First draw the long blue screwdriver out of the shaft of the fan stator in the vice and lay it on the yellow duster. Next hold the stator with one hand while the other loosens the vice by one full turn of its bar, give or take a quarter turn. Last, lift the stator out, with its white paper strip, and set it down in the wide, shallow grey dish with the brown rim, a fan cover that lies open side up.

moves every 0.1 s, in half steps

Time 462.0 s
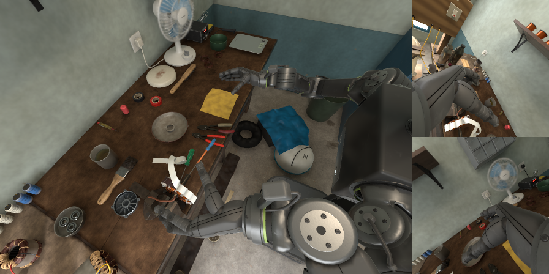C558 R513624381411525463460495592081t513490603i518589604m503590605r489590602l476588586e615659406 L485581270436521574569474568080t513510603i518411604m503411605r489410602l476412586e557581187

R503498501 L503498501
Rm500499500
Ri498500500m500484499r500491501l500498501
R502500499i496500500m500463488r500464495l502480506
Ri496500500m501452468r502446473l505455497
Ri497500500m502463463r502455456l506448474
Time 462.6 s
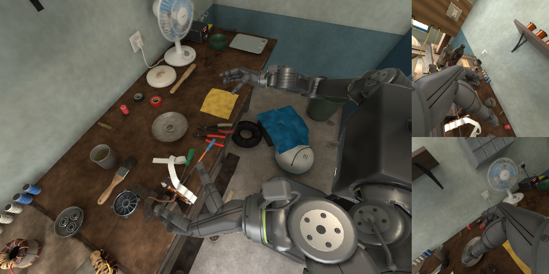C558 R513624381411525463460495592069t513490603i514589604m504554594r489555597l478568591e615659406 L485581270436521574569474568080t513510603i518411604m503411605r489410602l476412586e557581187

Rm502482472l504465460
hold
Rm500498494l500499486
Rm500500496r500500498l501500498
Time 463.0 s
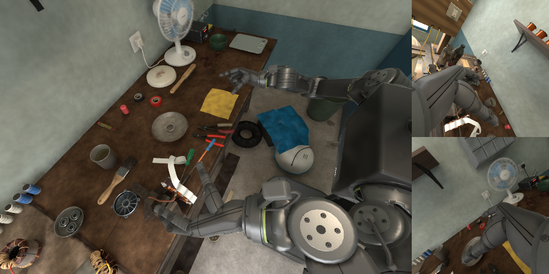C558 R513624381411525463460495592061t513489603i513589604m505536566r491533559l482532552e615659406 L485581270436521574569474568080t513510603i518411604m503411605r489410602l476412586e557581187

R501502497502498499500r500500498l500500498
R501506493504496498500m500501498
R497516481509492495500r500500498
R493526470513486491500
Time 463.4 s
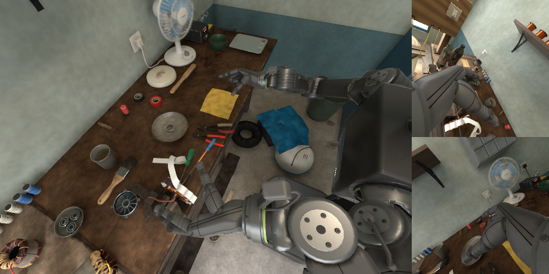C558 R513625380412526461458494591061t513489603i513589604m505537563r491533557l482532551e615659406 L485581271436521574569474568080t513510603i518411604m503411605r489410602l476412586e557581187

R490538458519480488500
R487548448523476484500r500500499
R485554440527472482500
R485556436528470481500
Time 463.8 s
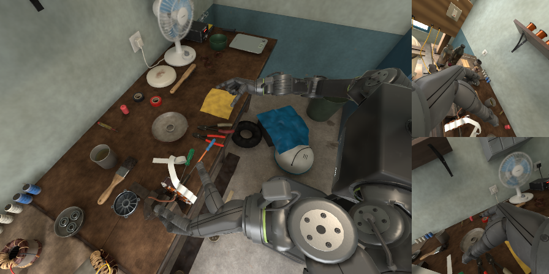C558 R511632372419538455447487584061t513489603i513589604m505537562r491533556l482532550e614658406 L485581270436521574569474568080t513510603i518411604m503411605r489410602l476412586e557581187

R484558434528470481500r500501499e475486504
R484558434528470481500
R483558432528470481500
R482558435528470481500
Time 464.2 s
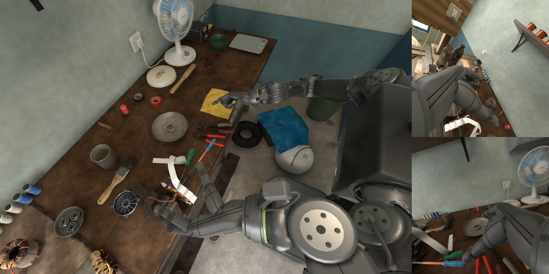C558 R508641362431552450434482573061t513489603i513589604m505537562r491534555l482532550e609656406 L485581270436521573569474568080t513510603i518411604m503411605r489410602l476412586e557581187

R484556438527470482500
R487550444523474484500
R491538455518478486500
R494528467513484491500
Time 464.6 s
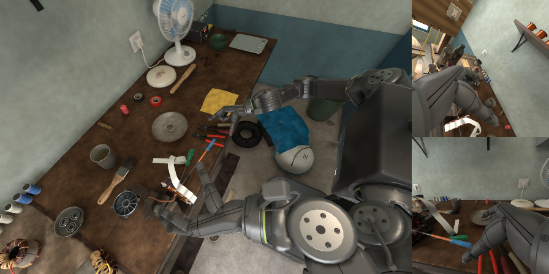C558 R506652351446567449421479557061t513489603i513589604m505537562r491534555l482532550e603656404 L485581270436521573569474568080t513510603i518411604m503411605r489410602l476412586e557581187

R496516479508490494500
hold
hold
hold
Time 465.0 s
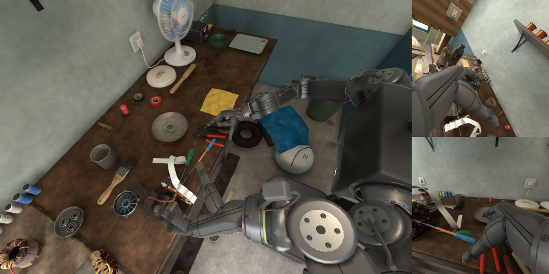C558 R505654349450570449418480553061t513489603i513589604m505537562r491534555l482532550e601655404 L485581270436521574569474568080t513510603i518411604m503411605r489410602l476412586e557581187

hold
hold
hold
R504496500
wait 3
R503500501
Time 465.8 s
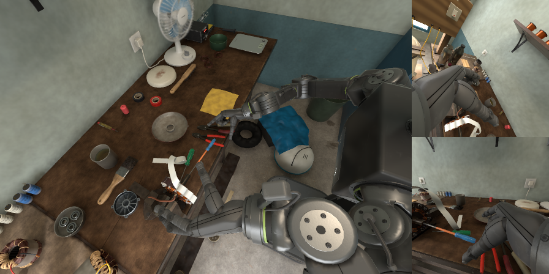C558 R505654349450570449418480553061t513489603i513589604m505537562r491534555l482532550e601655404 L485581270436521574569474568080t513510603i518411604m503411605r489410602l476412586e557581187

R499504498t500506501i500495501
R495510494t500511501i500489501
R487518484t500512501i500488501
R479526477t500513500i500487500e481510481
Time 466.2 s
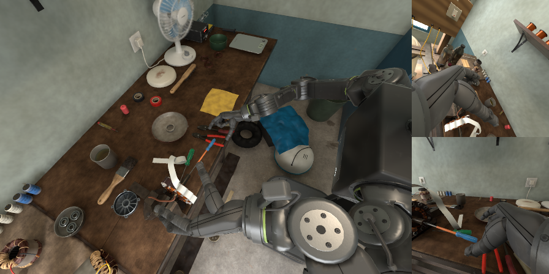C558 R504656347450570449418480553044t513500605i513577605m505537562r491534555l482532550e601656403 L485581270436521574569474568080t513510603i518411604m503411605r489410602l476412586e557581187

R473536469t500512500i500487500
R469540466t500502500i500498500
R470540468t500513499i500487499m500500499r500500499l501501499
R475536473t500502500i500498500m500499500r500499500l501500500
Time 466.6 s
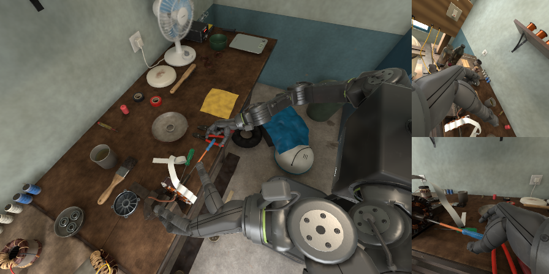C558 R498662342450570449418480553028t513511604i513566605m505537562r491534555l482533550e597659398 L485581270436521573569474568080t513510603i518411604m503411605r489410602l476412586e557581187

R482528478t500503500i500496500r500500501
R487522484t500503500i500496500r500500501
R492514488t501518497i502481496m500500498r500501498l500500498
R494510492t500504500i500496500m500501500r500500499l500500499
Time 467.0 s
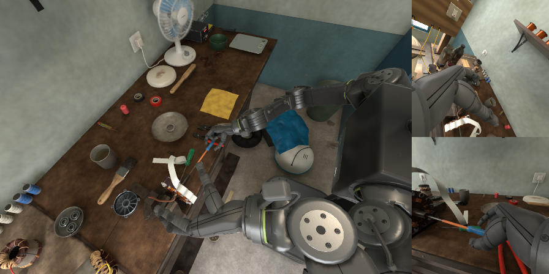C558 R496666339450570449418480553013t513520604i514555604m505536561r492534555l482533550e595661394 L485581270436521574569474568080t513510603i518411604m503411605r489410602l476412586e557581187

Rt500502500i500499500
Ri498508502r500500501l500500501
Rr500500501
Rt500501500i499499500
Rt500505500i500495500
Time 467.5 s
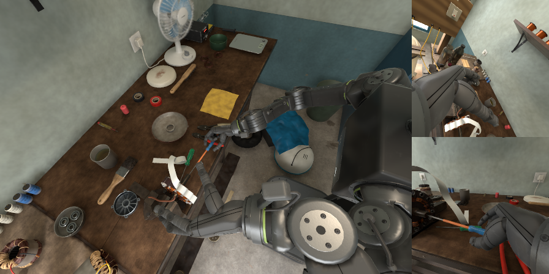C558 R495667338450570449418480553018t513518604i512560605m505537562r492534555l482533550e595661393 L485581270436521574569474568080t513510603i518411604m503411605r489410602l476412586e557581187

hold
Ri500496500
Rt500504500i500495500
Ri500495500
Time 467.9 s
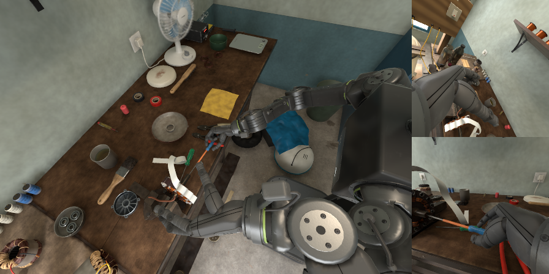C558 R495667338450570449418480553010t513523604i513555605m505537562r492534555l482533550e595661393 L485581270436521574569474568080t513510603i518411604m503411605r489410602l476412586e557581187

Rt500503500
Rt500503500i501495500
Rt500504500i500499500
Ri500501500
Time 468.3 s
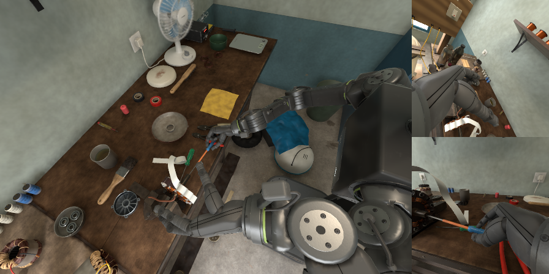C558 R495667339450570449418480553004t513527604i513551606m505537562r492534555l482533550e595661393 L485581270436521574569474568080t513510603i518411604m503411605r489410602l476412586e557581187

Rt500504500i500501499
Rt500504500
Rt500504500
Rt500507498i501492498
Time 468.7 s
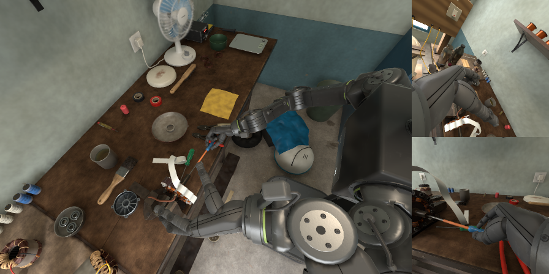C558 R495667338450570449418480553002t513530605i513552605m505537562r492534555l482533550e595661393 L485581270436521574569474568080t513510603i518411604m503411605r489410602l476412586e557581187

Rt502518492i504480492m500500497r500500498l500500498
Rt502521490i504477490l501500498
Rt502520490i501479490r500500497
Ri496485493m500500497l501501498
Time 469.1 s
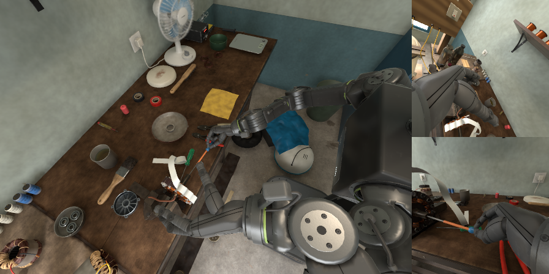C558 R495666338450570449418479553000t514537602i517545603m505537560r492534553l482533548e595661393 L485581270436521574569474568080t513510603i518411604m503411605r489410602l476412586e557581187

Rt501510496i499489495r500500498
Rt501504499i499494498m500500497r500500498l500500498 L501500502
Rt500499500i498499499m500500499r500501498l500500499
Rm500500501r500501500
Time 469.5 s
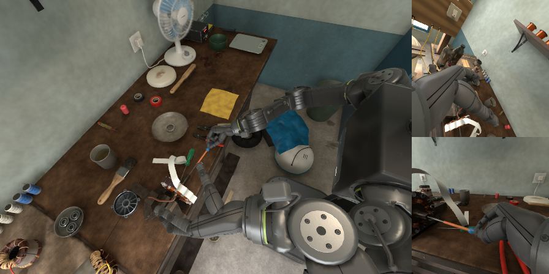C558 R495666338450570449418479553000t514536602i515546604m505537557r492534551l482533546e595661393 L485581270436521574569474568080t513510603i518411604m503411605r489410602l476412586e557581187

Rl500500501 L503498501
R505506504
R507506510m500499501r500500501
R512506519
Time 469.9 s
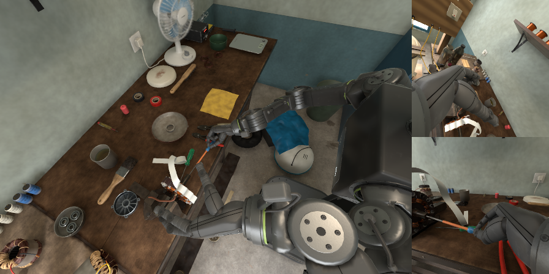C558 R496666339450570449418479553000t515536602i514547604m505537559r492535552l482533547e595661394 L485581270436521574569474568080t513510603i518411604m503411605r489410602l476412586e557581187

R520506530
R529506544
R538506557e548486545
R543506566e555480550
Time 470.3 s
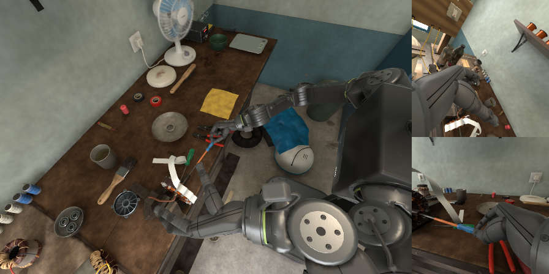C558 R500667346450570450418479553000t516535602i514547604m505536559r492535552l482533547e600660398 L485581270436521574569474568080t513510603i518411604m503411605r489410602l476412586e557581187

R545506571e561476554
R548504576
R549500583500502500500t499502500i500497500
R549496592499506498500t500503499i501496499
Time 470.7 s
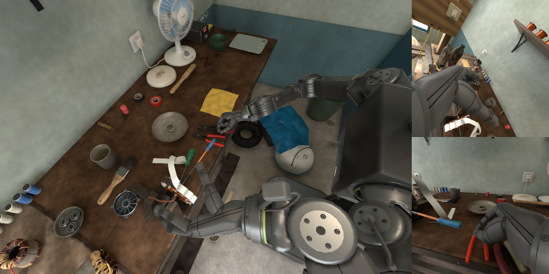C558 R508668359450570450418480554000t514535602i514546604m505536559r492535552l482533547e611656407 L485581270436521574569474568080t513510603i518411604m503411605r489410602l476412586e557582187

R542496586499510498500t499498502i500502502m500500504r500499503l500500503
R526498559t499499502i500500502
hold
R505498509t499502501i500496500
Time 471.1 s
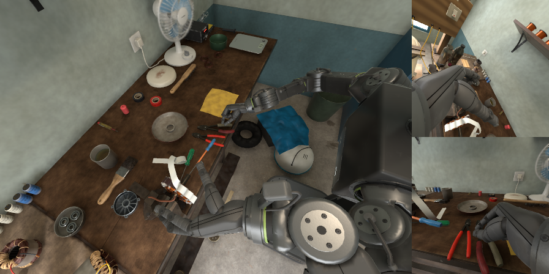C558 R511667368448570452420480557000t513534604i514546606m505536563r492534555l482533550e619653412 L485581270436521574569474568080t513510603i518411604m503411605r489410602l476412586e557582187

Rt501509497i502489496m500500499
Rt503525488i505474487m500500498r500500498l500500498
Rt505535478i508465476m500500497
R500498496t504527484i505473483m500500498
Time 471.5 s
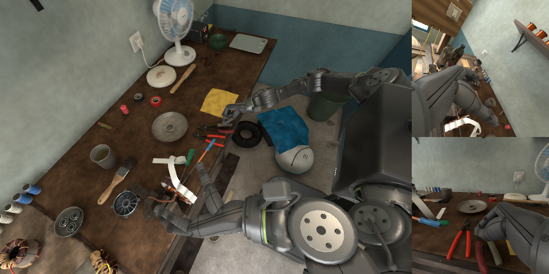C558 R512667368448571452420480557000t509539603i515541605m505536560r492534554l482533548e619652412 L485581270436521574569474568080t513510603i518411604m503411605r489410602l476412586e557581187

R498496492t503502496i501497496m500500501r500500501l501500500
R493494481500498500500t504472504i498527504l500500501
R487490471t502466506i497535507m500500502
R479486459501496502500t502468506i497535507m500500501r500500501l500500501
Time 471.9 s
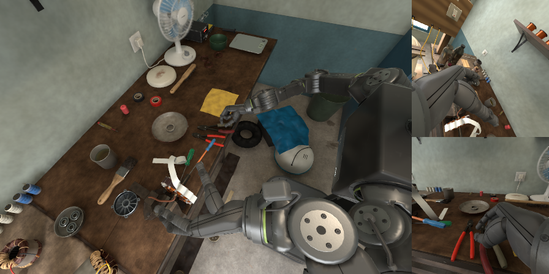C558 R510666365449571451420481556011t510522604i514555604m505536562r492534555l482533549e617653411 L485581270436521574569474568080t513510603i518411604m503411605r489410602l476412586e557581187

R474482448501496502500t503482502
R473480442501496502500
R471480439501496502500i500502500
R471482439501496502500
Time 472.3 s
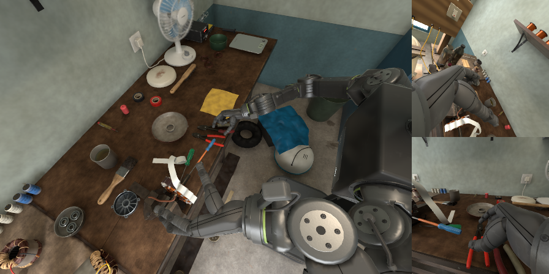C558 R505663356449570450419479554028t512512605i513568605m505536562r492533555l482533550e609656406 L485581270436521573569474568080t513510603i518411604m503411605r489410602l476412586e557581187

R471484439500496500500t501500500i499499500e443508468
R471488443500496500500e447506471
R472496449e453506470
R474506457
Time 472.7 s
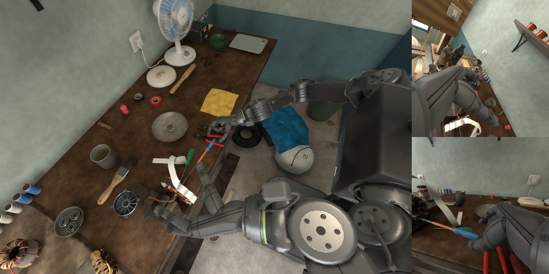C558 R500662346450571450418480553028t512512605i512567605m505536562r492533555l482533550e600658401 L485581270436521573569474568080t513510603i518411604m503411605r489410602l476412586e557581187

R476514463501498502500
R479520468
R482522473
R485520480
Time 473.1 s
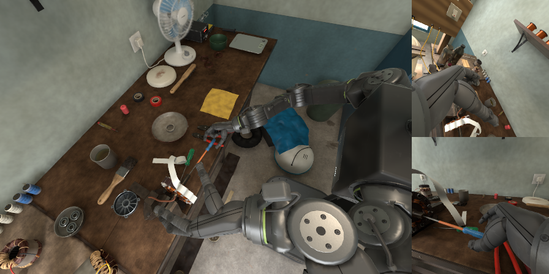C558 R496665341450571450417479552028t513512605i512567605m505536562r492533555l482533550e596660396 L485581270436521573569474568080t513510603i518411604m503411605r489410602l476412586e557581187

R488516486t500501500i500499500
R493512490t500505500i500495500
R495508494
Rt501507499i501493499
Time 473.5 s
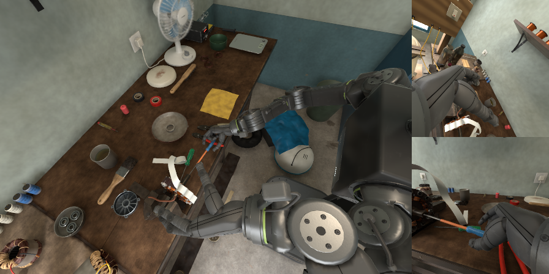C558 R494668339450570449417479552022t513515605i512563605m505536562r492533555l482533550e595661394 L485581270436521574569474568080t513510603i518411604m503411605r489410602l476412586e557581187

R499502498t501519496i502481496m500500498r500501498l500500499
Rt502527491i503474491m500500497r500500497l500500498
Rt502523493i503479493l501500498
Rt503526488i504479489m500500497r500500498l501500498
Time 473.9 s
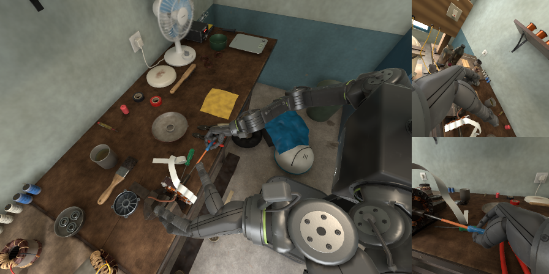C558 R494668339450571450417479552001t513529602i514548602m505536559r492534552l482533548e594661393 L485581270436521574569474568080t513510603i518411604m503411605r489410602l476412586e557581187

Rt502520492i503484493m500500497r500500498l501501498
Rt502521491i503482492r500500498l500500498
Rt502521491i503481491m500500497r500500498l500500498
Rt502523490i504478489r500500498l500500498
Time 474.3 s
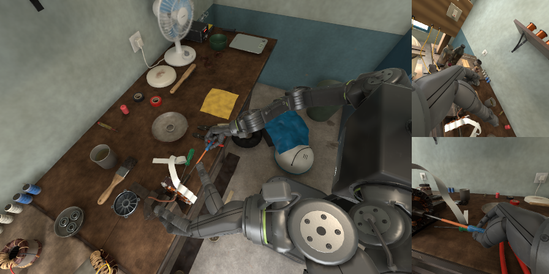C558 R494668339450570450417479552000t514530602i514548603m505536556r492534550l482533546e594661393 L485581270436521574569474568080t513510603i518411604m503411605r489410602l476412586e557581187

Rt503526487i505475486m500500498r500500498
Rt503529484i506472483m500501498l500501498
Rt504531482i507470480r499501498
R505500504
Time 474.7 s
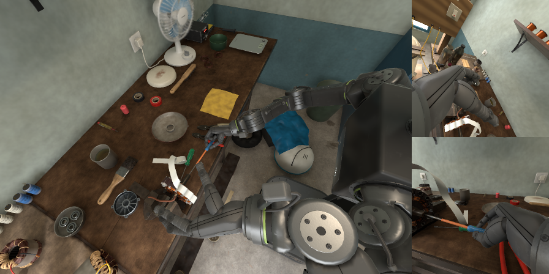C558 R494668339450570450417479552000t514530602i514548603m505537554r492534548l482534543e594661393 L485581270436521574569474568080t513510603i518411604m503411605r489410602l476412586e557581187

R507500510t504532482i507469480m500501499l500501499
R515502521r500501499
R523502536
R532504549
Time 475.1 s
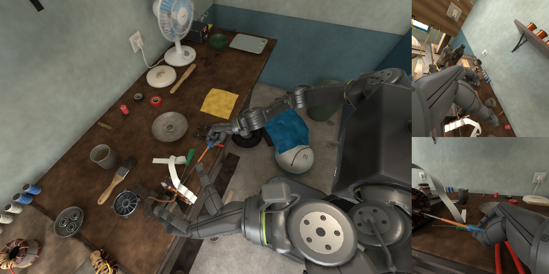C558 R496668343450571450417479552000t514531602i514549604m506538553r492535547l482535543e597661395 L485581270436521574569474568080t513510603i518411604m503411605r489410602l476412586e557581187

R537502560t502527485i506471482r500501500e546484546
R541502567t501520491i505477488m500500499r500501499l500500499e553478551
R545500571t500512496i503484493
R546500577499502498500i503485494
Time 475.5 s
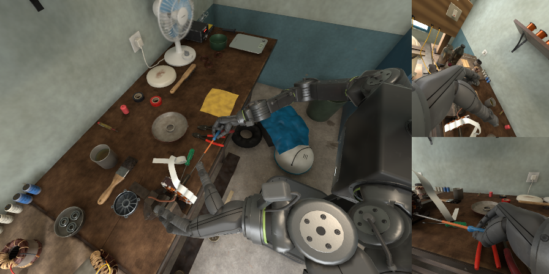C558 R503669354450570450417479552001t514530603i514549604m506538552r492536546l482535542e605658403 L485581270436521574569474568080t513510603i518411604m503411605r489410602l476412586e557582187

R548498585499504498500i503484493
R548496599499508498500i502485494r500500501l500500501
R547496609496514497500t501516495i501484494e574458548
R541500620495524496500t502517494i502484493m500500501e568458541
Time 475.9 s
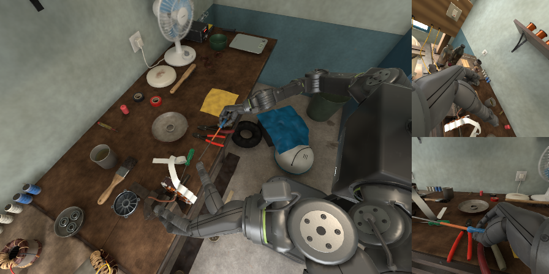C558 R510669370448571452420481557001t513529604i513548604m506538552r492536547l481535543e617653411 L485581270436521574569474568080t513510603i518411604m503411605r489410602l476412586e557582187

R535502626495530494500t502516494
R531504630496536493500t502516494i503483492
R527506632495538491500t502519493i504481491
R527506632495540491500t502518493
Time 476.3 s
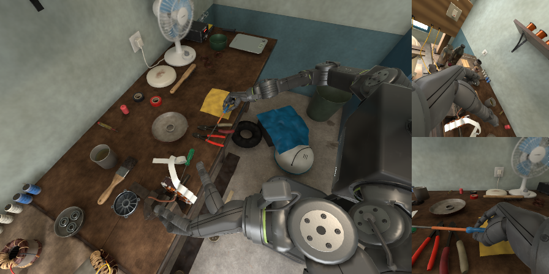C558 R515670391443572460432486572000t511530603i516548604m506538553r492536547l481535543e627647416 L485581270436521574569474568080t513510603i518411604m503411605r489410602l476412586e557582187

R526506633495540491500t504522490i500478488
R525508629495538491500t506526487i505475485
R525512624495536491500t506530484i506472483e522476511
R523524607496530493500t506533481i507469479e518482509
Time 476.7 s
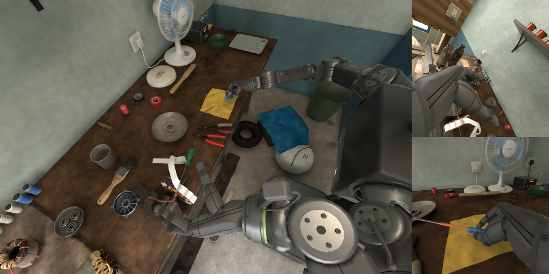C558 R519671413439574470448491585000t512530603i514548604m506538553r492536547l481535543e632643418 L485581270436521574569474568080t513510603i518411604m503411605r489410602l476412586e557582187

R521534590497524495500t507534479i508467477
R518542565498516496500
R516546544499510498500t506530483i507471481
R511540526t504523489i505476487m500500499
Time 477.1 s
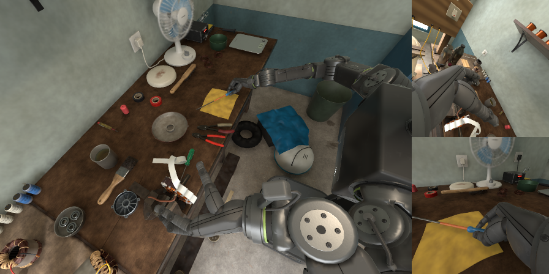C558 R521678424438574475455493589000t513531603i514548604m506538553r492536547l481535543e634643418 L485581270436521574569474568080t513510603i518411604m503411605r489410602l476412586e557582187

R507532514t503515494i503484492r500501499l500500499
R505520506t503514494i503484493
Rl501500500
Rt502516494i501483492m500500501
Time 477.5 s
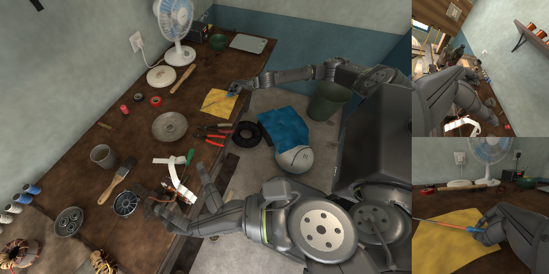C558 R522682425438574475456493590001t514530603i516548604m506538552r492537546l481535542e635644417 L485581270436521574569474568080t513510603i518411604m503411605r489410602l476412586e557582187

Rt502515495i500484493r500499500
hold
Rt503516494i503485493
hold
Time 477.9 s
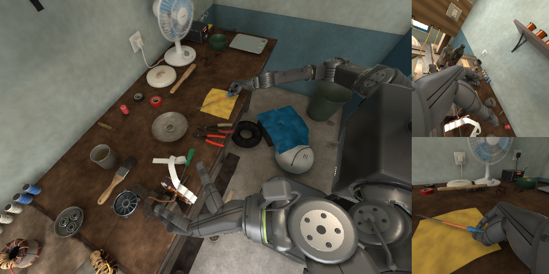C558 R522682425438574475456493590001t514529604i514548604m506538553r492536547l482535543e635644417 L485581270436521574569474568080t513510603i518411604m503411605r489410602l476412586e557582187

hold
hold
hold
R501500497
R501504497
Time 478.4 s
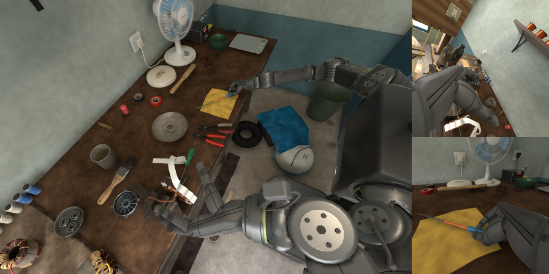C558 R522682425438574475456493590001t515529604i514548604m506538553r492536547l482535543e635644417 L485581270436521574569474568080t513510603i518411604m503411605r489410602l476412586e557582187

R502508499
R500510500t501515494
R502510499
R502512499
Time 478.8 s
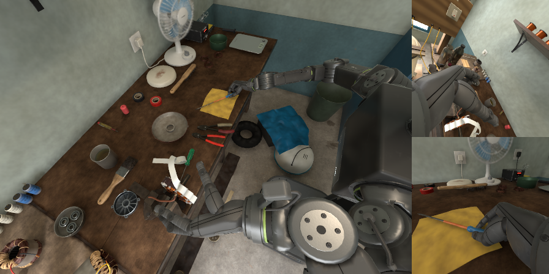C558 R522684425438574475456493590001t515529604i514548604m506538553r492536547l482535543e635645417 L485581270436521574569474568080t513510603i518411604m503411605r489410602l476412586e557582187

R502512499
R502512499
R502510499
R502510499
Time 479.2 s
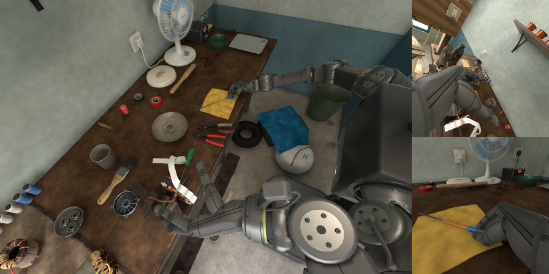C558 R522686425438574475456493590001t514529604i514548604m506538553r492536547l482535543e635646416 L485581270436521574569474568080t513510603i518411604m503411605r489410602l476412586e557582187

R500512500
R500514500t500518493i503484493
R500498500t500522490i504479490
hold
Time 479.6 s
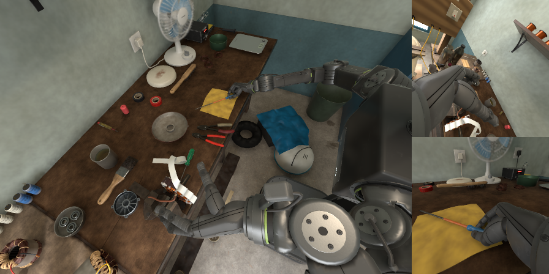C558 R522686425438574475456493589000t517530603i515548604m506538553r492536547l482535543e635647416 L485581270436521574569474568080t513510603i518411604m503411605r489410602l476412586e557581187

R500496500
hold
hold
hold
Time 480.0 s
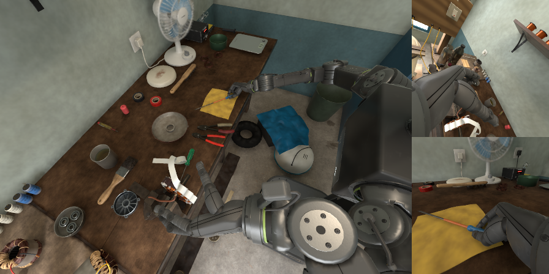C558 R522686425438574475456493590000t515531603i513549604m506538553r492536547l482535543e635646416 L485581270436521574569474568080t513510603i518411604m503411605r489410602l476412586e557582187

R502498499t500516494i503484493
R502496499
Rt499510497i502489496m500500501r500499501l500499501
Rt498500500i500500499m500499504r500499503l501498505
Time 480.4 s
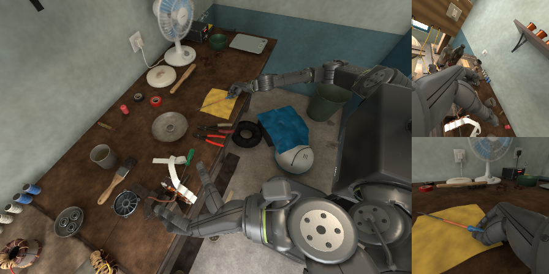C558 R522686425438575475456493590001t515530604i514549605m506538553r492536547l482535543e635646416 L485581270436521574569474568080t513510603i518411604m503411605r489410602l476412586e557582187

Rt498493501i499507501m500497507r500498507l500498504
Rt498492501i499508501m500499507r500499505l500499506
Rt498491501i499507501
Rt499492500i500503500m500501503r500500502
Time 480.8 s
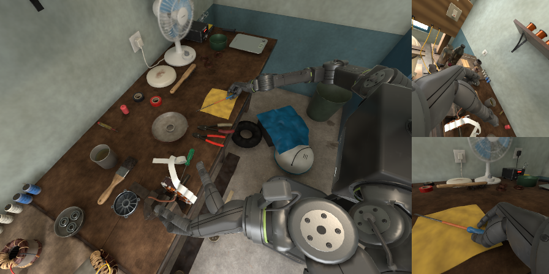C558 R522686425438574475456493590009t513525604i513556606m506536560r492534553l482533549e635646416 L485581270436521574569474568080t513510603i518411604m503411605r489410602l476412586e557582187

hold
R502498499t498493500r500500502
R503490501
R504478500t498492500i500504500r500500502
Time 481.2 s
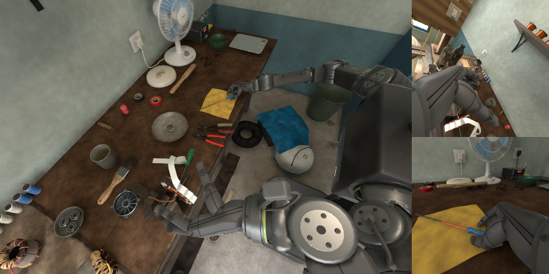C558 R522685425438574475456493590015t513520604i513557605m506537562r492534554l482533550e635646416 L485581270436521574569474568080t513510603i518411604m503411605r489410602l476412586e557582187

R508458503t499490500i500508500
R511440503t501495500i500508500
R513428504t501499500
R513426504
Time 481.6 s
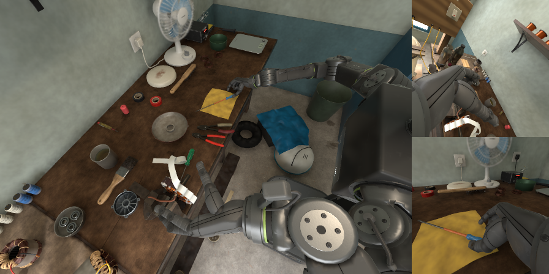C558 R523677425438574475456493590027t512511604i513565605m506537562r492534556l482533550e636642418 L485581270436521574569474568080t513510603i518411604m503411605r489410602l476412586e557582187

R513438503
R511452503
R507472501
hold
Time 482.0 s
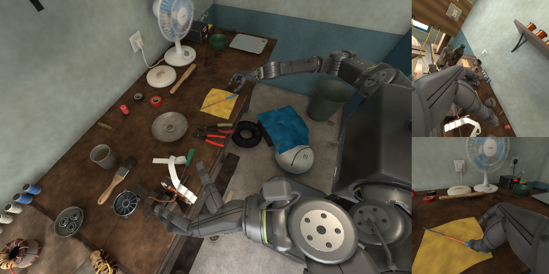C558 R525669426438574475456493590026t513513604i513566605m506537562r492534556l482533550e638637420 L485581270436521574569474568080t513510603i518411604m503411605r489410602l476412586e557582187

hold
hold
hold
Lt504498501i500498499
Lt528480501i501489495m500493499r500498499
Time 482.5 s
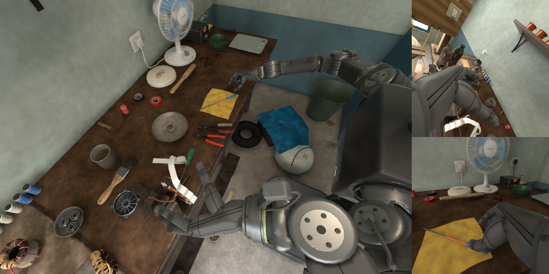C558 R525668426438574475456493590026t513513604i513566605m506537562r492534556l482533550e638637420 L485581270436521574569474568080t515509604i518411604m503410605r489410602l476412586e557582187

Lt548454491i503481490m500482495r499490496l498497498
Lt546431474i504472480m500472490r497480490l495494496
Lt516423461m500473487r497477486l492489491
Lt489441466i502486487m500481488r497479485l492487488
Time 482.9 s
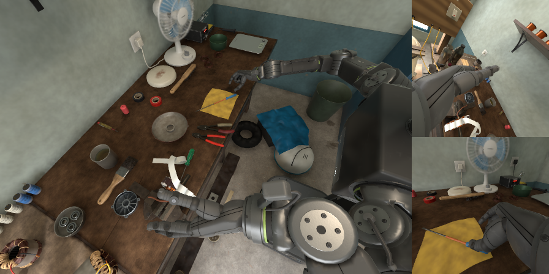C558 R525668426438574475456493590026t513513604i513566605m506537562r492534556l482533550e638637420 L485581270436521574569474568048t568447582i521387590m503384597r487392594l472407582e557582187

Li501494493r498487489l495492491
Lt490490495i501500499m500498498l497494493
Lt496501504i502502502m500517510r500506505l499500500
Lt493509511i502511509m501564512r502546519l502519511
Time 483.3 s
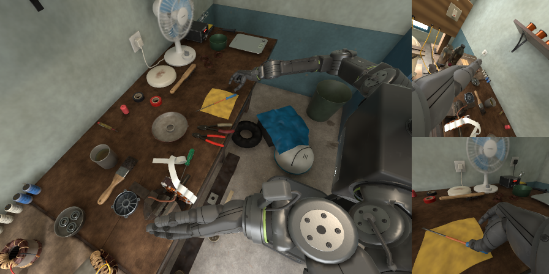C558 R525668426438574475456493590026t513513604i513566605m506537562r492534556l482533550e638637420 L485581270436521574569474568019t550417567i523386589m503385596r486383587l467400576e557582187

Lt486514513i502516511m501588481r505582499l509555508
Lt480515511i501518511m501570453r506579464l513568481
Lt485511505i501512506r506547450l510549460
Lt491507503i501505501l507518462
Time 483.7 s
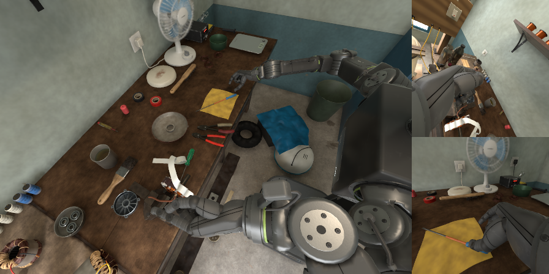C558 R525668426438574475456493590026t513513604i513566605m506537562r492534556l482533550e638637420 L485581270436521574569474568000t530432579i524408603m504466558r492469558l480470556e557582187

Lt496503500i500500499m500500493l503501484
Lt499502501i500498498m500500497r500499495l501499495
L502500499502500499500i500498498
L501510506506502495500t500501500i501497498r500499498l500499498
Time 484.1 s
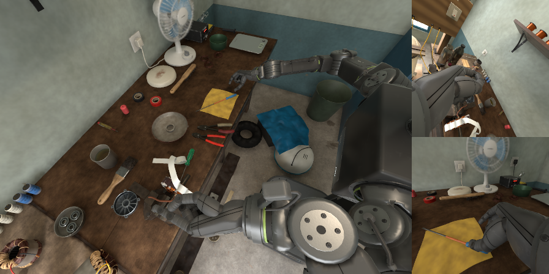C558 R525668426438574475456493590026t513513604i513566605m506537562r492534556l482533550e638637420 L485581271436521574569474568000t528434580i524411604m504466554r492469550l481469547e557582187

L497528517512506485500i501497498
L494552532524512472500
L492576547536516457500i500497498e446552505
L496598558550518440500i500497498e434578507
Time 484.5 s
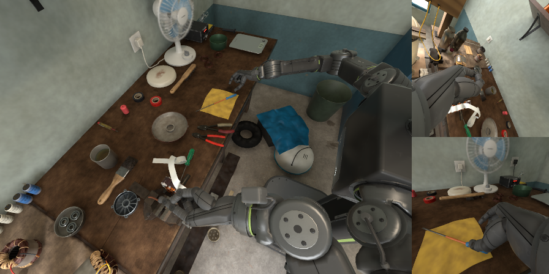C558 R525668426438574475456493590026t513513604i513566605m506537562r492534556l482533550e638637420 L484590277444520581567453558000t528435579i524411604m504466553r492468550l481468546e553585188

L503616571563520425500i500497498e430600509
L513630579573518411500e436624515
L526638581584514396500e445646519
L536640578592506381500e461672525
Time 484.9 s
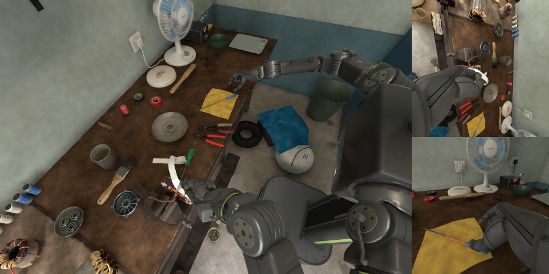C558 R525668426438575475456493590026t513513604i513566605m506537562r492534556l482533550e638637420 L487611290460508591534409523000t528435579i524411604m504466553r492468550l481468546e541604190

L543638570601500367500i501497498e490692530
L547634557605490354500i501497498
L545628540608482346500i501497498
L540624517607472340500i500497498
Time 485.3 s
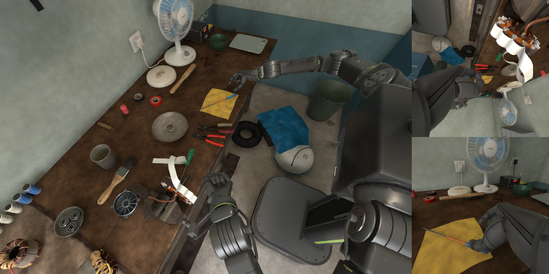C558 R525668426438575475456493590026t513513604i513566605m506537562r492534556l482533550e638637420 L493632299453489587456417466000t528435579i524411604m504466553r492468550l481468546e543636195

L532624493607462335500i500496498
L526628467604454334500
L522638442601446338500
L524648420596440345500
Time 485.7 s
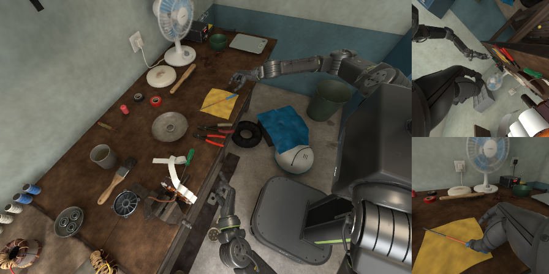C558 R525668426438574475456493590026t513513604i513566605m506537562r492534556l482533550e638637420 L497654293425502566434510425000t528435579i524411604m504466553r492468550l481468546e568663203

L534656399591436352500
L548660388585432364500
L562658380577432378500
L574648381569432393500
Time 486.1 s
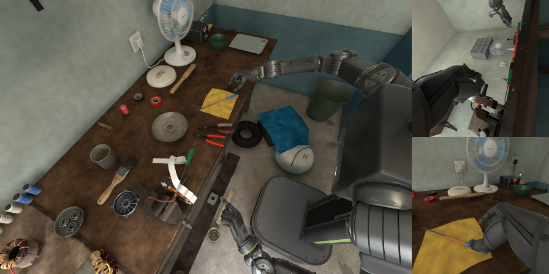C558 R525668426438574475456493590026t513513604i513566605m506537562r492534556l482533550e638637420 L504681274419538545498575434000t528435579i524411604m504466553r492468550l481468546e602669213

L582632388559436409500
L584612401549442425500
L580590419538450442500
L565566438528462459500
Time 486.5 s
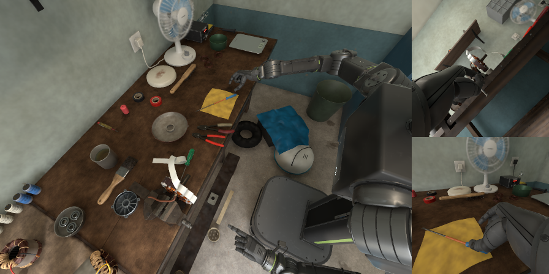C558 R525668426438574475456493590026t513513604i513566605m506537562r492534556l482533550e638637420 L517700258428560534549580464000t528435579i524411604m504466553r492468550l481468546e624663223

L544542459518474473500
L523522479
hold
L503502496
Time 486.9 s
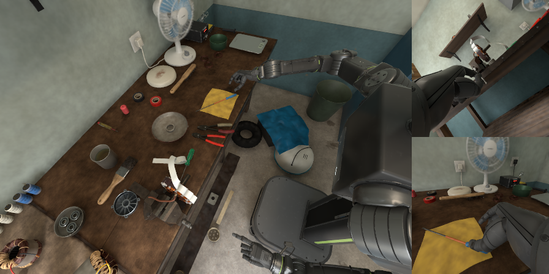C558 R525668426438574475456493590026t513513604i513566605m506537562r492534556l482533550e638637420 L522704254430564532559577473000t528435579i524411604m504466553r492468550l481468546e630661227

hold
L500498500500500500500
hold
Ri500501500m499500501 L500500500
Rt500495501i500506501m499500509r500499503l501499501
Rt500487501i502513501m498510527r499499518l501498511
Rt500480500i504520499m498534540r498520541l499506531
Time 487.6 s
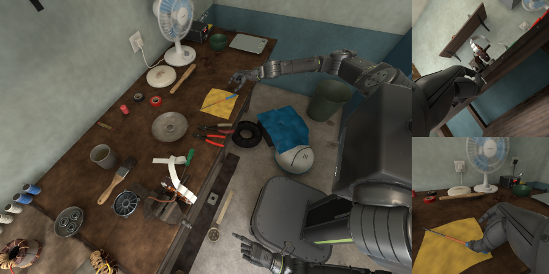C558 R525668426438574475456493590034t512508605i513572606m505537572r492532561l483532552e638637420 L522704254430564532559577473000t528435579i524411604m504466553r492468550l481468546e630661227

Rt500481499i504515499m499546534r497548543l496532540
Rt500488498i503511498m500542518r499551528l492553526
Rm500526503r500537508l494545509
Rm500512499r500518499l499526496
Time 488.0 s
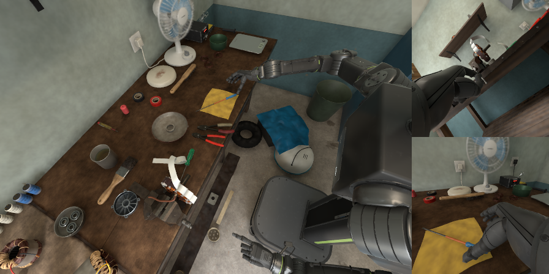C558 R525668426438574475456493590081t512490603i517588604m504585606r490581603l476576591e638637420 L522704254430564532559577473000t528435579i524411604m504466553r492468550l481468546e630661227

Rr500509499l501509496
Rl501506497
R499496494503498501500i500498500m500499500r500498499l500502499
R499492485505494502500t500509503i500495502m500497501
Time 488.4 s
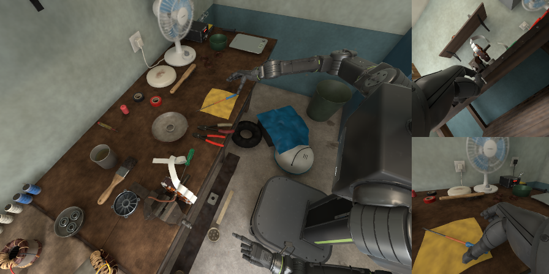C558 R525668426438574475456493589081t512489603i517588605m503589605r490589602l477587586e638637420 L522704255430564532559577473000t528435579i524411604m504466553r492468550l481468546e630661227

R497484468511488503500t500501500i500499500m500498500r500499500l499500500
R495472446518478504500t500508502i500496501m500496500r499500500l500499500
R492464428525470505500t500499500i500501500m500498500 L501498497
R490458415528464506500m500499500r500499500l500499501e496490505
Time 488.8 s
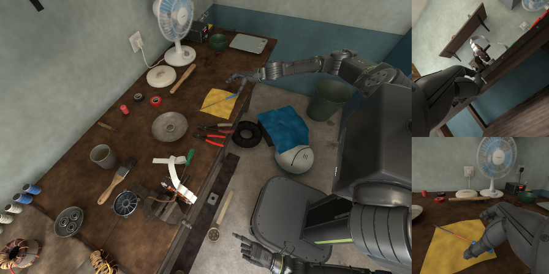C558 R524665419439575475447485584077t512495605i517584606m503585605r489587602l476585587e638637420 L522704254430564532559577473000t528435579i524411604m504466553r492468550l481468546e630661227

R489454409530462507500e491490505
R488454407530460507500
R488452407530460507500
R489454404530458507500
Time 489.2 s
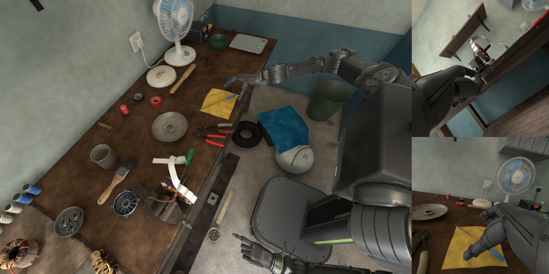C558 R522658404442578476432469566080t512493604i517585605m503585605r490586602l476585587e636636421 L522704254430564532559577473000t528435579i524411604m504466553r492468550l481468546e630660227

R489452404531458509500
R489454404531458509500
R490454406531460509500
R490456406530460507500
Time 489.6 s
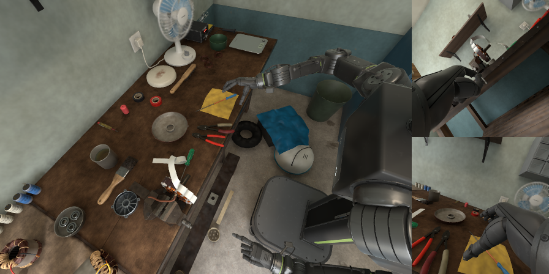C558 R520650389444579477421456542080t512493604i517585605m503585605r490586602l476585588e631636421 L522704254430564532559577473000t528435579i524411604m504466553r492468550l481468546e630660227

R490458406530460507500
R489466404532460506500
R489472404533460508500e443496498
R488478403531460509500e439496495
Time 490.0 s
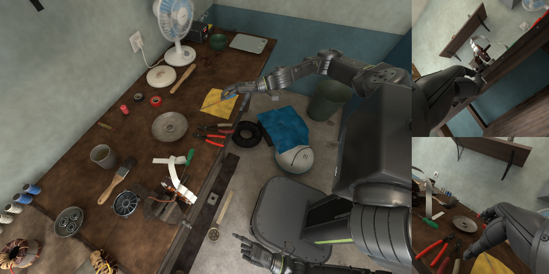C558 R519645373446582480416448515080t512493604i517585605m503585605r490586602l476585588e623636421 L522704254430564531559577473000t528435579i524411604m504466553r492468550l481468546e630660227

R490482402530460507500
R490486402530460507500
R490488402530460507500
R488488403530460507500
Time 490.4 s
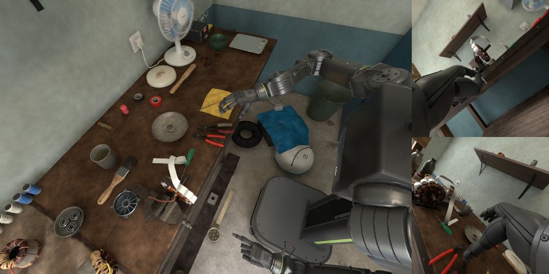C558 R517642358447583482418444486080t512493604i517585605m503585605r490586602l476585588e612636419 L522704254430564531559577473000t528435579i524411604m504466553r492468550l481468546e630660227

R488486403530460507500
R490486402532460506500
R491486403533458508500
R491486403531458509500e418464472
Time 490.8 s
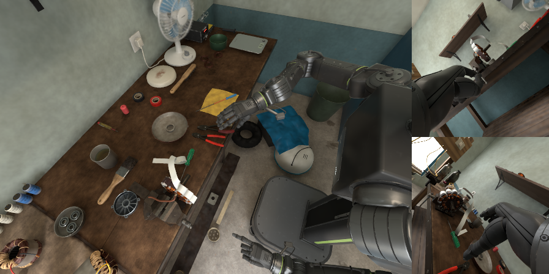C558 R514640342448584486426447458080t512493604i517585605m503585605r490586602l476585588e599634416 L521704254430564531559577473000t528435579i524411604m504466553r492468550l481468546e630660227

R491488403530460507500
R491488403530460507500
R491488403530460507500
R490486402530460507500
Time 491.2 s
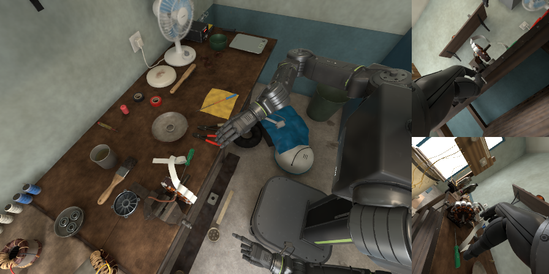C558 R512639326447584489441454434080t512493604i517585605m503585605r490586602l476585588e586627411 L521704254430564531559577473000t528435579i524411604m504466553r492468550l481468546e630660227

R492486401531460509500
R493486403533460508500
R489490404530462507500
R481496406530462507500
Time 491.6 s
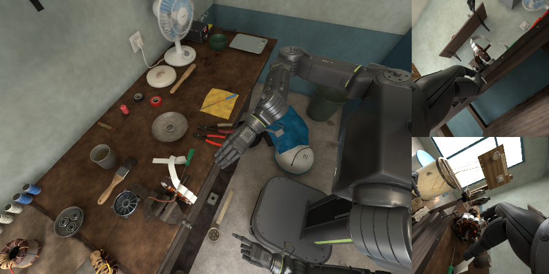C558 R510637310446584492459466415080t512493604i517585605m503585605r490586602l476585588e573618401 L521704254430564531559577473000t528435579i524411604m504466553r492468550l481468546e630660227

R474506410528464506500
R465516414525468505500e442458422
R463520427521474505500e453466430
R466518443513480504500
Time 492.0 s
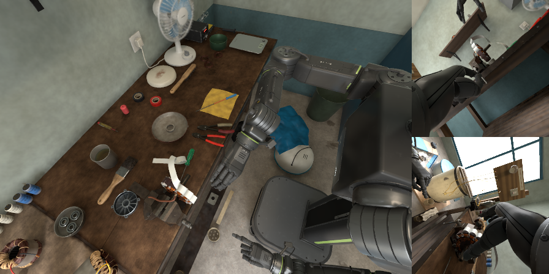C558 R505639296445583495477479405080t512493604i517585605m503585605r490586602l476585588e563611389 L521704254430564532559577474000t528435579i524411604m504466553r492468550l481468546e630660227

R476514463509488504500
hold
hold
hold
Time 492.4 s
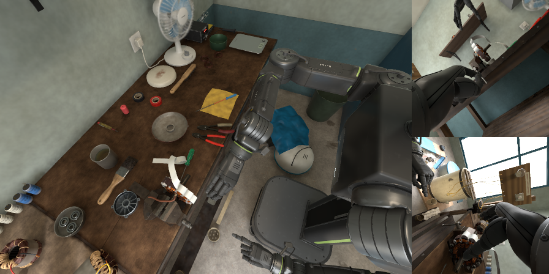C558 R501641291444583495483483403080t512493604i517585605m503585605r490586602l476585588e560610384 L521704254430564532559576473000t528435579i524411604m504466553r492468550l481468546e630661227

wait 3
L503498501
R505500502500498500500
hold
hold
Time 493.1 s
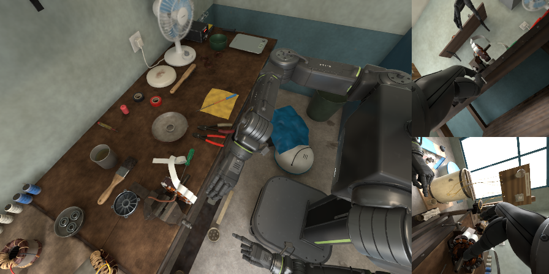C558 R502641292444583495483483403080t512493604i517585605m503585605r490586602l476585588e560610384 L521704254430564532559577473000t528435579i524411604m504466553r492468550l481468546e630661227

R503498501500500500500
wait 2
R491498500500504500500 L490498498500502500500
R480498501500506500500 L476496497500504500500
R458498501500512500500 L452496493500510500500
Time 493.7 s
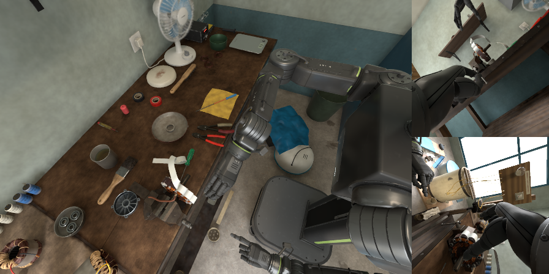C558 R500641292444583496482483403080t512493604i517585605m503585605r490586602l476585588e559610383 L520704254431564532558577473000t528435579i524411604m504466553r492468550l481468546e629661225

R439496500500518500500 L432496490500514500500
R421496500500524500500 L415496487500518500500e405520437
R414496499501526502500 L405496486500520500500e392518434
R413496502499526503500 L401494486500520500500e383512439
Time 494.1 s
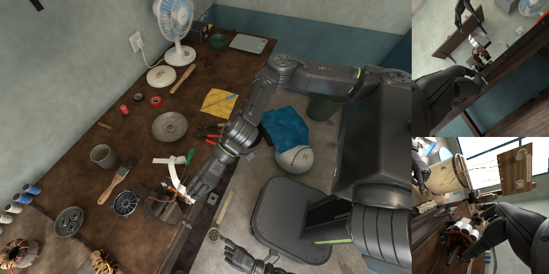C558 R487641292445583503469483406080t512493604i517585605m503585605r490586602l476585588e557609377 L505703252435564540555577467000t528435579i524411604m504466553r492468550l481468546e615665215

R420496501499526503500 L399494487500520500500e380508440
R436496502499520503500 L401494486498518501500
R454496501501516502500 L408494487498518501500
R474496502 L425494489498514501500
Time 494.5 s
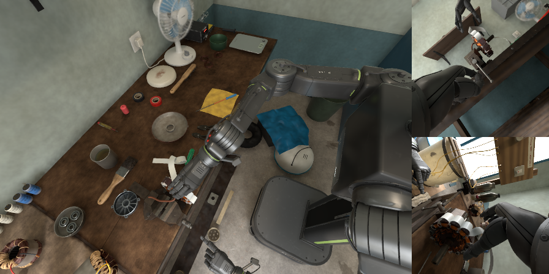C558 R476640292445583509459483410080t512493604i517585605m503585605r490586602l476585588e554609369 L489703250439564547551577461000t528435579i524411604m504466553r492468550l481468546e596666207

L447494493500510500500
L471496497500506500500
L487496497
hold
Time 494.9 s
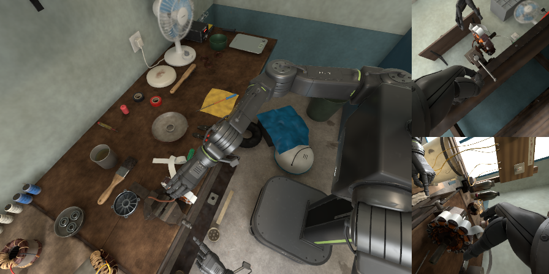C558 R475640292445583510458483411080t512493604i517585605m503585605r490586602l476585588e554609368 L484702250441564549549577459000t528435579i524411604m504466553r492468550l481468546e587665205

hold
hold
R501504502t500503500i500499500m500497500r500497500l500498501 L499498503
R496510502t500504500i500497500m500496500r500496500 L496498506
R488524504i500497500 L491500509
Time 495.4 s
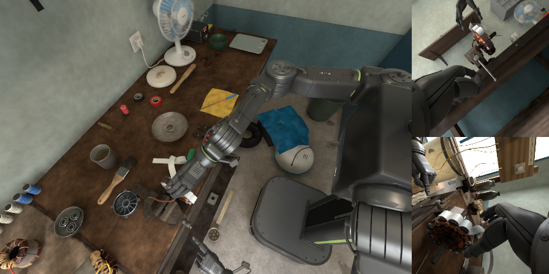C558 R474641292445583510458483411074t512497605i517583606m503583605r490583602l476583588e554609368 L483702250441564549549577459000t528435579i524411604m504466553r492468550l481468546e586665205

R482534505t500504501i500499500m500499500 L486500512
R476546506t500512501i500495501m500497500 L479498515
R474552507t500499500i500499500m500499500 L475498517
R474552507t500497499m500500499 L474498520
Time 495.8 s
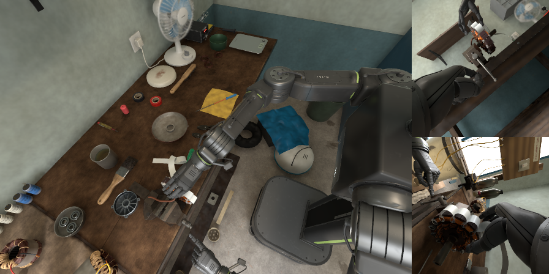C558 R470649293445583510458483411066t512502605i517580606m503580605r490582602l476583588e553613365 L479703253441564549549577459000t528435579i524411604m504466553r492468550l481468546e583666206

R476546506m500501500 L476498519
R478538505 L478498518
R482528505t500502500i500499500m500496501r500497500 L480498515
R488520504t500505500i500496500m500495500r500495500l501498501 L488498511
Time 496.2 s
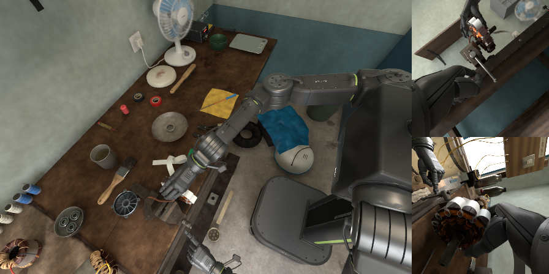C558 R466655294445583510458483411069t512498605i517580606m503580605r490581602l476583589e553617362 L475703255441564549549577459000t528435579i524411604m504466553r492468550l481468546e579667207

R495512503r500495500 L492498506
R498506501t500501500i500499500m500500499l501497501
Rt500507500i500498500m500498500l500497501 L499498503
Rt500501500i500499500m500499500
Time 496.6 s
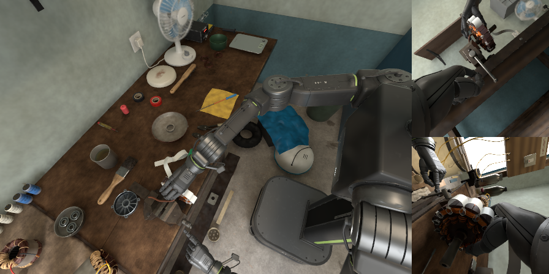C558 R465657294445583510458483411061t512504605i517577606m503577605r490577602l477579590e553618361 L475703256441564549550577459000t528435579i524411604m504466553r492468550l481468546e578668207

Rt500502500m500497501r500497500l500493502
Rt500504500i500497500m500495500r500495500l500490502
Rt500504500m500495500r500495500
Rt500504500i500497500m500495500r500495500l500494500
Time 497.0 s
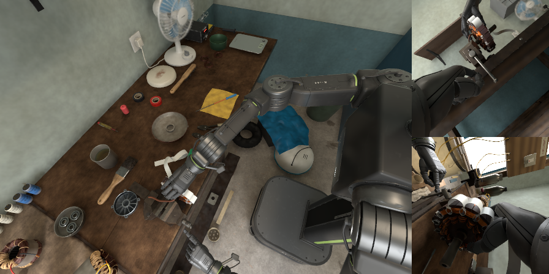C558 R465657294445583510458483411053t512507605i517574606m503572605r490572602l477569592e553618361 L474703256441564549550577459000t528435579i524411604m504466553r492468550l481468546e578668207

Rt500504500i500497500m500495500r500495500l500496500
Rt500504500i500497500m500495500r500495500l500496500
Rt500504500i501497500m500495500r500495500l500495500
Rt500504500i501497500m500495500r500495500
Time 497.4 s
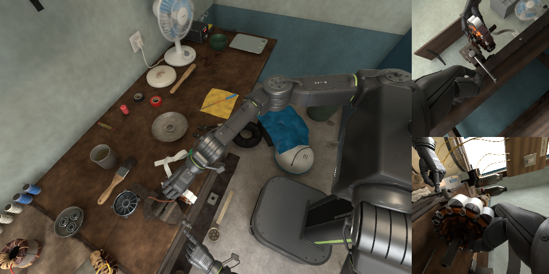C558 R465657294445583510458483411045t512511605i518571606m504566605r490567602l477564592e553618361 L474703256441564549550577459000t528435579i524411604m504466553r492468550l481468546e578668207

Rt500504500i500496500m500495500r500495500l500496500
Rt500504500i500496500m500495500r500495500l500495500
Rt500499500i500496500m500500499r500495500l500495500
Ri500495500r500495500l500495500
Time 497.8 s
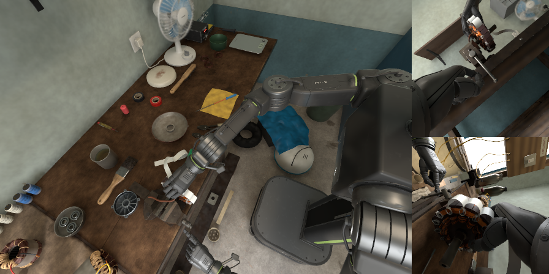C558 R465657294445583510458483411041t512512605i518566606m503565605r490561602l477559592e553618361 L475703256441564549550577459000t528435579i524411604m504466553r492468550l481468546e578668207

Ri500495500r500495500l500495500
Ri500494500r500495500l500495500
Rt501509499i500495499m500498500r500501500l500504500
Rt502526494i499487497m500494499
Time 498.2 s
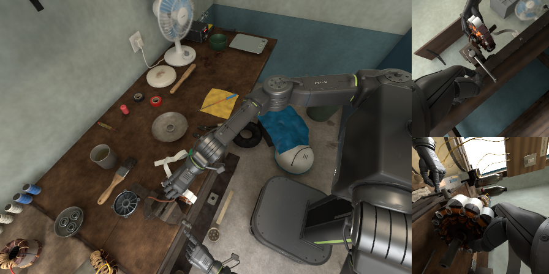C558 R465657294445583510458483411039t513513605i518563606m504565605r490557602l477557592e553618361 L474703256441564549550577459000t528435579i524411604m504466553r492468550l481468546e578668207

Rt504540486i499479494m500489498r500502500l500505500
Rt505543482i499476493m500487497l500501500
R503498501r500498500l500499500
Rt504539484r500498500l500498500
R503498501498500501500t503533488i500479494m500488497r500497500l500497500
Rt504537485i500476493m500486496r500497500
Rt504537486m501486497l500498500
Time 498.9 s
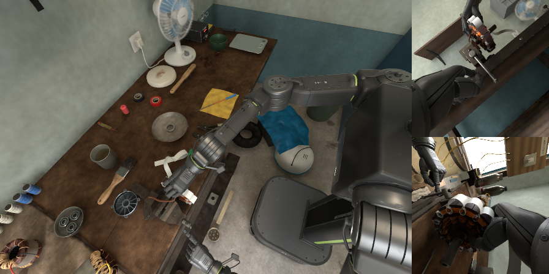C558 R465657294445583510458483411036t513516604i518564606m503564605r490556602l476556592e553618361 L474703256441564549550577459000t528435579i524411604m504466553r492468550l481468546e578668207

Rt503533489i499479495m501487497r500496499
Rr500495499
Rl501499500
hold
R503498501t504540484i499475493m500485496r500495498 L506500508
R503496501t505543481i499473491m500484495r501494498l500499500 L513504520
R503494501500498500500t505545480i499472491 L523504536
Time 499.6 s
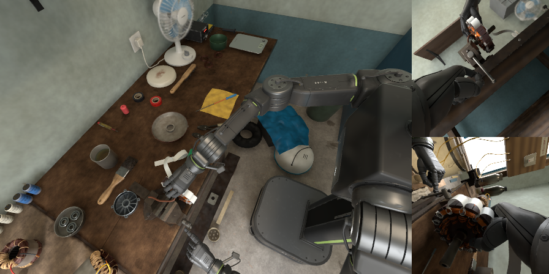C558 R465657294445583510458483411036t513515605i517563606m503563606r490554602l477555592e553618361 L475703258441564549550577459000t528435579i524411604m504466553r492468550l481468546e578668208

Rm500484495 L534498552
R503492501 L542486564
R503492501501500502500t505546479m501483495l500499500 L546470568
R504492500502498504500 L543452566i503495497
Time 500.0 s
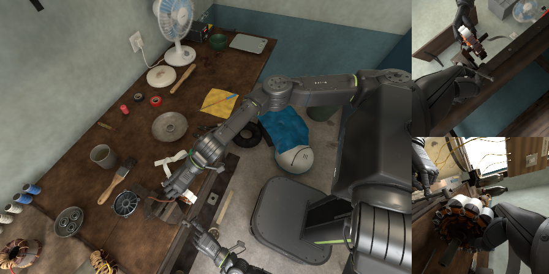C558 R465657294445583511458484410035t513514605i516562606m503562606r490553602l477555592e553618361 L481701267441564549550577460000t528435579i521412605m504466553r492468550l481468546e583669209

R504492500505498504500 L536434553i503495496
R505490497505498506500 L526422538i504494496
R505490497505500506500 L518414522i505493495
R507490496504500507500 L505410506i505491495
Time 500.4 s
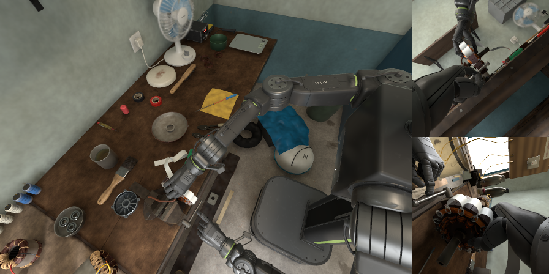C558 R465656293443581513460486410035t514514605i516562606m504562606r490552602l477554592e553618360 L485689272441564549550577459000t528435579i524415603m504466553r492468550l481468546e585666205

R506490499504498507500 L492412488i504490495
R508490498505498509500 L481420472i503489495
R508490498506498508500 L473430456i502489496
R508490498506500508500i501472490r500496499l500499500 L464446442i501489496
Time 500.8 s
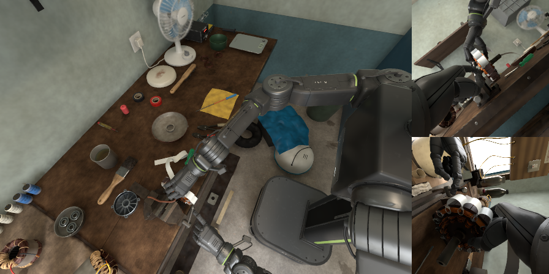C558 R466656293440578515461487409035t515514605i516562606m504562606r490552602l477554592e553618361 L482677268441564549549577459000t528435579i528408600m504466553r492468550l481468546e581657197

R508488498505500506500 L458464432i501489496
R508490498505498506500 L458486427i499496499
R508492498505498506500 L458506427
R510492497505498506500 L463528432i496502501
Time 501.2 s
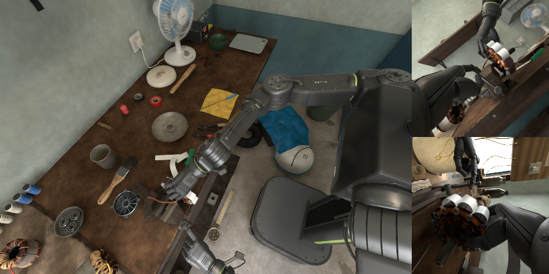C558 R466656293437576517462489408035t518514605i524561606m505561606r490552602l477553592e553617361 L475676256441564549549577459000t528435579i530401598m504466553r492468550l481468546e577652193

R510492497505498506500t501548478m499484495r500496499l500499500e499490498 L466546439i496503502e484522517
R510492497507498505500e499492498 L474562450i495504503e487534527
R510492497507496505500e499498498 L483574466i494505503e489542535
R510492497507496505500e501508497 L494582485i494505503e492546538
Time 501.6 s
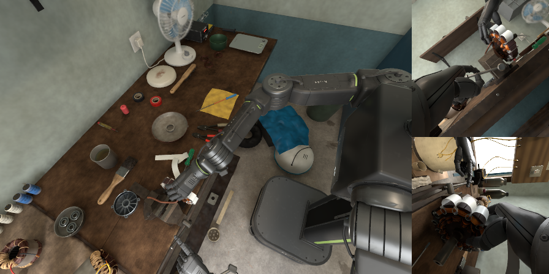C558 R466656293434573519463491407035t518513605i525561606m504560606r490551602l476552592e553617361 L470686248441564550549577459000t528435579i524401599m504466553r492468550l481468546e576656196

R510492497505498506500e501512497 L506584504i495506503e497548542
R510492497505498506500e501512497 L517580520i498506503e504546543
R510492497505498506500 L527572536i499506503e511544544
R510492497505498506500 L535558552i500504502e519540542
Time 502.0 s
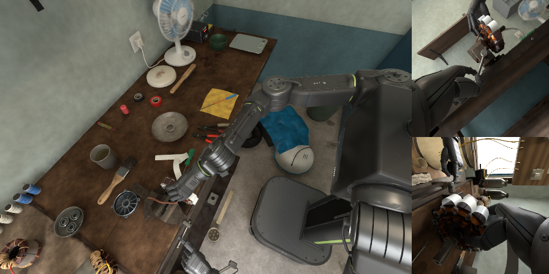C558 R467655292431570521464493407035t519513605i525561606m503560606r490550602l476552592e553619361 L472699251441564549550577460000t528435579i519404601m504466553r492468550l481468546e576664203

R510492497505498504500 L544542563i501506502e526534538
R508492498504498503500 L545524567e529526530
R508492498503498501500 L543508561i503505502e526516520
R508492498503498501500 L533498546i504503501e518510513
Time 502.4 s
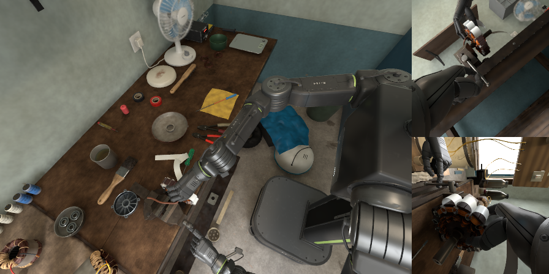C558 R467655292430568522465494407035t519513605i525561606m503560606r490550602l476552592e553619361 L479704261441564549550577460000t528435579i519409602m504466553r492468550l481468546e581669208

L521494528i505503501
Li504501500
L505496504i504500500
Li504498500
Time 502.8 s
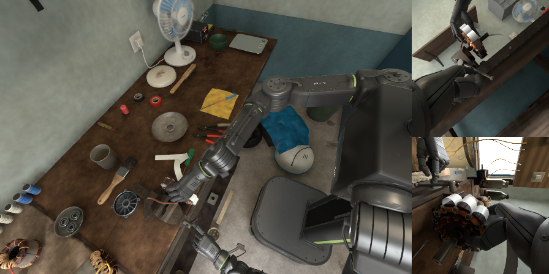C558 R467655292430568522465494406035t519513605i525561606m503560606r490550602l476552592e553619361 L480704264441564549550577459000t528435579i523412603m504466553r492468550l481468546e583669209

Rt498549478r500496499 Li505497499
hold
hold
Li502497499
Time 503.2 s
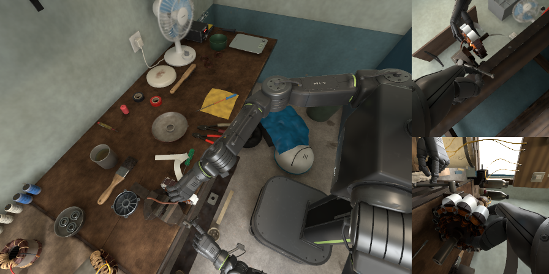C558 R467655292430568522465494406035t519513605i525561606m503560606r490550602l476552592e553619361 L480704264441564549550577459000t528435579i526410603m504466553r492468550l481468546e583669209

hold
Li501496499
R504492500505504497500
R501490497511510495500 Li500496498
R502488499511510495500t500549477i492472490m500484494r500495498l500499500 Li500496498
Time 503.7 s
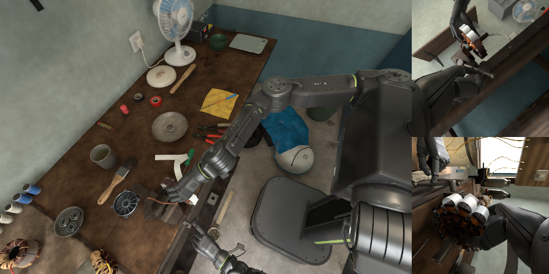C558 R466655292432568526462498407035t519513605i525561606m503560606r490550602l476552592e553618360 L480704264441564549550577459000t528435579i525409602m504466553r492468550l481468546e583669209

R505490506
R510490511504504498500 Li500497499
R512490514
R513490516
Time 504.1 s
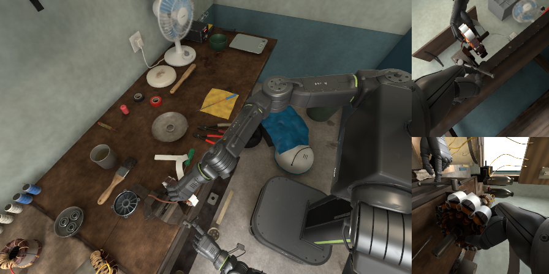C558 R467655293433569529461501408033t521515605i516562606m502560606r489549602l476551592e553617359 L480704264441564549550577459000t528435579i525407602m504466553r492468550l481468546e583669209

R513490516
R513484516 Li500498499
R514484515
R514484513
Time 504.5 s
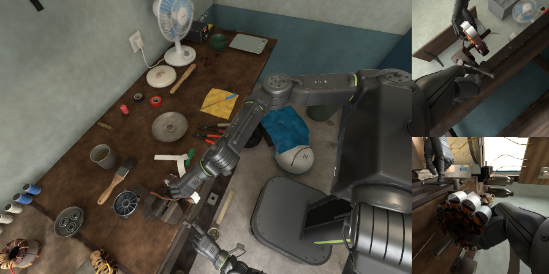C558 R469655295434569529461501408033t521515605i515562606m502560606r489549602l476551592e553617362 L480704264441564549550577459000t528435579i524407602m504466553r492468550l481468546e583669209

R512488514 Li501499499
R513488516
R506490499500500500500
R503490496 Li501499500
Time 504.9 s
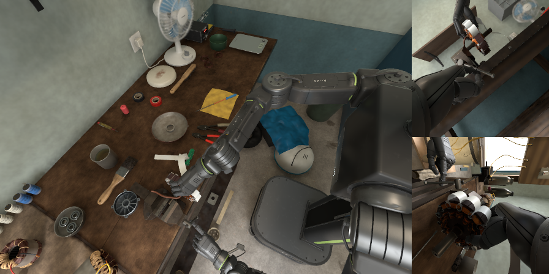C558 R469655296434569529461501408033t521515605i515562606m502560606r489549602l476551592e553617364 L480704264441564549550577459000t528435579i524407601m504466553r492468550l481468546e583669209

Li501500500
hold
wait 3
R502490499
R498492496504500498500
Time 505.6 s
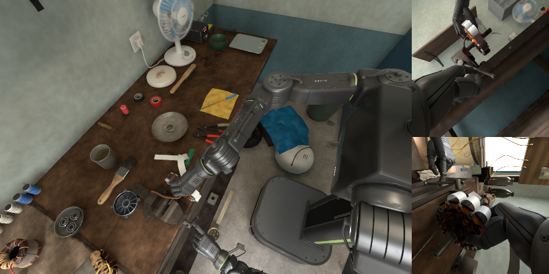C558 R469655296434569529461502408033t521515605i515562606m502560606r489549602l476551592e553617363 L480703264441564549550577459000t528435579i524408602m504466553r492468550l481468546e583669209

R496492497509498495500
R501492502509498495500
R506490508
R510490511
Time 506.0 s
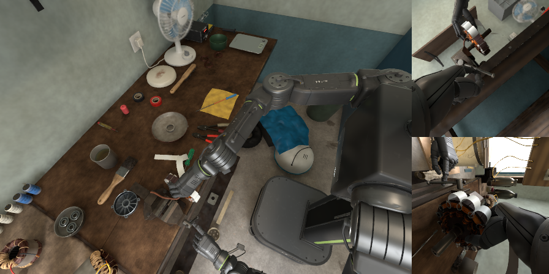C558 R469655296435570531463507407033t522516605i515562606m502560606r489549601l476551592e553615361 L480704264441564549550577459000t528435579i525407602m504466553r492468550l481468546e583669209

R512490514t496546478i502470489 Li499500500
R513492512
R512492514
R511492512 Li500500501
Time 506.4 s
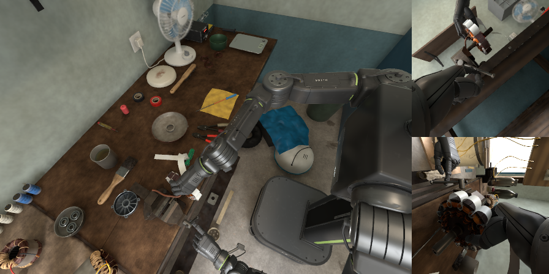C558 R470655297435569531463507407033t522516605i512562606m502560606r489549601l476551592e553615363 L480703264441564549550577459000t528435579i524408602m504466553r492468550l481468546e583669209

R511490512
R513490511
R514490513 Li500501500
R514490513 Li500500499
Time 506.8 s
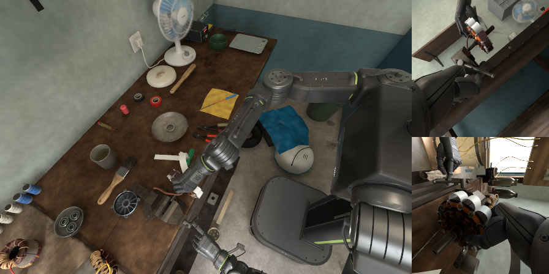C558 R471655299435569531463507407033t522516605i513562606m502560606r489549601l476551592e554615365 L480703264441564549550577459000t528435579i524408603m504466553r492468550l481468546e583669209

R512492514
R511492512t495546478i504469489r501497499
R510492511
R510492506
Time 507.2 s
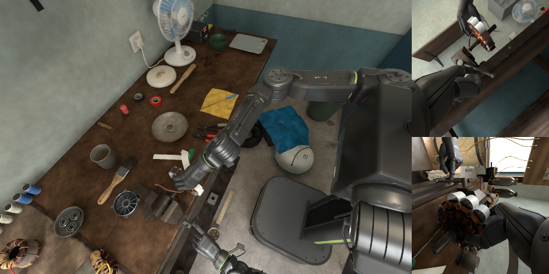C558 R472655302435569532462507408033t523516605i517562606m502560606r490548601l476551592e554616368 L480703264441564549550577459000t528435579i524408602m504466553r492468550l481468546e583669209

hold
Rt493547477i499470489 Li501500500
hold
hold
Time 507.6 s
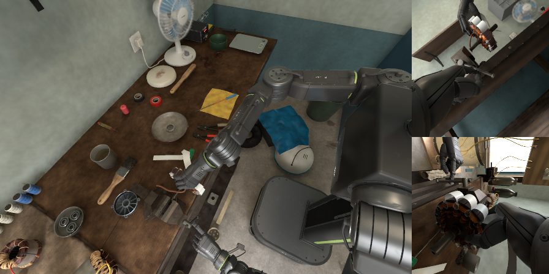C558 R472655302435569532462507408031t523517605i512562606m501558606r490550602l476551592e554616368 L480703264441564549550577459000t528435579i524408602m504466553r492468550l481468546e583669209

Rt493545478i504468488m503486495r500495498
Li500500501
hold
Ri497469489
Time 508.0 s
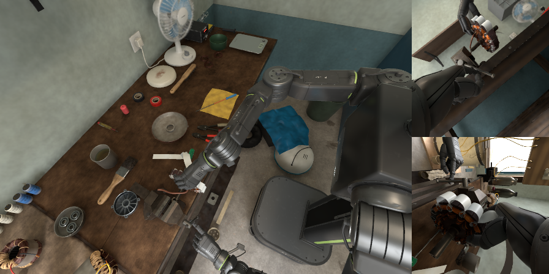C558 R472655302435569532462507408030t519517605i523563607m504554605r489549602l476551592e554616368 L480703264441564549550577459000t528435579i524407602m504466553r492468550l481468546e583669209

hold
Li500499499
Rt505545478i487470489m499485494r500501501
Rt509537480i488477491m499486495r500498500l501497500 Li500500499
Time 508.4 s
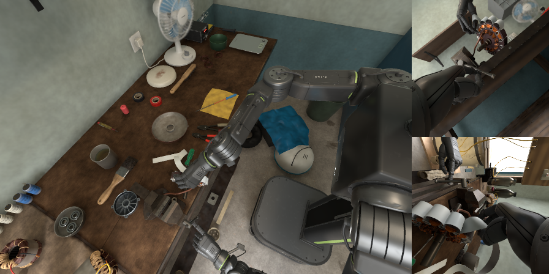C558 R472654302435569531462506408000t513551592i520539600m504549603r490545600l476551592e554615368 L481703264441564549549577459000t528435579i524408602m504466553r492468550l481468546e583669209

R502508504t503508497i497494498l501496500
Ri499492497l500496500
Rt502480513i501508505m501501503r500498501l500495500
R505498506t501481513i500507505m501500503l500494500 L507498496
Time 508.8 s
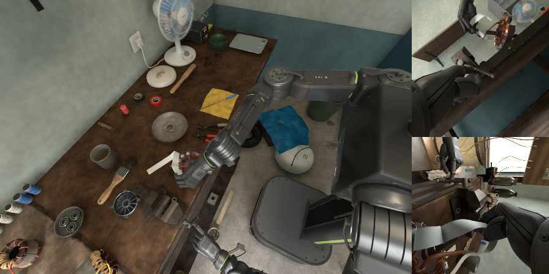C558 R472655302435569532462507408000t512553593i518539601m503545603r490544601l477547592e554616368 L480703264441564549550577459000t528435579i524408602m504466553r492468550l481468546e583669209

R510494515t501483511i500505504m500499502r500498501l500494500 L512498489
R514484536t501486509i500500502m500496501r500496501l500495500 L524498476
R518476556t501487508i499497501m500495500 L535498464
R517468568t501488507i499495499m501494499r500496500e516474557 L540494455
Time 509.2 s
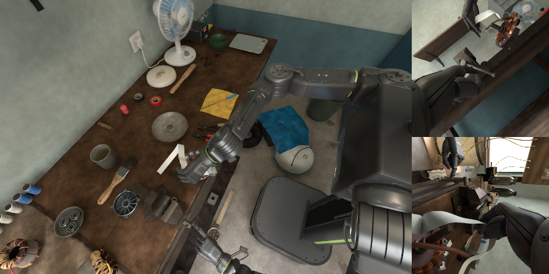C558 R474653306435569532462507408000t511550599i519545606m502544607r489540603l476541592e556615373 L483703260441564549550577459000t528435579i524408602m504466553r492468550l481468546e586668208

R512476550t501491505i499493498m501494499 L532494466
R507484528t503503499i498488496m501493497
Rt505518489i497480491m502489493
Rt507528479i496475486m502485490
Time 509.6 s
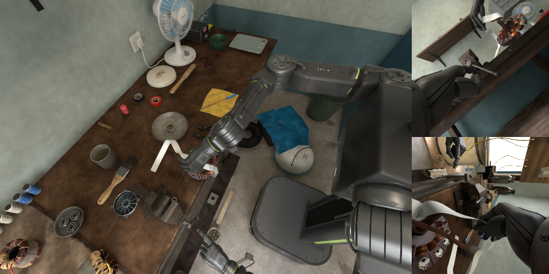C558 R475650313435569531462507408000t511549600i518543606m502542607r489538602l476540592e557612379 L487703256441564549549577459000t528435579i524408602m504466553r492468550l481468546e589666206

Rm503486491
Rt507523482m502491494
Rt507520485i497481489m501494497
hold
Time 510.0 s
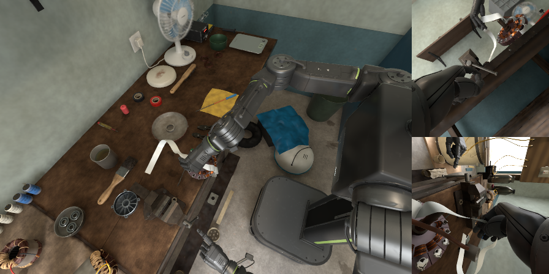C558 R475650313435569532462507408000t511555597i518538604m504534602r489538602l476540592e557612379 L487703256441564549549577459000t528435579i524408602m504466553r492468550l481468546e589666206

hold
hold
hold
hold
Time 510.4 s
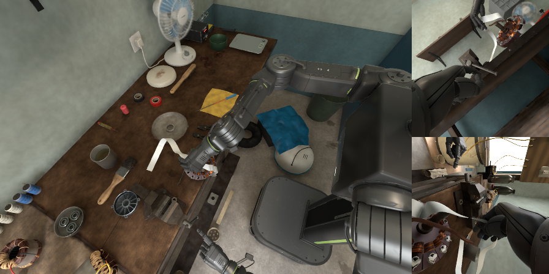C558 R475650313435569532462507408000t511555597i518539604m504534602r489538602l476540592e557612379 L487703256441564549550577459000t528435579i524408602m504466553r492468550l481468546e589666206

hold
hold
hold
hold
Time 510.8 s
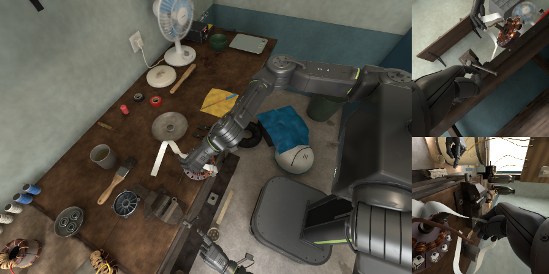C558 R475650313435569532462507408000t511555597i518539604m504534602r489538602l476540592e557612379 L487703256441564549550577459000t528435579i524408602m504466553r492468550l481468546e589666206

hold
hold
hold
hold
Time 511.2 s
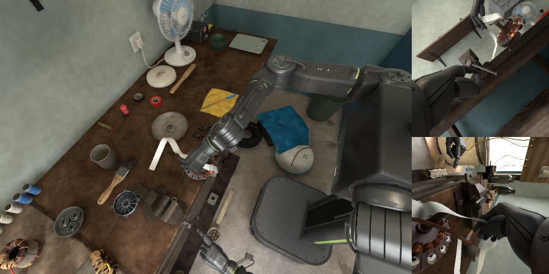C558 R475650313435569532462507408000t511555597i518539604m504534602r489538602l476540592e557612379 L487703256441564549550577459000t528435579i524408602m504466553r492468550l481468546e589666206

hold
hold
hold
hold
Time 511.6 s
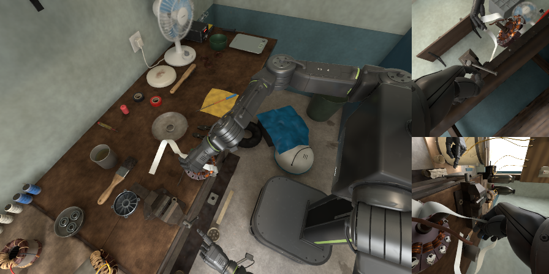C558 R475650313435569532462507408000t511555597i518539604m504534602r489538602l476540592e557612379 L487703256441564549550577459000t528435579i524408602m504466553r492468550l481468546e589666206

hold
hold
hold
hold
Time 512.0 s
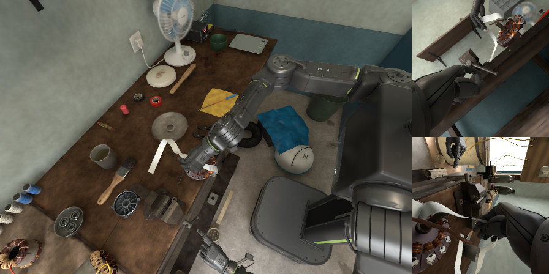C558 R475650313435569532462507408000t511555597i518539604m504534602r489538602l476540592e557612379 L487703256441564549550577459000t528435579i524408602m504466553r492468550l481468546e589666206

hold
hold
R508500498
R515502494
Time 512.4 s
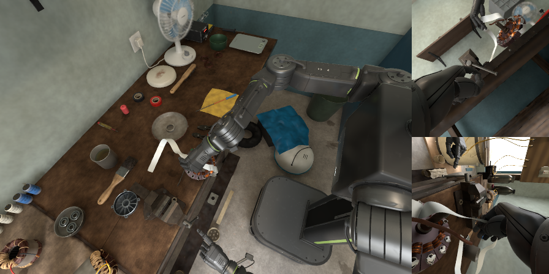C558 R475650313435569532462507408000t511555597i518539604m504534602r489538602l476540592e557612379 L487703256441564549550577459000t528435579i524408602m504466553r492468550l481468546e589666206

R524506490
R529508487
R529508487
R524506490
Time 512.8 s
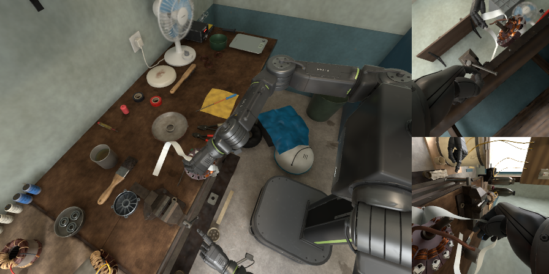C558 R479651311435569532462507408000t511555597i518539604m504534602r489538602l476540592e558613380 L487703256441564549549577459000t528435579i524408602m504466553r492468550l481468546e589666206

R517504494
hold
hold
hold
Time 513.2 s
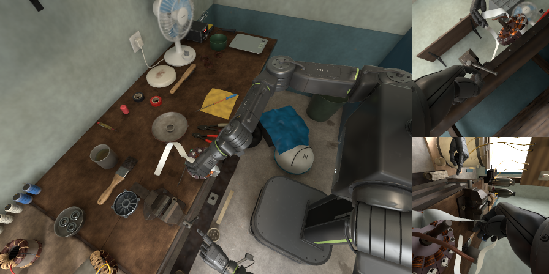C558 R481652310435569532462507408000t511555597i518539604m504534602r489538602l476540592e558614380 L487703256441564549550577459000t528435579i524408602m504466553r492468550l481468546e589666206

hold
hold
hold
hold
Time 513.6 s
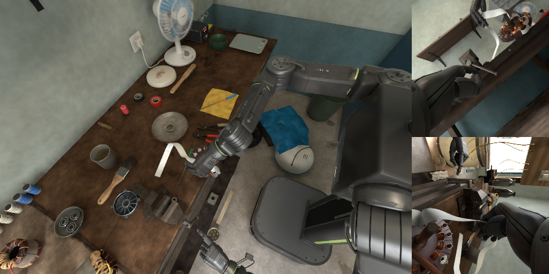C558 R481652310435569532462507408000t511555597i518539604m504534602r489538602l476540592e558614380 L487703256441564549550577459000t528435579i524408602m504466553r492468550l481468546e589666206

hold
hold
hold
hold
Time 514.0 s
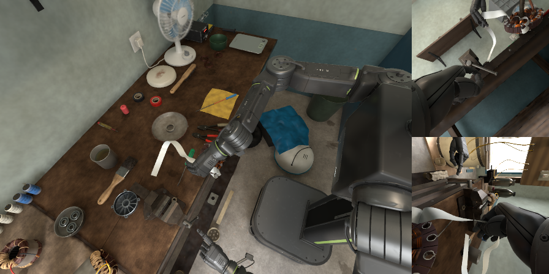C558 R481652310435569532462507408000t511555597i518539604m504534602r489538602l476540592e558614380 L487703256441564549550577459000t528435579i524408602m504466553r492468550l481468546e589666206

hold
hold
hold
hold
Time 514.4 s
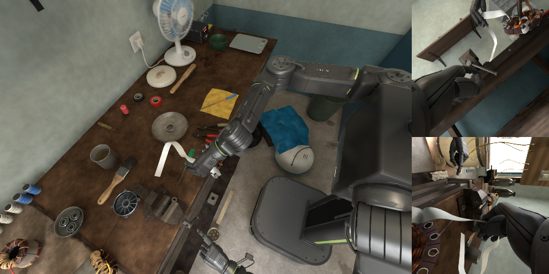C558 R481652310435569532462507408000t511555597i518539604m504534602r489538602l476540592e558614380 L487703256441564549550577459000t528435579i524408602m504466553r492468550l481468546e589666206

hold
hold
hold
hold
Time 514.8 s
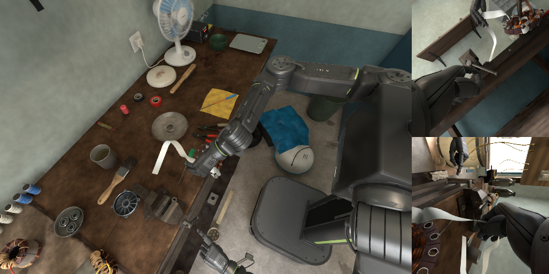C558 R481652310435569532462507408000t511555597i518539604m504534602r489538602l476540592e558614380 L487703256441564549550577459000t528435579i524408602m504466553r492468550l481468546e589666206

hold
hold
hold
hold
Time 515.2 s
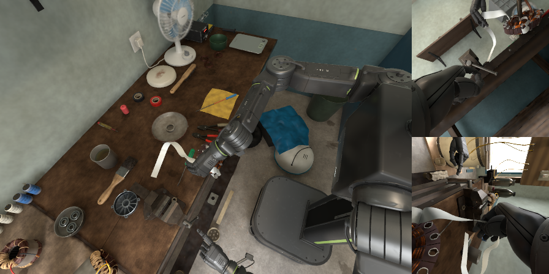C558 R481652310435569532462507408000t511555597i518539604m504534602r489538602l476540592e558614380 L487703256441564549550577459000t528435579i524408602m504466553r492468550l481468546e589666206

hold
hold
hold
hold
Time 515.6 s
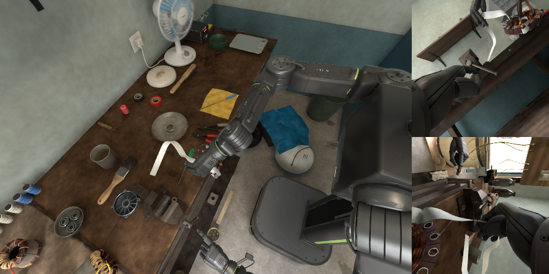C558 R481652310435569532462507408000t511555597i518539604m504534602r489538602l476540592e558614380 L487703256441564549550577459000t528435579i524408602m504466553r492468550l481468546e589666206

hold
hold
hold
hold
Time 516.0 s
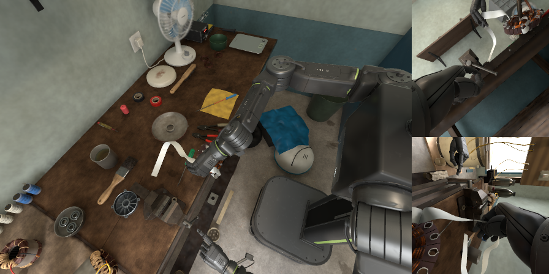C558 R481652310435569532462507408000t511555597i518539604m504534602r489538602l476540592e558614380 L487703256441564549550577459000t528435579i524408602m504466553r492468550l481468546e589666206

hold
hold
hold
hold
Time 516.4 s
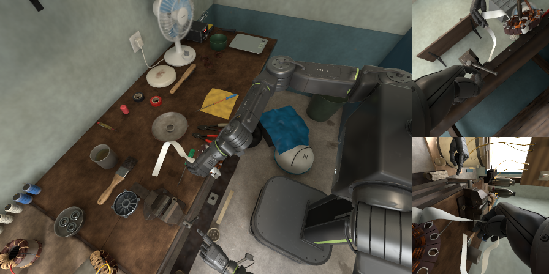C558 R481652310435569532462507408000t511555597i518539604m504534602r489538602l476540592e558614380 L487703256441564549550577459000t528435579i524408602m504466553r492468550l481468546e589666206

hold
hold
hold
hold
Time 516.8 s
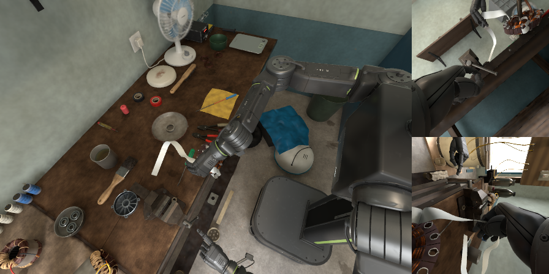C558 R481652310435569532462507408000t511555597i518539604m504534602r489538602l476540592e558614380 L487703256441564549550577459000t528435579i524408602m504466553r492468550l481468546e589666206

hold
hold
hold
hold
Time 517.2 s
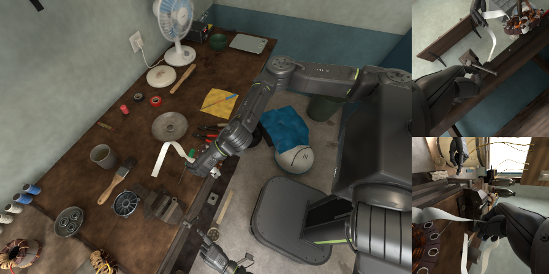C558 R481652310435569532462507408000t511555597i518539604m504534602r489538602l476540592e558614380 L487703256441564549550577459000t528435579i524408602m504466553r492468550l481468546e589666206

hold
hold
hold
hold
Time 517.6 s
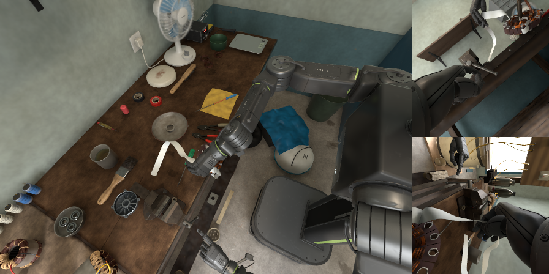C558 R481652310435569532462507408000t511555597i518539604m504534602r489538602l476540592e558614380 L487703256441564549550577459000t528435579i524408602m504466553r492468550l481468546e589666206

hold
hold
hold
hold
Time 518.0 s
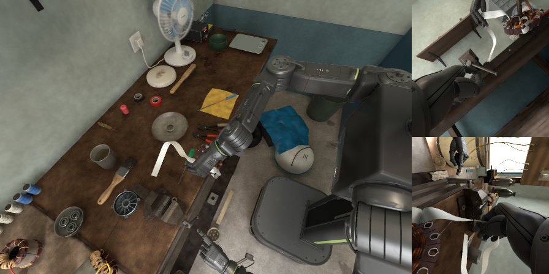C558 R481652310435569532462507408000t511555597i518539604m504534602r489538602l476540592e558614380 L487703256441564549550577459000t528435579i524408602m504466553r492468550l481468546e589666206

hold
hold
hold
hold
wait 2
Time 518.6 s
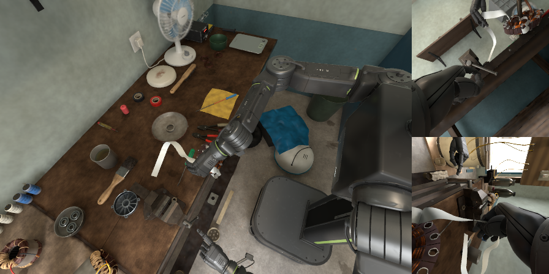C558 R481652310435569532462507408000t511555597i518539604m504534602r489538602l476540592e558614380 L487703256441564549550577459000t528435579i524408602m504466553r492468550l481468546e589666206

Rt506518486i497482489m501496497r500501500l500501500
Rt504501498i499495497m500506501r499509501l498508501
Rt502473507i500515502m498523505r499523502l498518501
Rt501461508i501526502m498531504r499527501l501528500
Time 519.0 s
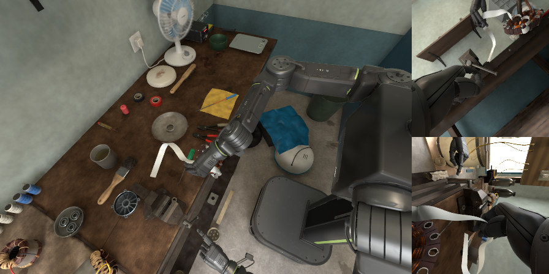C558 R481652310435569532462507408000t512553596i518541604m503539602r488552604l474551593e558614380 L487703256441564549550577459000t528435579i524408602m504466553r492468550l481468546e589666206

Rt501458509i500523502m498530505r500518500l502522499
Rt502465507i501520502m500520501r501508498
Rt501482501i499511500m502508500r501505499l501505499
Rm501504499
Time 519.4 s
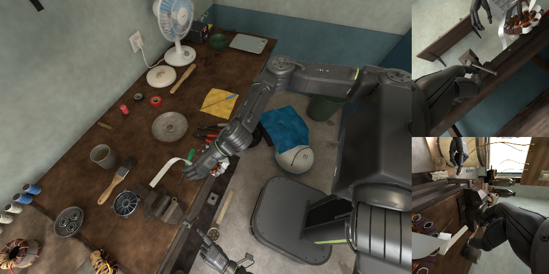C558 R481652310435569532462507408039t513514605i519565606m503566606r489566602l477569592e558614380 L487703256441564549550577459000t528435579i524408602m504466553r492468550l481468546e589666206

Rm501502500
hold
hold
hold
Rt500497500i500503500m500503500r500503500l500503500
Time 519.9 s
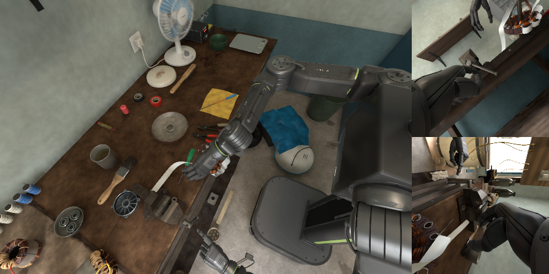C558 R481652310435569532462507408044t513511605i518568606m503568605r489568602l477570592e558614380 L487703256441564549550577459000t528435579i524408602m504466553r492468550l481468546e589666206

R504494500t500491500i500509500m500509500r500509500l501505499
R506490499t500489500i500510500m500511500r500511500l501507499
R510484497
R512480496l500503499
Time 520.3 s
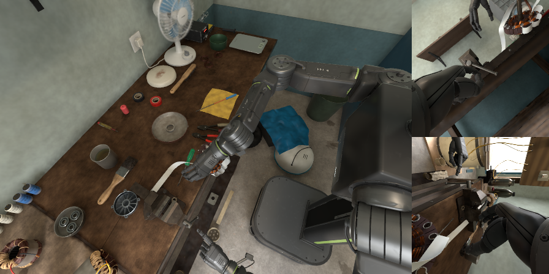C558 R482651310435569532462507408065t513501605i518578606m503578605r489579602l478577591e558613380 L487703256441564549550577459000t528435579i524408602m504466553r492468550l481468546e589666206

R513476495l499503499
R512474496i500501500
R513466498
R513460498
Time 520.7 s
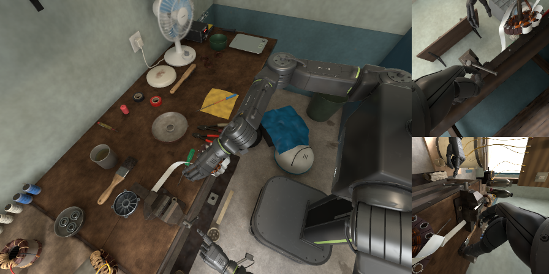C558 R483646309435569532462507408067t513500605i518579606m503579605r489579602l477580590e558611380 L487703256441564549550577459000t528435579i524408602m504466553r492468550l481468546e589666206

R514454497
R515452499
R513452500
R513452500
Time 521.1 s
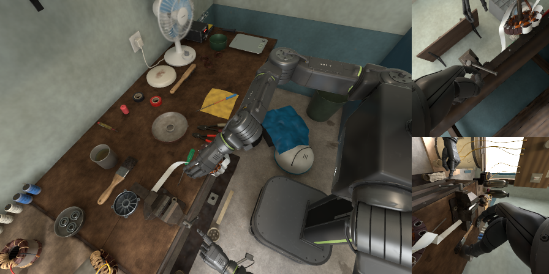C558 R485640308435569531462507408067t513500605i518579606m503579605r489579602l476580590e558607381 L487703256441564549549577459000t528435579i524408602m504466553r492468550l481468546e589666206

R511460499
R509470500
R506482499
hold
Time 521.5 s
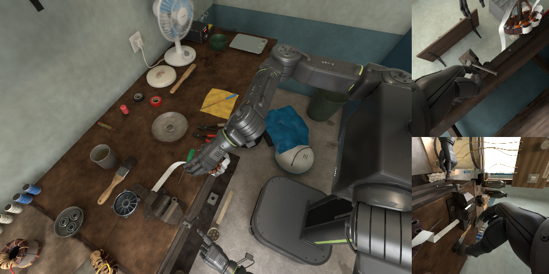C558 R486634308435569532462507408067t513500605i518579606m503579605r489579602l476580590e558604381 L487703256441564549550577459000t528435579i524408602m504466553r492468550l481468546e589666206

hold
hold
R503498505496506497500
R502500513490512494500
R502502521485520488500e505500509
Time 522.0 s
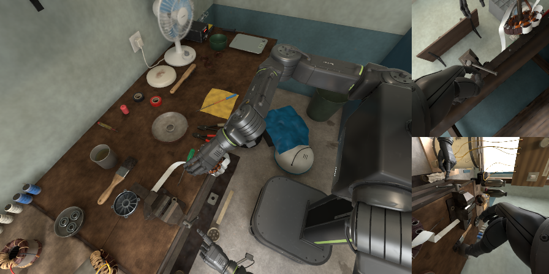C558 R486634309437571532460506409067t513500605i518579606m503579605r489579602l476580590e558604381 L487703256441564549550577459000t528435579i524408602m504466553r492468550l481468546e589666206

R500504527478526484500
R502506530474532480500
R500506531473534478500
R501506533473536478500
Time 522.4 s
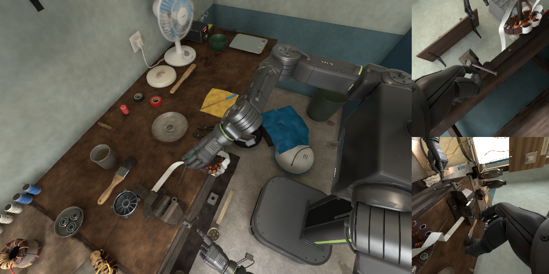C558 R486636313450581531446499416067t513500605i518579606m503579605r489579602l476580590e559606383 L487703256441564549550577459000t528435579i524408602m504466553r492468550l481468546e590667206

R501506533473536478500
R500506536473536478500
R500506536473534478500
R502506535474534480500
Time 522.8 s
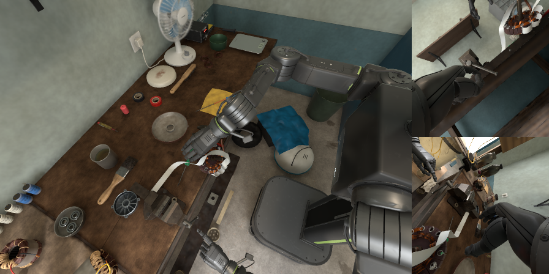C558 R487637319467591526430495429067t513500605i518579606m503579605r489579602l476580590e560608385 L487703256441564549550577459000t528435579i524408602m504466553r492468550l481468546e590667206

R502506535474534480500
R500506536474536480500
R500508536473536478500
R502508535473536478500e507492514
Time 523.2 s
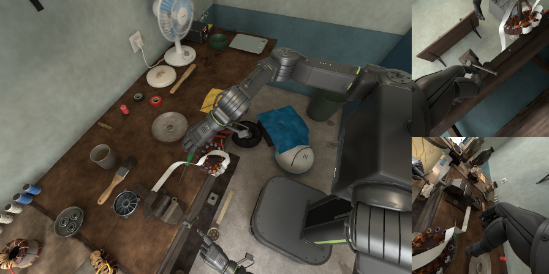C558 R487639324483597517416494445067t513500605i518579606m503579605r489579602l476580590e561610387 L487703256441564549550577459000t528435579i524408602m504466553r492468550l481468546e590667206

R502508535473534478500e508486516
R500508536473534478500e507490514
R500508536473534478500e506498512
R501508538473536478500e508492516
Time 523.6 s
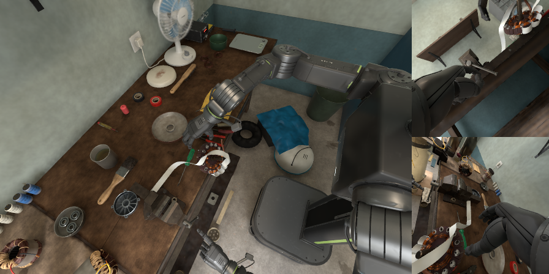C558 R487641329497600503407499463067t513500605i518579606m503579605r489579602l476580590e563609389 L487703256441564549549577459000t528435579i524408602m504466553r492468550l481468546e589666206

R501508538473536478500e512494519
R503508537474536480500e511498517
R503508537474534480500
R503508537473534478500
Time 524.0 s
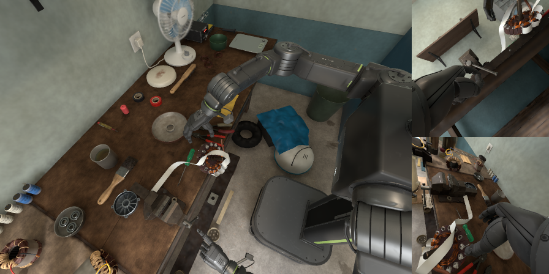C558 R488642334509599487402506483067t513500605i518579606m503579605r489579602l476580590e565609392 L487703256441564549549577459000t528435579i524408602m504466553r492468550l481468546e589666206

R503510537473534478500
R503512537473536478500
R504516534473536478500
R506522529473534478500
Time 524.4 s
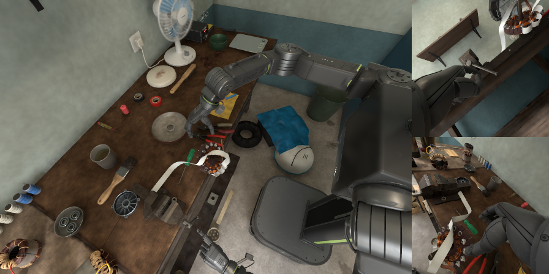C558 R488644340517594469402518500067t513500605i518579606m503579605r489579602l476580590e566612395 L487703256441564549550577459000t528435579i524408602m504466553r492468550l481468546e589666206

R507530526473534478500
R507534523473534478500
R507536523474536480500
R507536523474536480500
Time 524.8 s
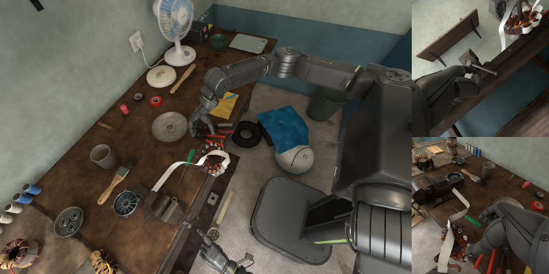C558 R489649343520585452406531516067t513500605i518579606m503579605r489579602l476580590e568616397 L487703256441564549550577459000t528435579i524408602m504466553r492468550l481468546e589666206

R507536523473536478500
R509536522473534478500
R509536522473534478500e515524512
R511536521473534478500
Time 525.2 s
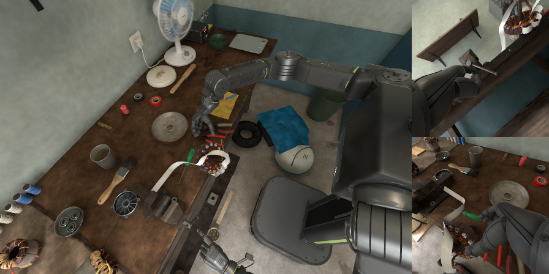C558 R490655346519574435415546528067t513500605i518579606m503579605r489579602l476580590e571621399 L487703256441564549550577459000t528435579i524408602m504466553r492468550l481468546e589666206

R509536522476534479500
R509532518479530481500
R506524512484522486500
R505514509489514492500
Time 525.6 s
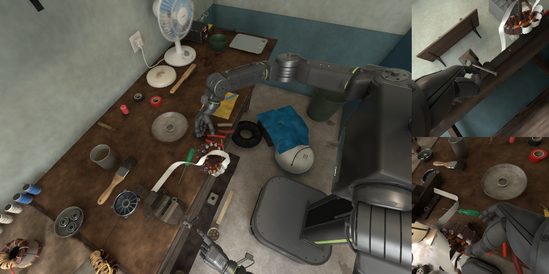C558 R491660348515564425426557534067t513500605i518579606m503579605r489579602l476580590e573625400 L487703256441564549550577459000t528435579i524408602m504466553r492468550l481468546e589666206

hold
hold
hold
R504502495
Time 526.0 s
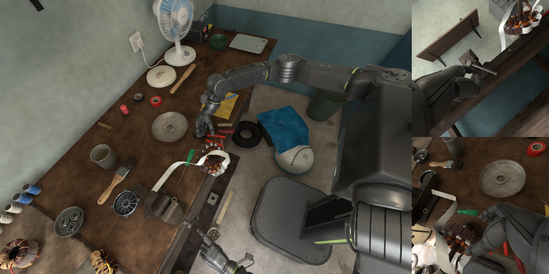C558 R491661349513561422429560535067t513500605i518579606m503579605r489579602l476580590e574626401 L487703256441564549550577459000t528435579i524408602m504466553r492468550l481468546e589666206

R505506488
R505514479
R507522470
R509526464
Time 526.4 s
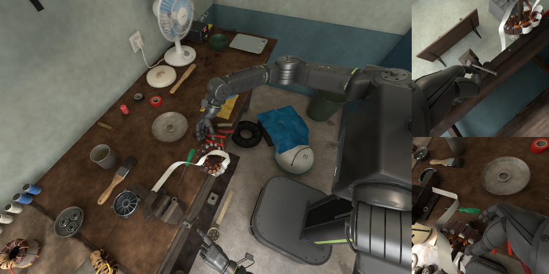C558 R491664345513561422428560535067t513500605i518579606m503579605r489579602l476580590e574627400 L487703256441564549550577459000t528435579i524408602m504466553r492468550l481468546e589666206

R509528460
R508528462
R509526464
R509524469
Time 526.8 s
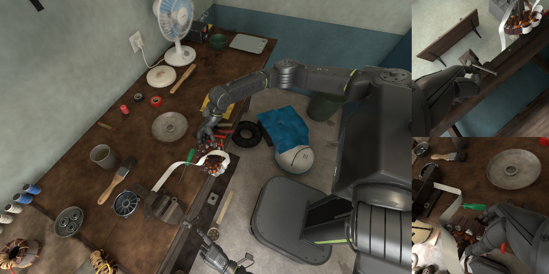C558 R492668339513561422428560535067t513500605i518579606m503579605r489579602l476580590e573630398 L487703256441564549550577459000t528435579i524408602m504466553r492468550l481468546e589666206

R507520474
R506518477
R507516478t500502500i500499500m500498500r500498500l500499501
R504512482t500506501i500498500
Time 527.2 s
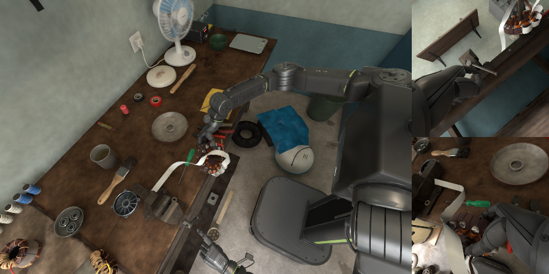C558 R493671335513561422428560535065t513501605i518578606m503578605r489578602l477579590e572632396 L487703256441564549550577459000t528435579i524408602m504466553r492468550l481468546e589666206

R504508487t500502500i500499500r500499500
R504504494t500507500i500498500m500498500
Rt500514500i500493501m500496500
Rt500498500i500500499m500501500
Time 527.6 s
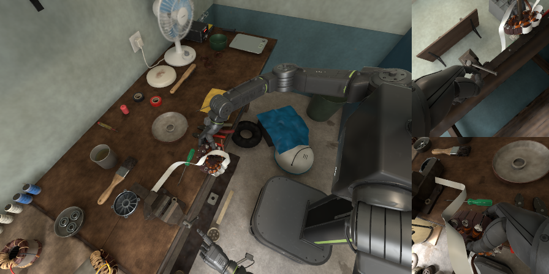C558 R493672334513561422428560535052t513510605i518574606m503575605r489578602l477577591e572633396 L487703256441564549550577459000t528435579i524408602m504466553r492468550l481468546e589666206

Rt500498500i500500499m500498500r500498500l500497501
Rt500500499i500499499m500495500r500496500l500495501
Rt500500499i500495500m500495500r500496500l500495501
Rt500502500i500494501m500495500r500496500l500497500
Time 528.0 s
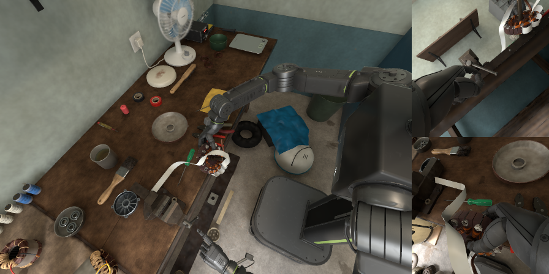C558 R493672334513561422428560535051t513509605i518572605m503571605r489574602l477570593e572633396 L487703256441564549550577459000t528435579i524408602m504466553r492468550l481468546e589666206

Rt500504500i500494500m500495500r500495500l500500499
Ri500495500m500495500r500495500l499502499
Ri500496500m500495500r500495500l499502498
Rt500504500i500495500m500495500r500495500l499503498
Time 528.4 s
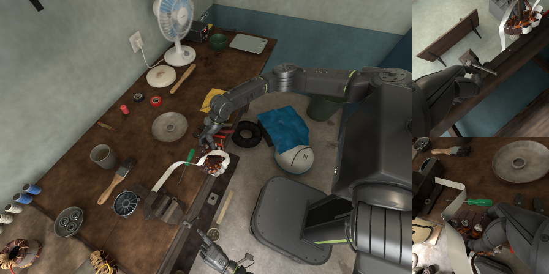C558 R493672334513561422428560535041t513512605i518566605m504566606r489568602l477569593e572633396 L487703256441564549550577459000t528435579i524408602m504466553r492468550l481468546e589666206

Rt500504500i500495500m500495500r500495500
Rt499500500i500495500m500495500r500495500l500506499
Rt500507499i500496499m500498499r500492500l500499500
Rt502524494i499488498m500494498l500498500
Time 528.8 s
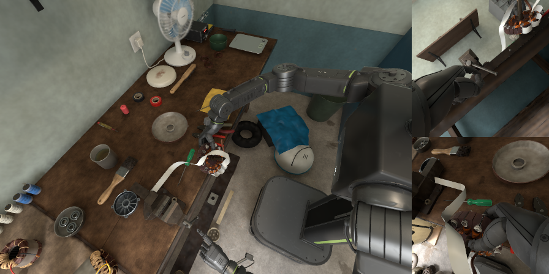C558 R493672334513561422428560535038t513513605i518563605m504563606r489563603l477572592e572633396 L487703256441564549550577459000t528435579i524408602m504466553r492468550l481468546e589666206

Rt504539486i499481495m500490497r500495499l500498501
Rt504542483i499479494m500489496r501493498l500498500
Rt505542482i500477493m500486496r501492498
Ri500476493r501493498l501500500
Rl500499500
hold
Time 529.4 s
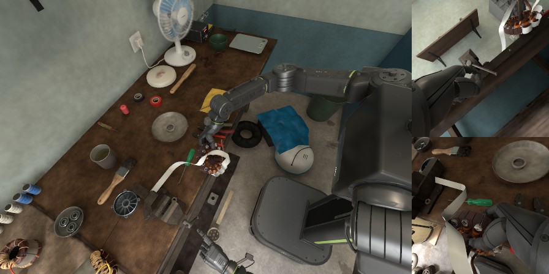C558 R493672334513561422428560535035t513515605i518562605m503563605r490563602l477568592e572633396 L487703256441564549550577459000t528435579i524408602m504466553r492468550l481468546e589666206

Rt504541482l499500500
Rl499500500
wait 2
R502492499503498501500
R502486499506498504500
R503472496513494504500
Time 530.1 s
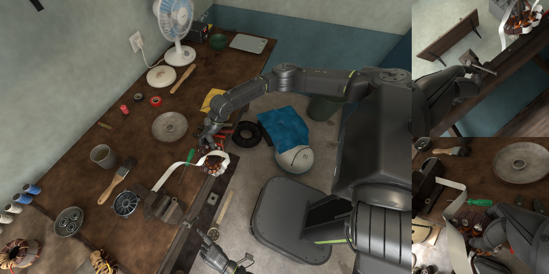C558 R493672334513563423428559536035t513516604i518563606m503563606r490564602l476568592e572632396 L487703256441564549550577459000t528435579i524408602m504466553r492468550l481468546e589666206

R503458496520492508500
R500446496526488511500e480452497
R498440496528486515500e480446497
R493436499532484515500
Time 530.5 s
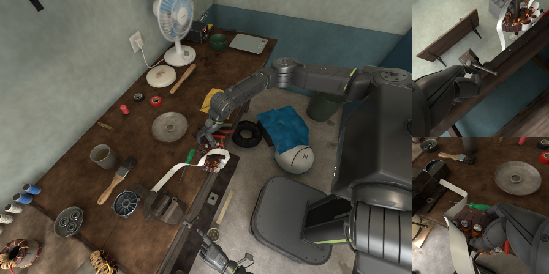C558 R493665333513574434422549539035t512516604i518563606m503564606r490564602l476568592e570626396 L487703256441564549550577459000t528435579i524408602m504466553r492468550l481468546e590666206

R489438501535484516500
R484442504538482517500
R482446505539482518500e477440481
R480448508540482517500e478428480
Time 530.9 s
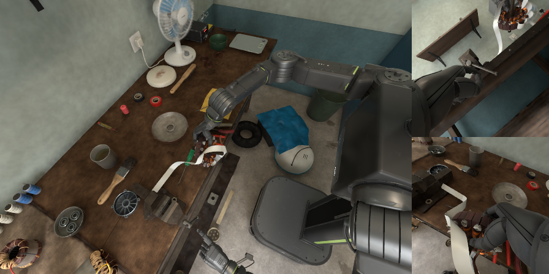C558 R489658334511588453414532540035t512516604i518563606m503564606r490564602l476568592e566617393 L487703256441564549550577459000t528435579i524408602m504466553r492468550l481468546e590666206

R476452515540482517500e479432477
R470458529540482517500t506540482i499475492m501485495r500493499l501500500e485442480
R461462542540482517500e488460481
R453470558540482517500e493472486
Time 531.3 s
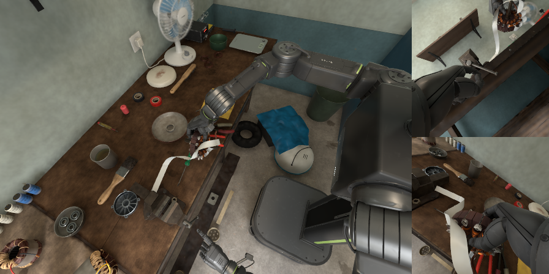C558 R483653339506597476408514536035t513516604i519563606m503563606r489564602l477568592e563608390 L487703256441564549550577459000t528435579i524408602m504466553r492468550l481468546e590666206

R447474568538482517500e493476486
R445480573531486516500e495482489
R444484574524490512500e494494488
R444488571515494508500e488502481
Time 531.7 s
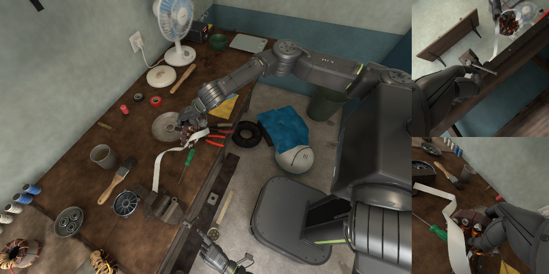C558 R474651351500600493405502530035t514516604i519563606m504563606r489563602l477568592e562605388 L487703256441564549550577459000t528435579i524408602m504466553r492468550l481468546e590666206

R443492569e485510474
R443498569e484510468
R445500569e480514461
R446496566e476514449
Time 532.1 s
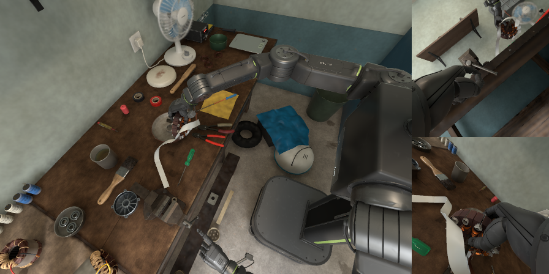C558 R464652363499600495404501529035t515516605i519563606m504563606r489563602l477568592e560607384 L487703256441564549550577459000t528435579i524408602m504466553r492468550l481468546e590666206

R451496561e473512438
R460496550e474510432
R474496536e477506438
R488494520e484504456
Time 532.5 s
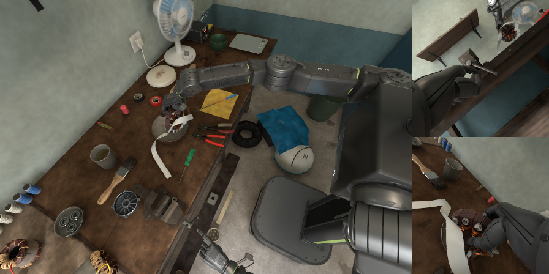C558 R457653370499600495404501529035t515516604i519563606m504563606r489563602l477568592e556609374 L487703256441564549550577459000t528435579i524408602m504466553r492468550l481468546e590666206

R498492510e493500477
Rt502540482i498475492r501493499e496500488
hold
hold
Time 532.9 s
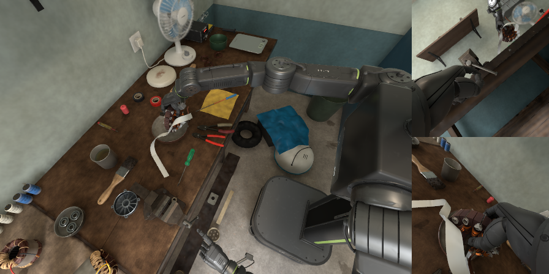C558 R456653371499600495404500529035t515516604i518563606m503563606r489562603l477568592e555609372 L487703256441564549550577459000t528435579i524408602m504466553r492468550l481468546e590666206

hold
hold
Rt501540482
R509488500
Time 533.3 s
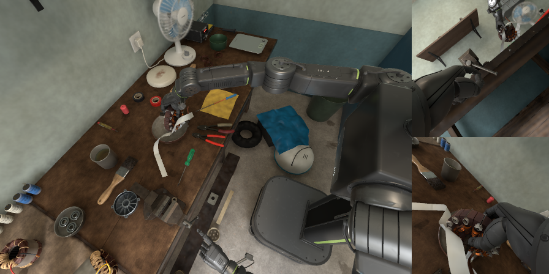C558 R456653371499600495404500529035t515516604i518563606m503563606r489562603l477568592e555609372 L487703256441564549550577459000t528435579i524408602m504466553r492468550l481468546e590666206

R511488499
hold
hold
hold
Rt500540482m501486495r501493498
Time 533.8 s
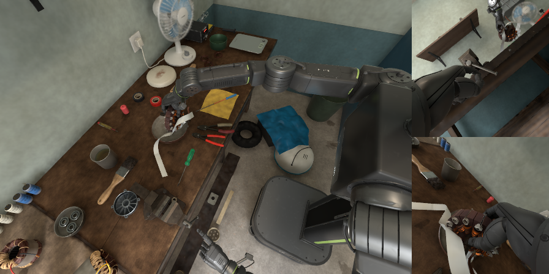C558 R456653371499600495404500529035t515516604i518563606m503563606r489562603l477568592e555609373 L487703256441564549550577459000t528435579i524408602m504466553r492468550l481468546e590666206

hold
R507490501
R507496501
R507504501
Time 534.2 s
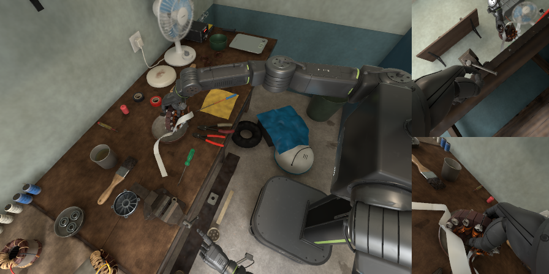C558 R456653371499600495404500529035t513516604i518563606m504563606r490563603l477568592e555609373 L487703256441564549550577459000t528435579i524408602m504466553r492468550l481468546e590666206

R506516499
R506524499
R506530499
R507530501
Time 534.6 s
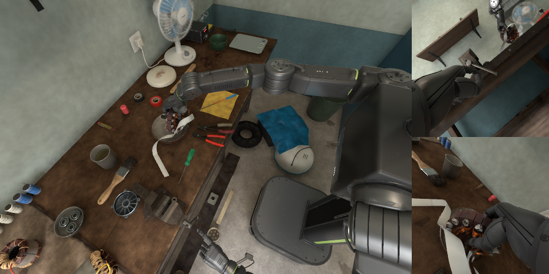C558 R456658371499600495404500529035t513515604i518563606m504563606r490563603l477568592e555612373 L487703256441564549550577459000t528435579i524408602m504466553r492468550l481468546e590666206

R507526501
R506518499
R506512499
R506508499
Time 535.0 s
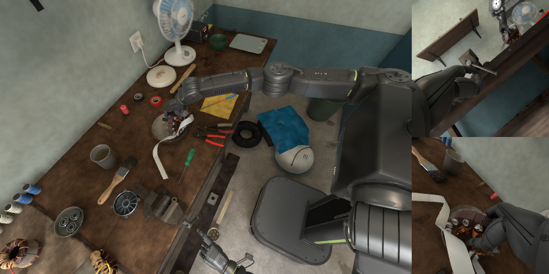C558 R456663371498600495404500529035t513516604i518563606m504563606r490563602l477568592e555614372 L487703256441564549550577459000t528435579i524408602m504466553r492468550l481468546e590666206

R504506500
hold
R505496502
hold
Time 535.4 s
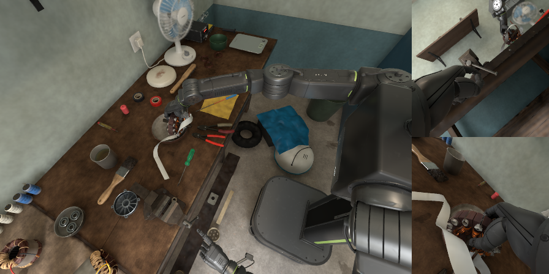C558 R456665371499600495404500529035t513515604i518563606m504563606r490563602l477568592e555615371 L487703256441564549550577459000t528435579i524408602m504466553r492468550l481468546e590666206

hold
hold
R504490500
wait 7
Rt503541483i499476492r500494499
R506498499t501524494i499486497m500492498r500496499
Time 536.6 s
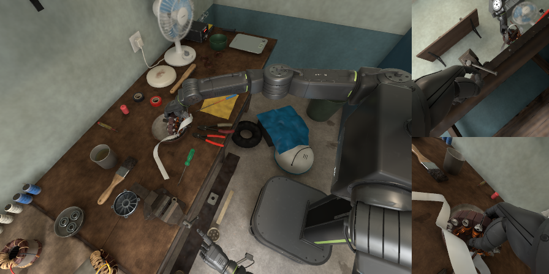C558 R456664371499600495404500529035t513515604i517562606m504563606r490563602l477568592e555615371 L487703256441564549550577459000t528435579i524408602m504466553r492468550l481468546e590666206

Rt500502500i500499500m500499500r500499500
Rt500499500i500501500m500501500r500501500l500501500
R505496502t500499500i500502500m500502500r500502500l500502500
Rt500499500i500502500m500502500r500503500l500503500
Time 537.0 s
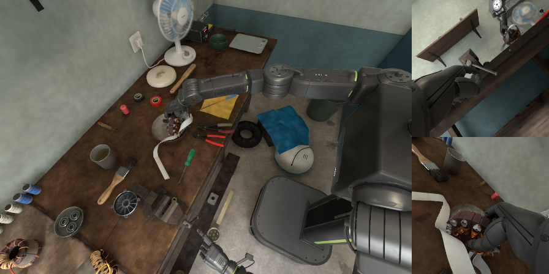C558 R457664371498600495404500529040t513512605i517565606m504565606r489565602l477570592e555615371 L487703256441564549549577459000t528435579i524408602m504466553r492468550l481468546e590666206

Rt500498500i500502500m500503500r500503500l500503500
Rt500493499i500507499m500507499r500507500l500507499
Rt500490499i500511499m500512499r500512500l500511496
Ri500510500l500511496
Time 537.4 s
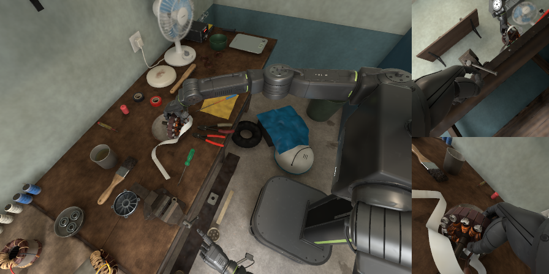C558 R457664371498600495404500529056t513505604i517573605m504574605r489574603l477579590e555615371 L487703256441564549550577459000t528435579i524408602m504466553r492468550l481468546e590666206

Rt500495500i500505500m500505500r500505500l500507497
Rl500501500
Rm500499500
Rt500499500i500502500m500501500r500501500l500499501
R504494500l500499501
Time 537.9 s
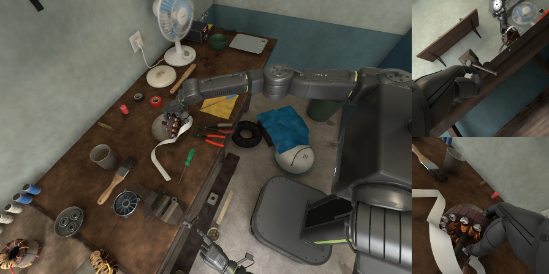C558 R457664371499600495404500529062t513502604i517576605m504576605r489577603l477582589e555615371 L487703256441564549550577459000t528435579i524408602m504466553r492468550l481468546e590666206

R505488502t500498500i500503500m500502500r500502500
R505478502l500499501
R505466502i500501500
R504452503
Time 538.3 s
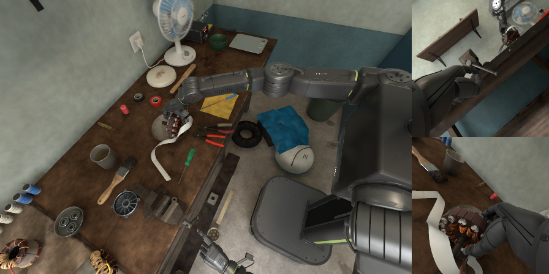C558 R457662371498600495404500529066t513500604i518579605m504578605r489579603l477580590e555614372 L487703256441564549549577459000t528435579i524408602m504466553r492468550l481468546e590666206

R505440504
R505426504
R513422504
R530420507
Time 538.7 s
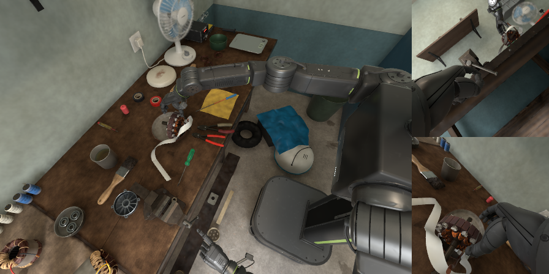C558 R457651372498600495404500529066t513500604i518579605m504578605r489579603l477579590e556609374 L487703256441564549550577459000t528435579i524408602m504466553r492468550l481468546e590666206

R552422509
R574424514e547460600
R583432513
R578444512
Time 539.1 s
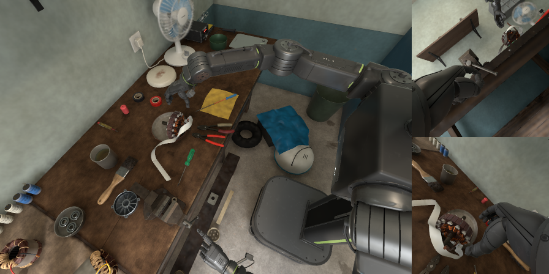C558 R466639373498600496404499529066t513500604i518579605m504578605r489579603l477579590e563603389 L487703256441564549549577459000t528435579i524408602m504466553r492468550l481468546e590666206

R558460508
R536478504
hold
hold
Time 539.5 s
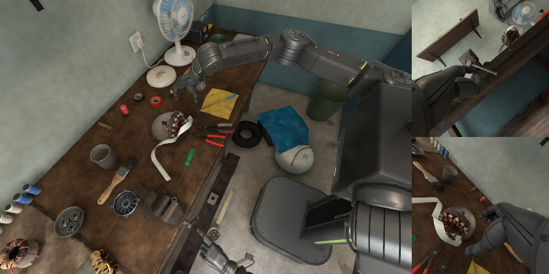C558 R473634374498600495404499529066t513500604i518579605m504578605r489579603l477579590e568600396 L487703256441564549550577459000t528435579i524408602m504466553r492468550l481468546e589667206

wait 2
R503498501
hold
R498500501
hold
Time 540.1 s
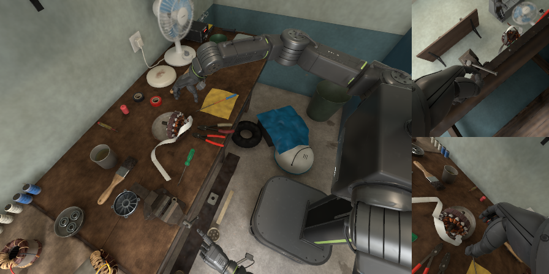C558 R473634374499600495404500529066t513500604i518579605m504578605r489579603l477579590e568600396 L487703256441564549550577459000t528435579i524408602m504466553r492468550l481468546e590666206

hold
R501498502
hold
hold
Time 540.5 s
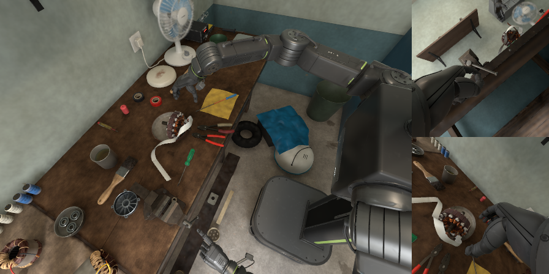C558 R473634374499600495404500529066t513500604i518579605m504578605r489579603l477579590e567601395 L487703256441564549550577459000t528435579i524408602m504466553r492468550l481468546e590666206

hold
hold
hold
hold
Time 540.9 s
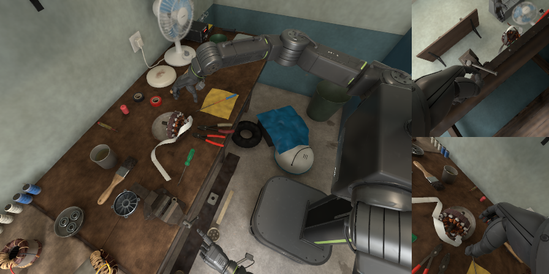C558 R473634374498600495404500529066t513500604i518579605m504578605r489579603l477579590e567600395 L487703256441564549550577459000t528435579i524408602m504466553r492468550l481468546e590666206

done
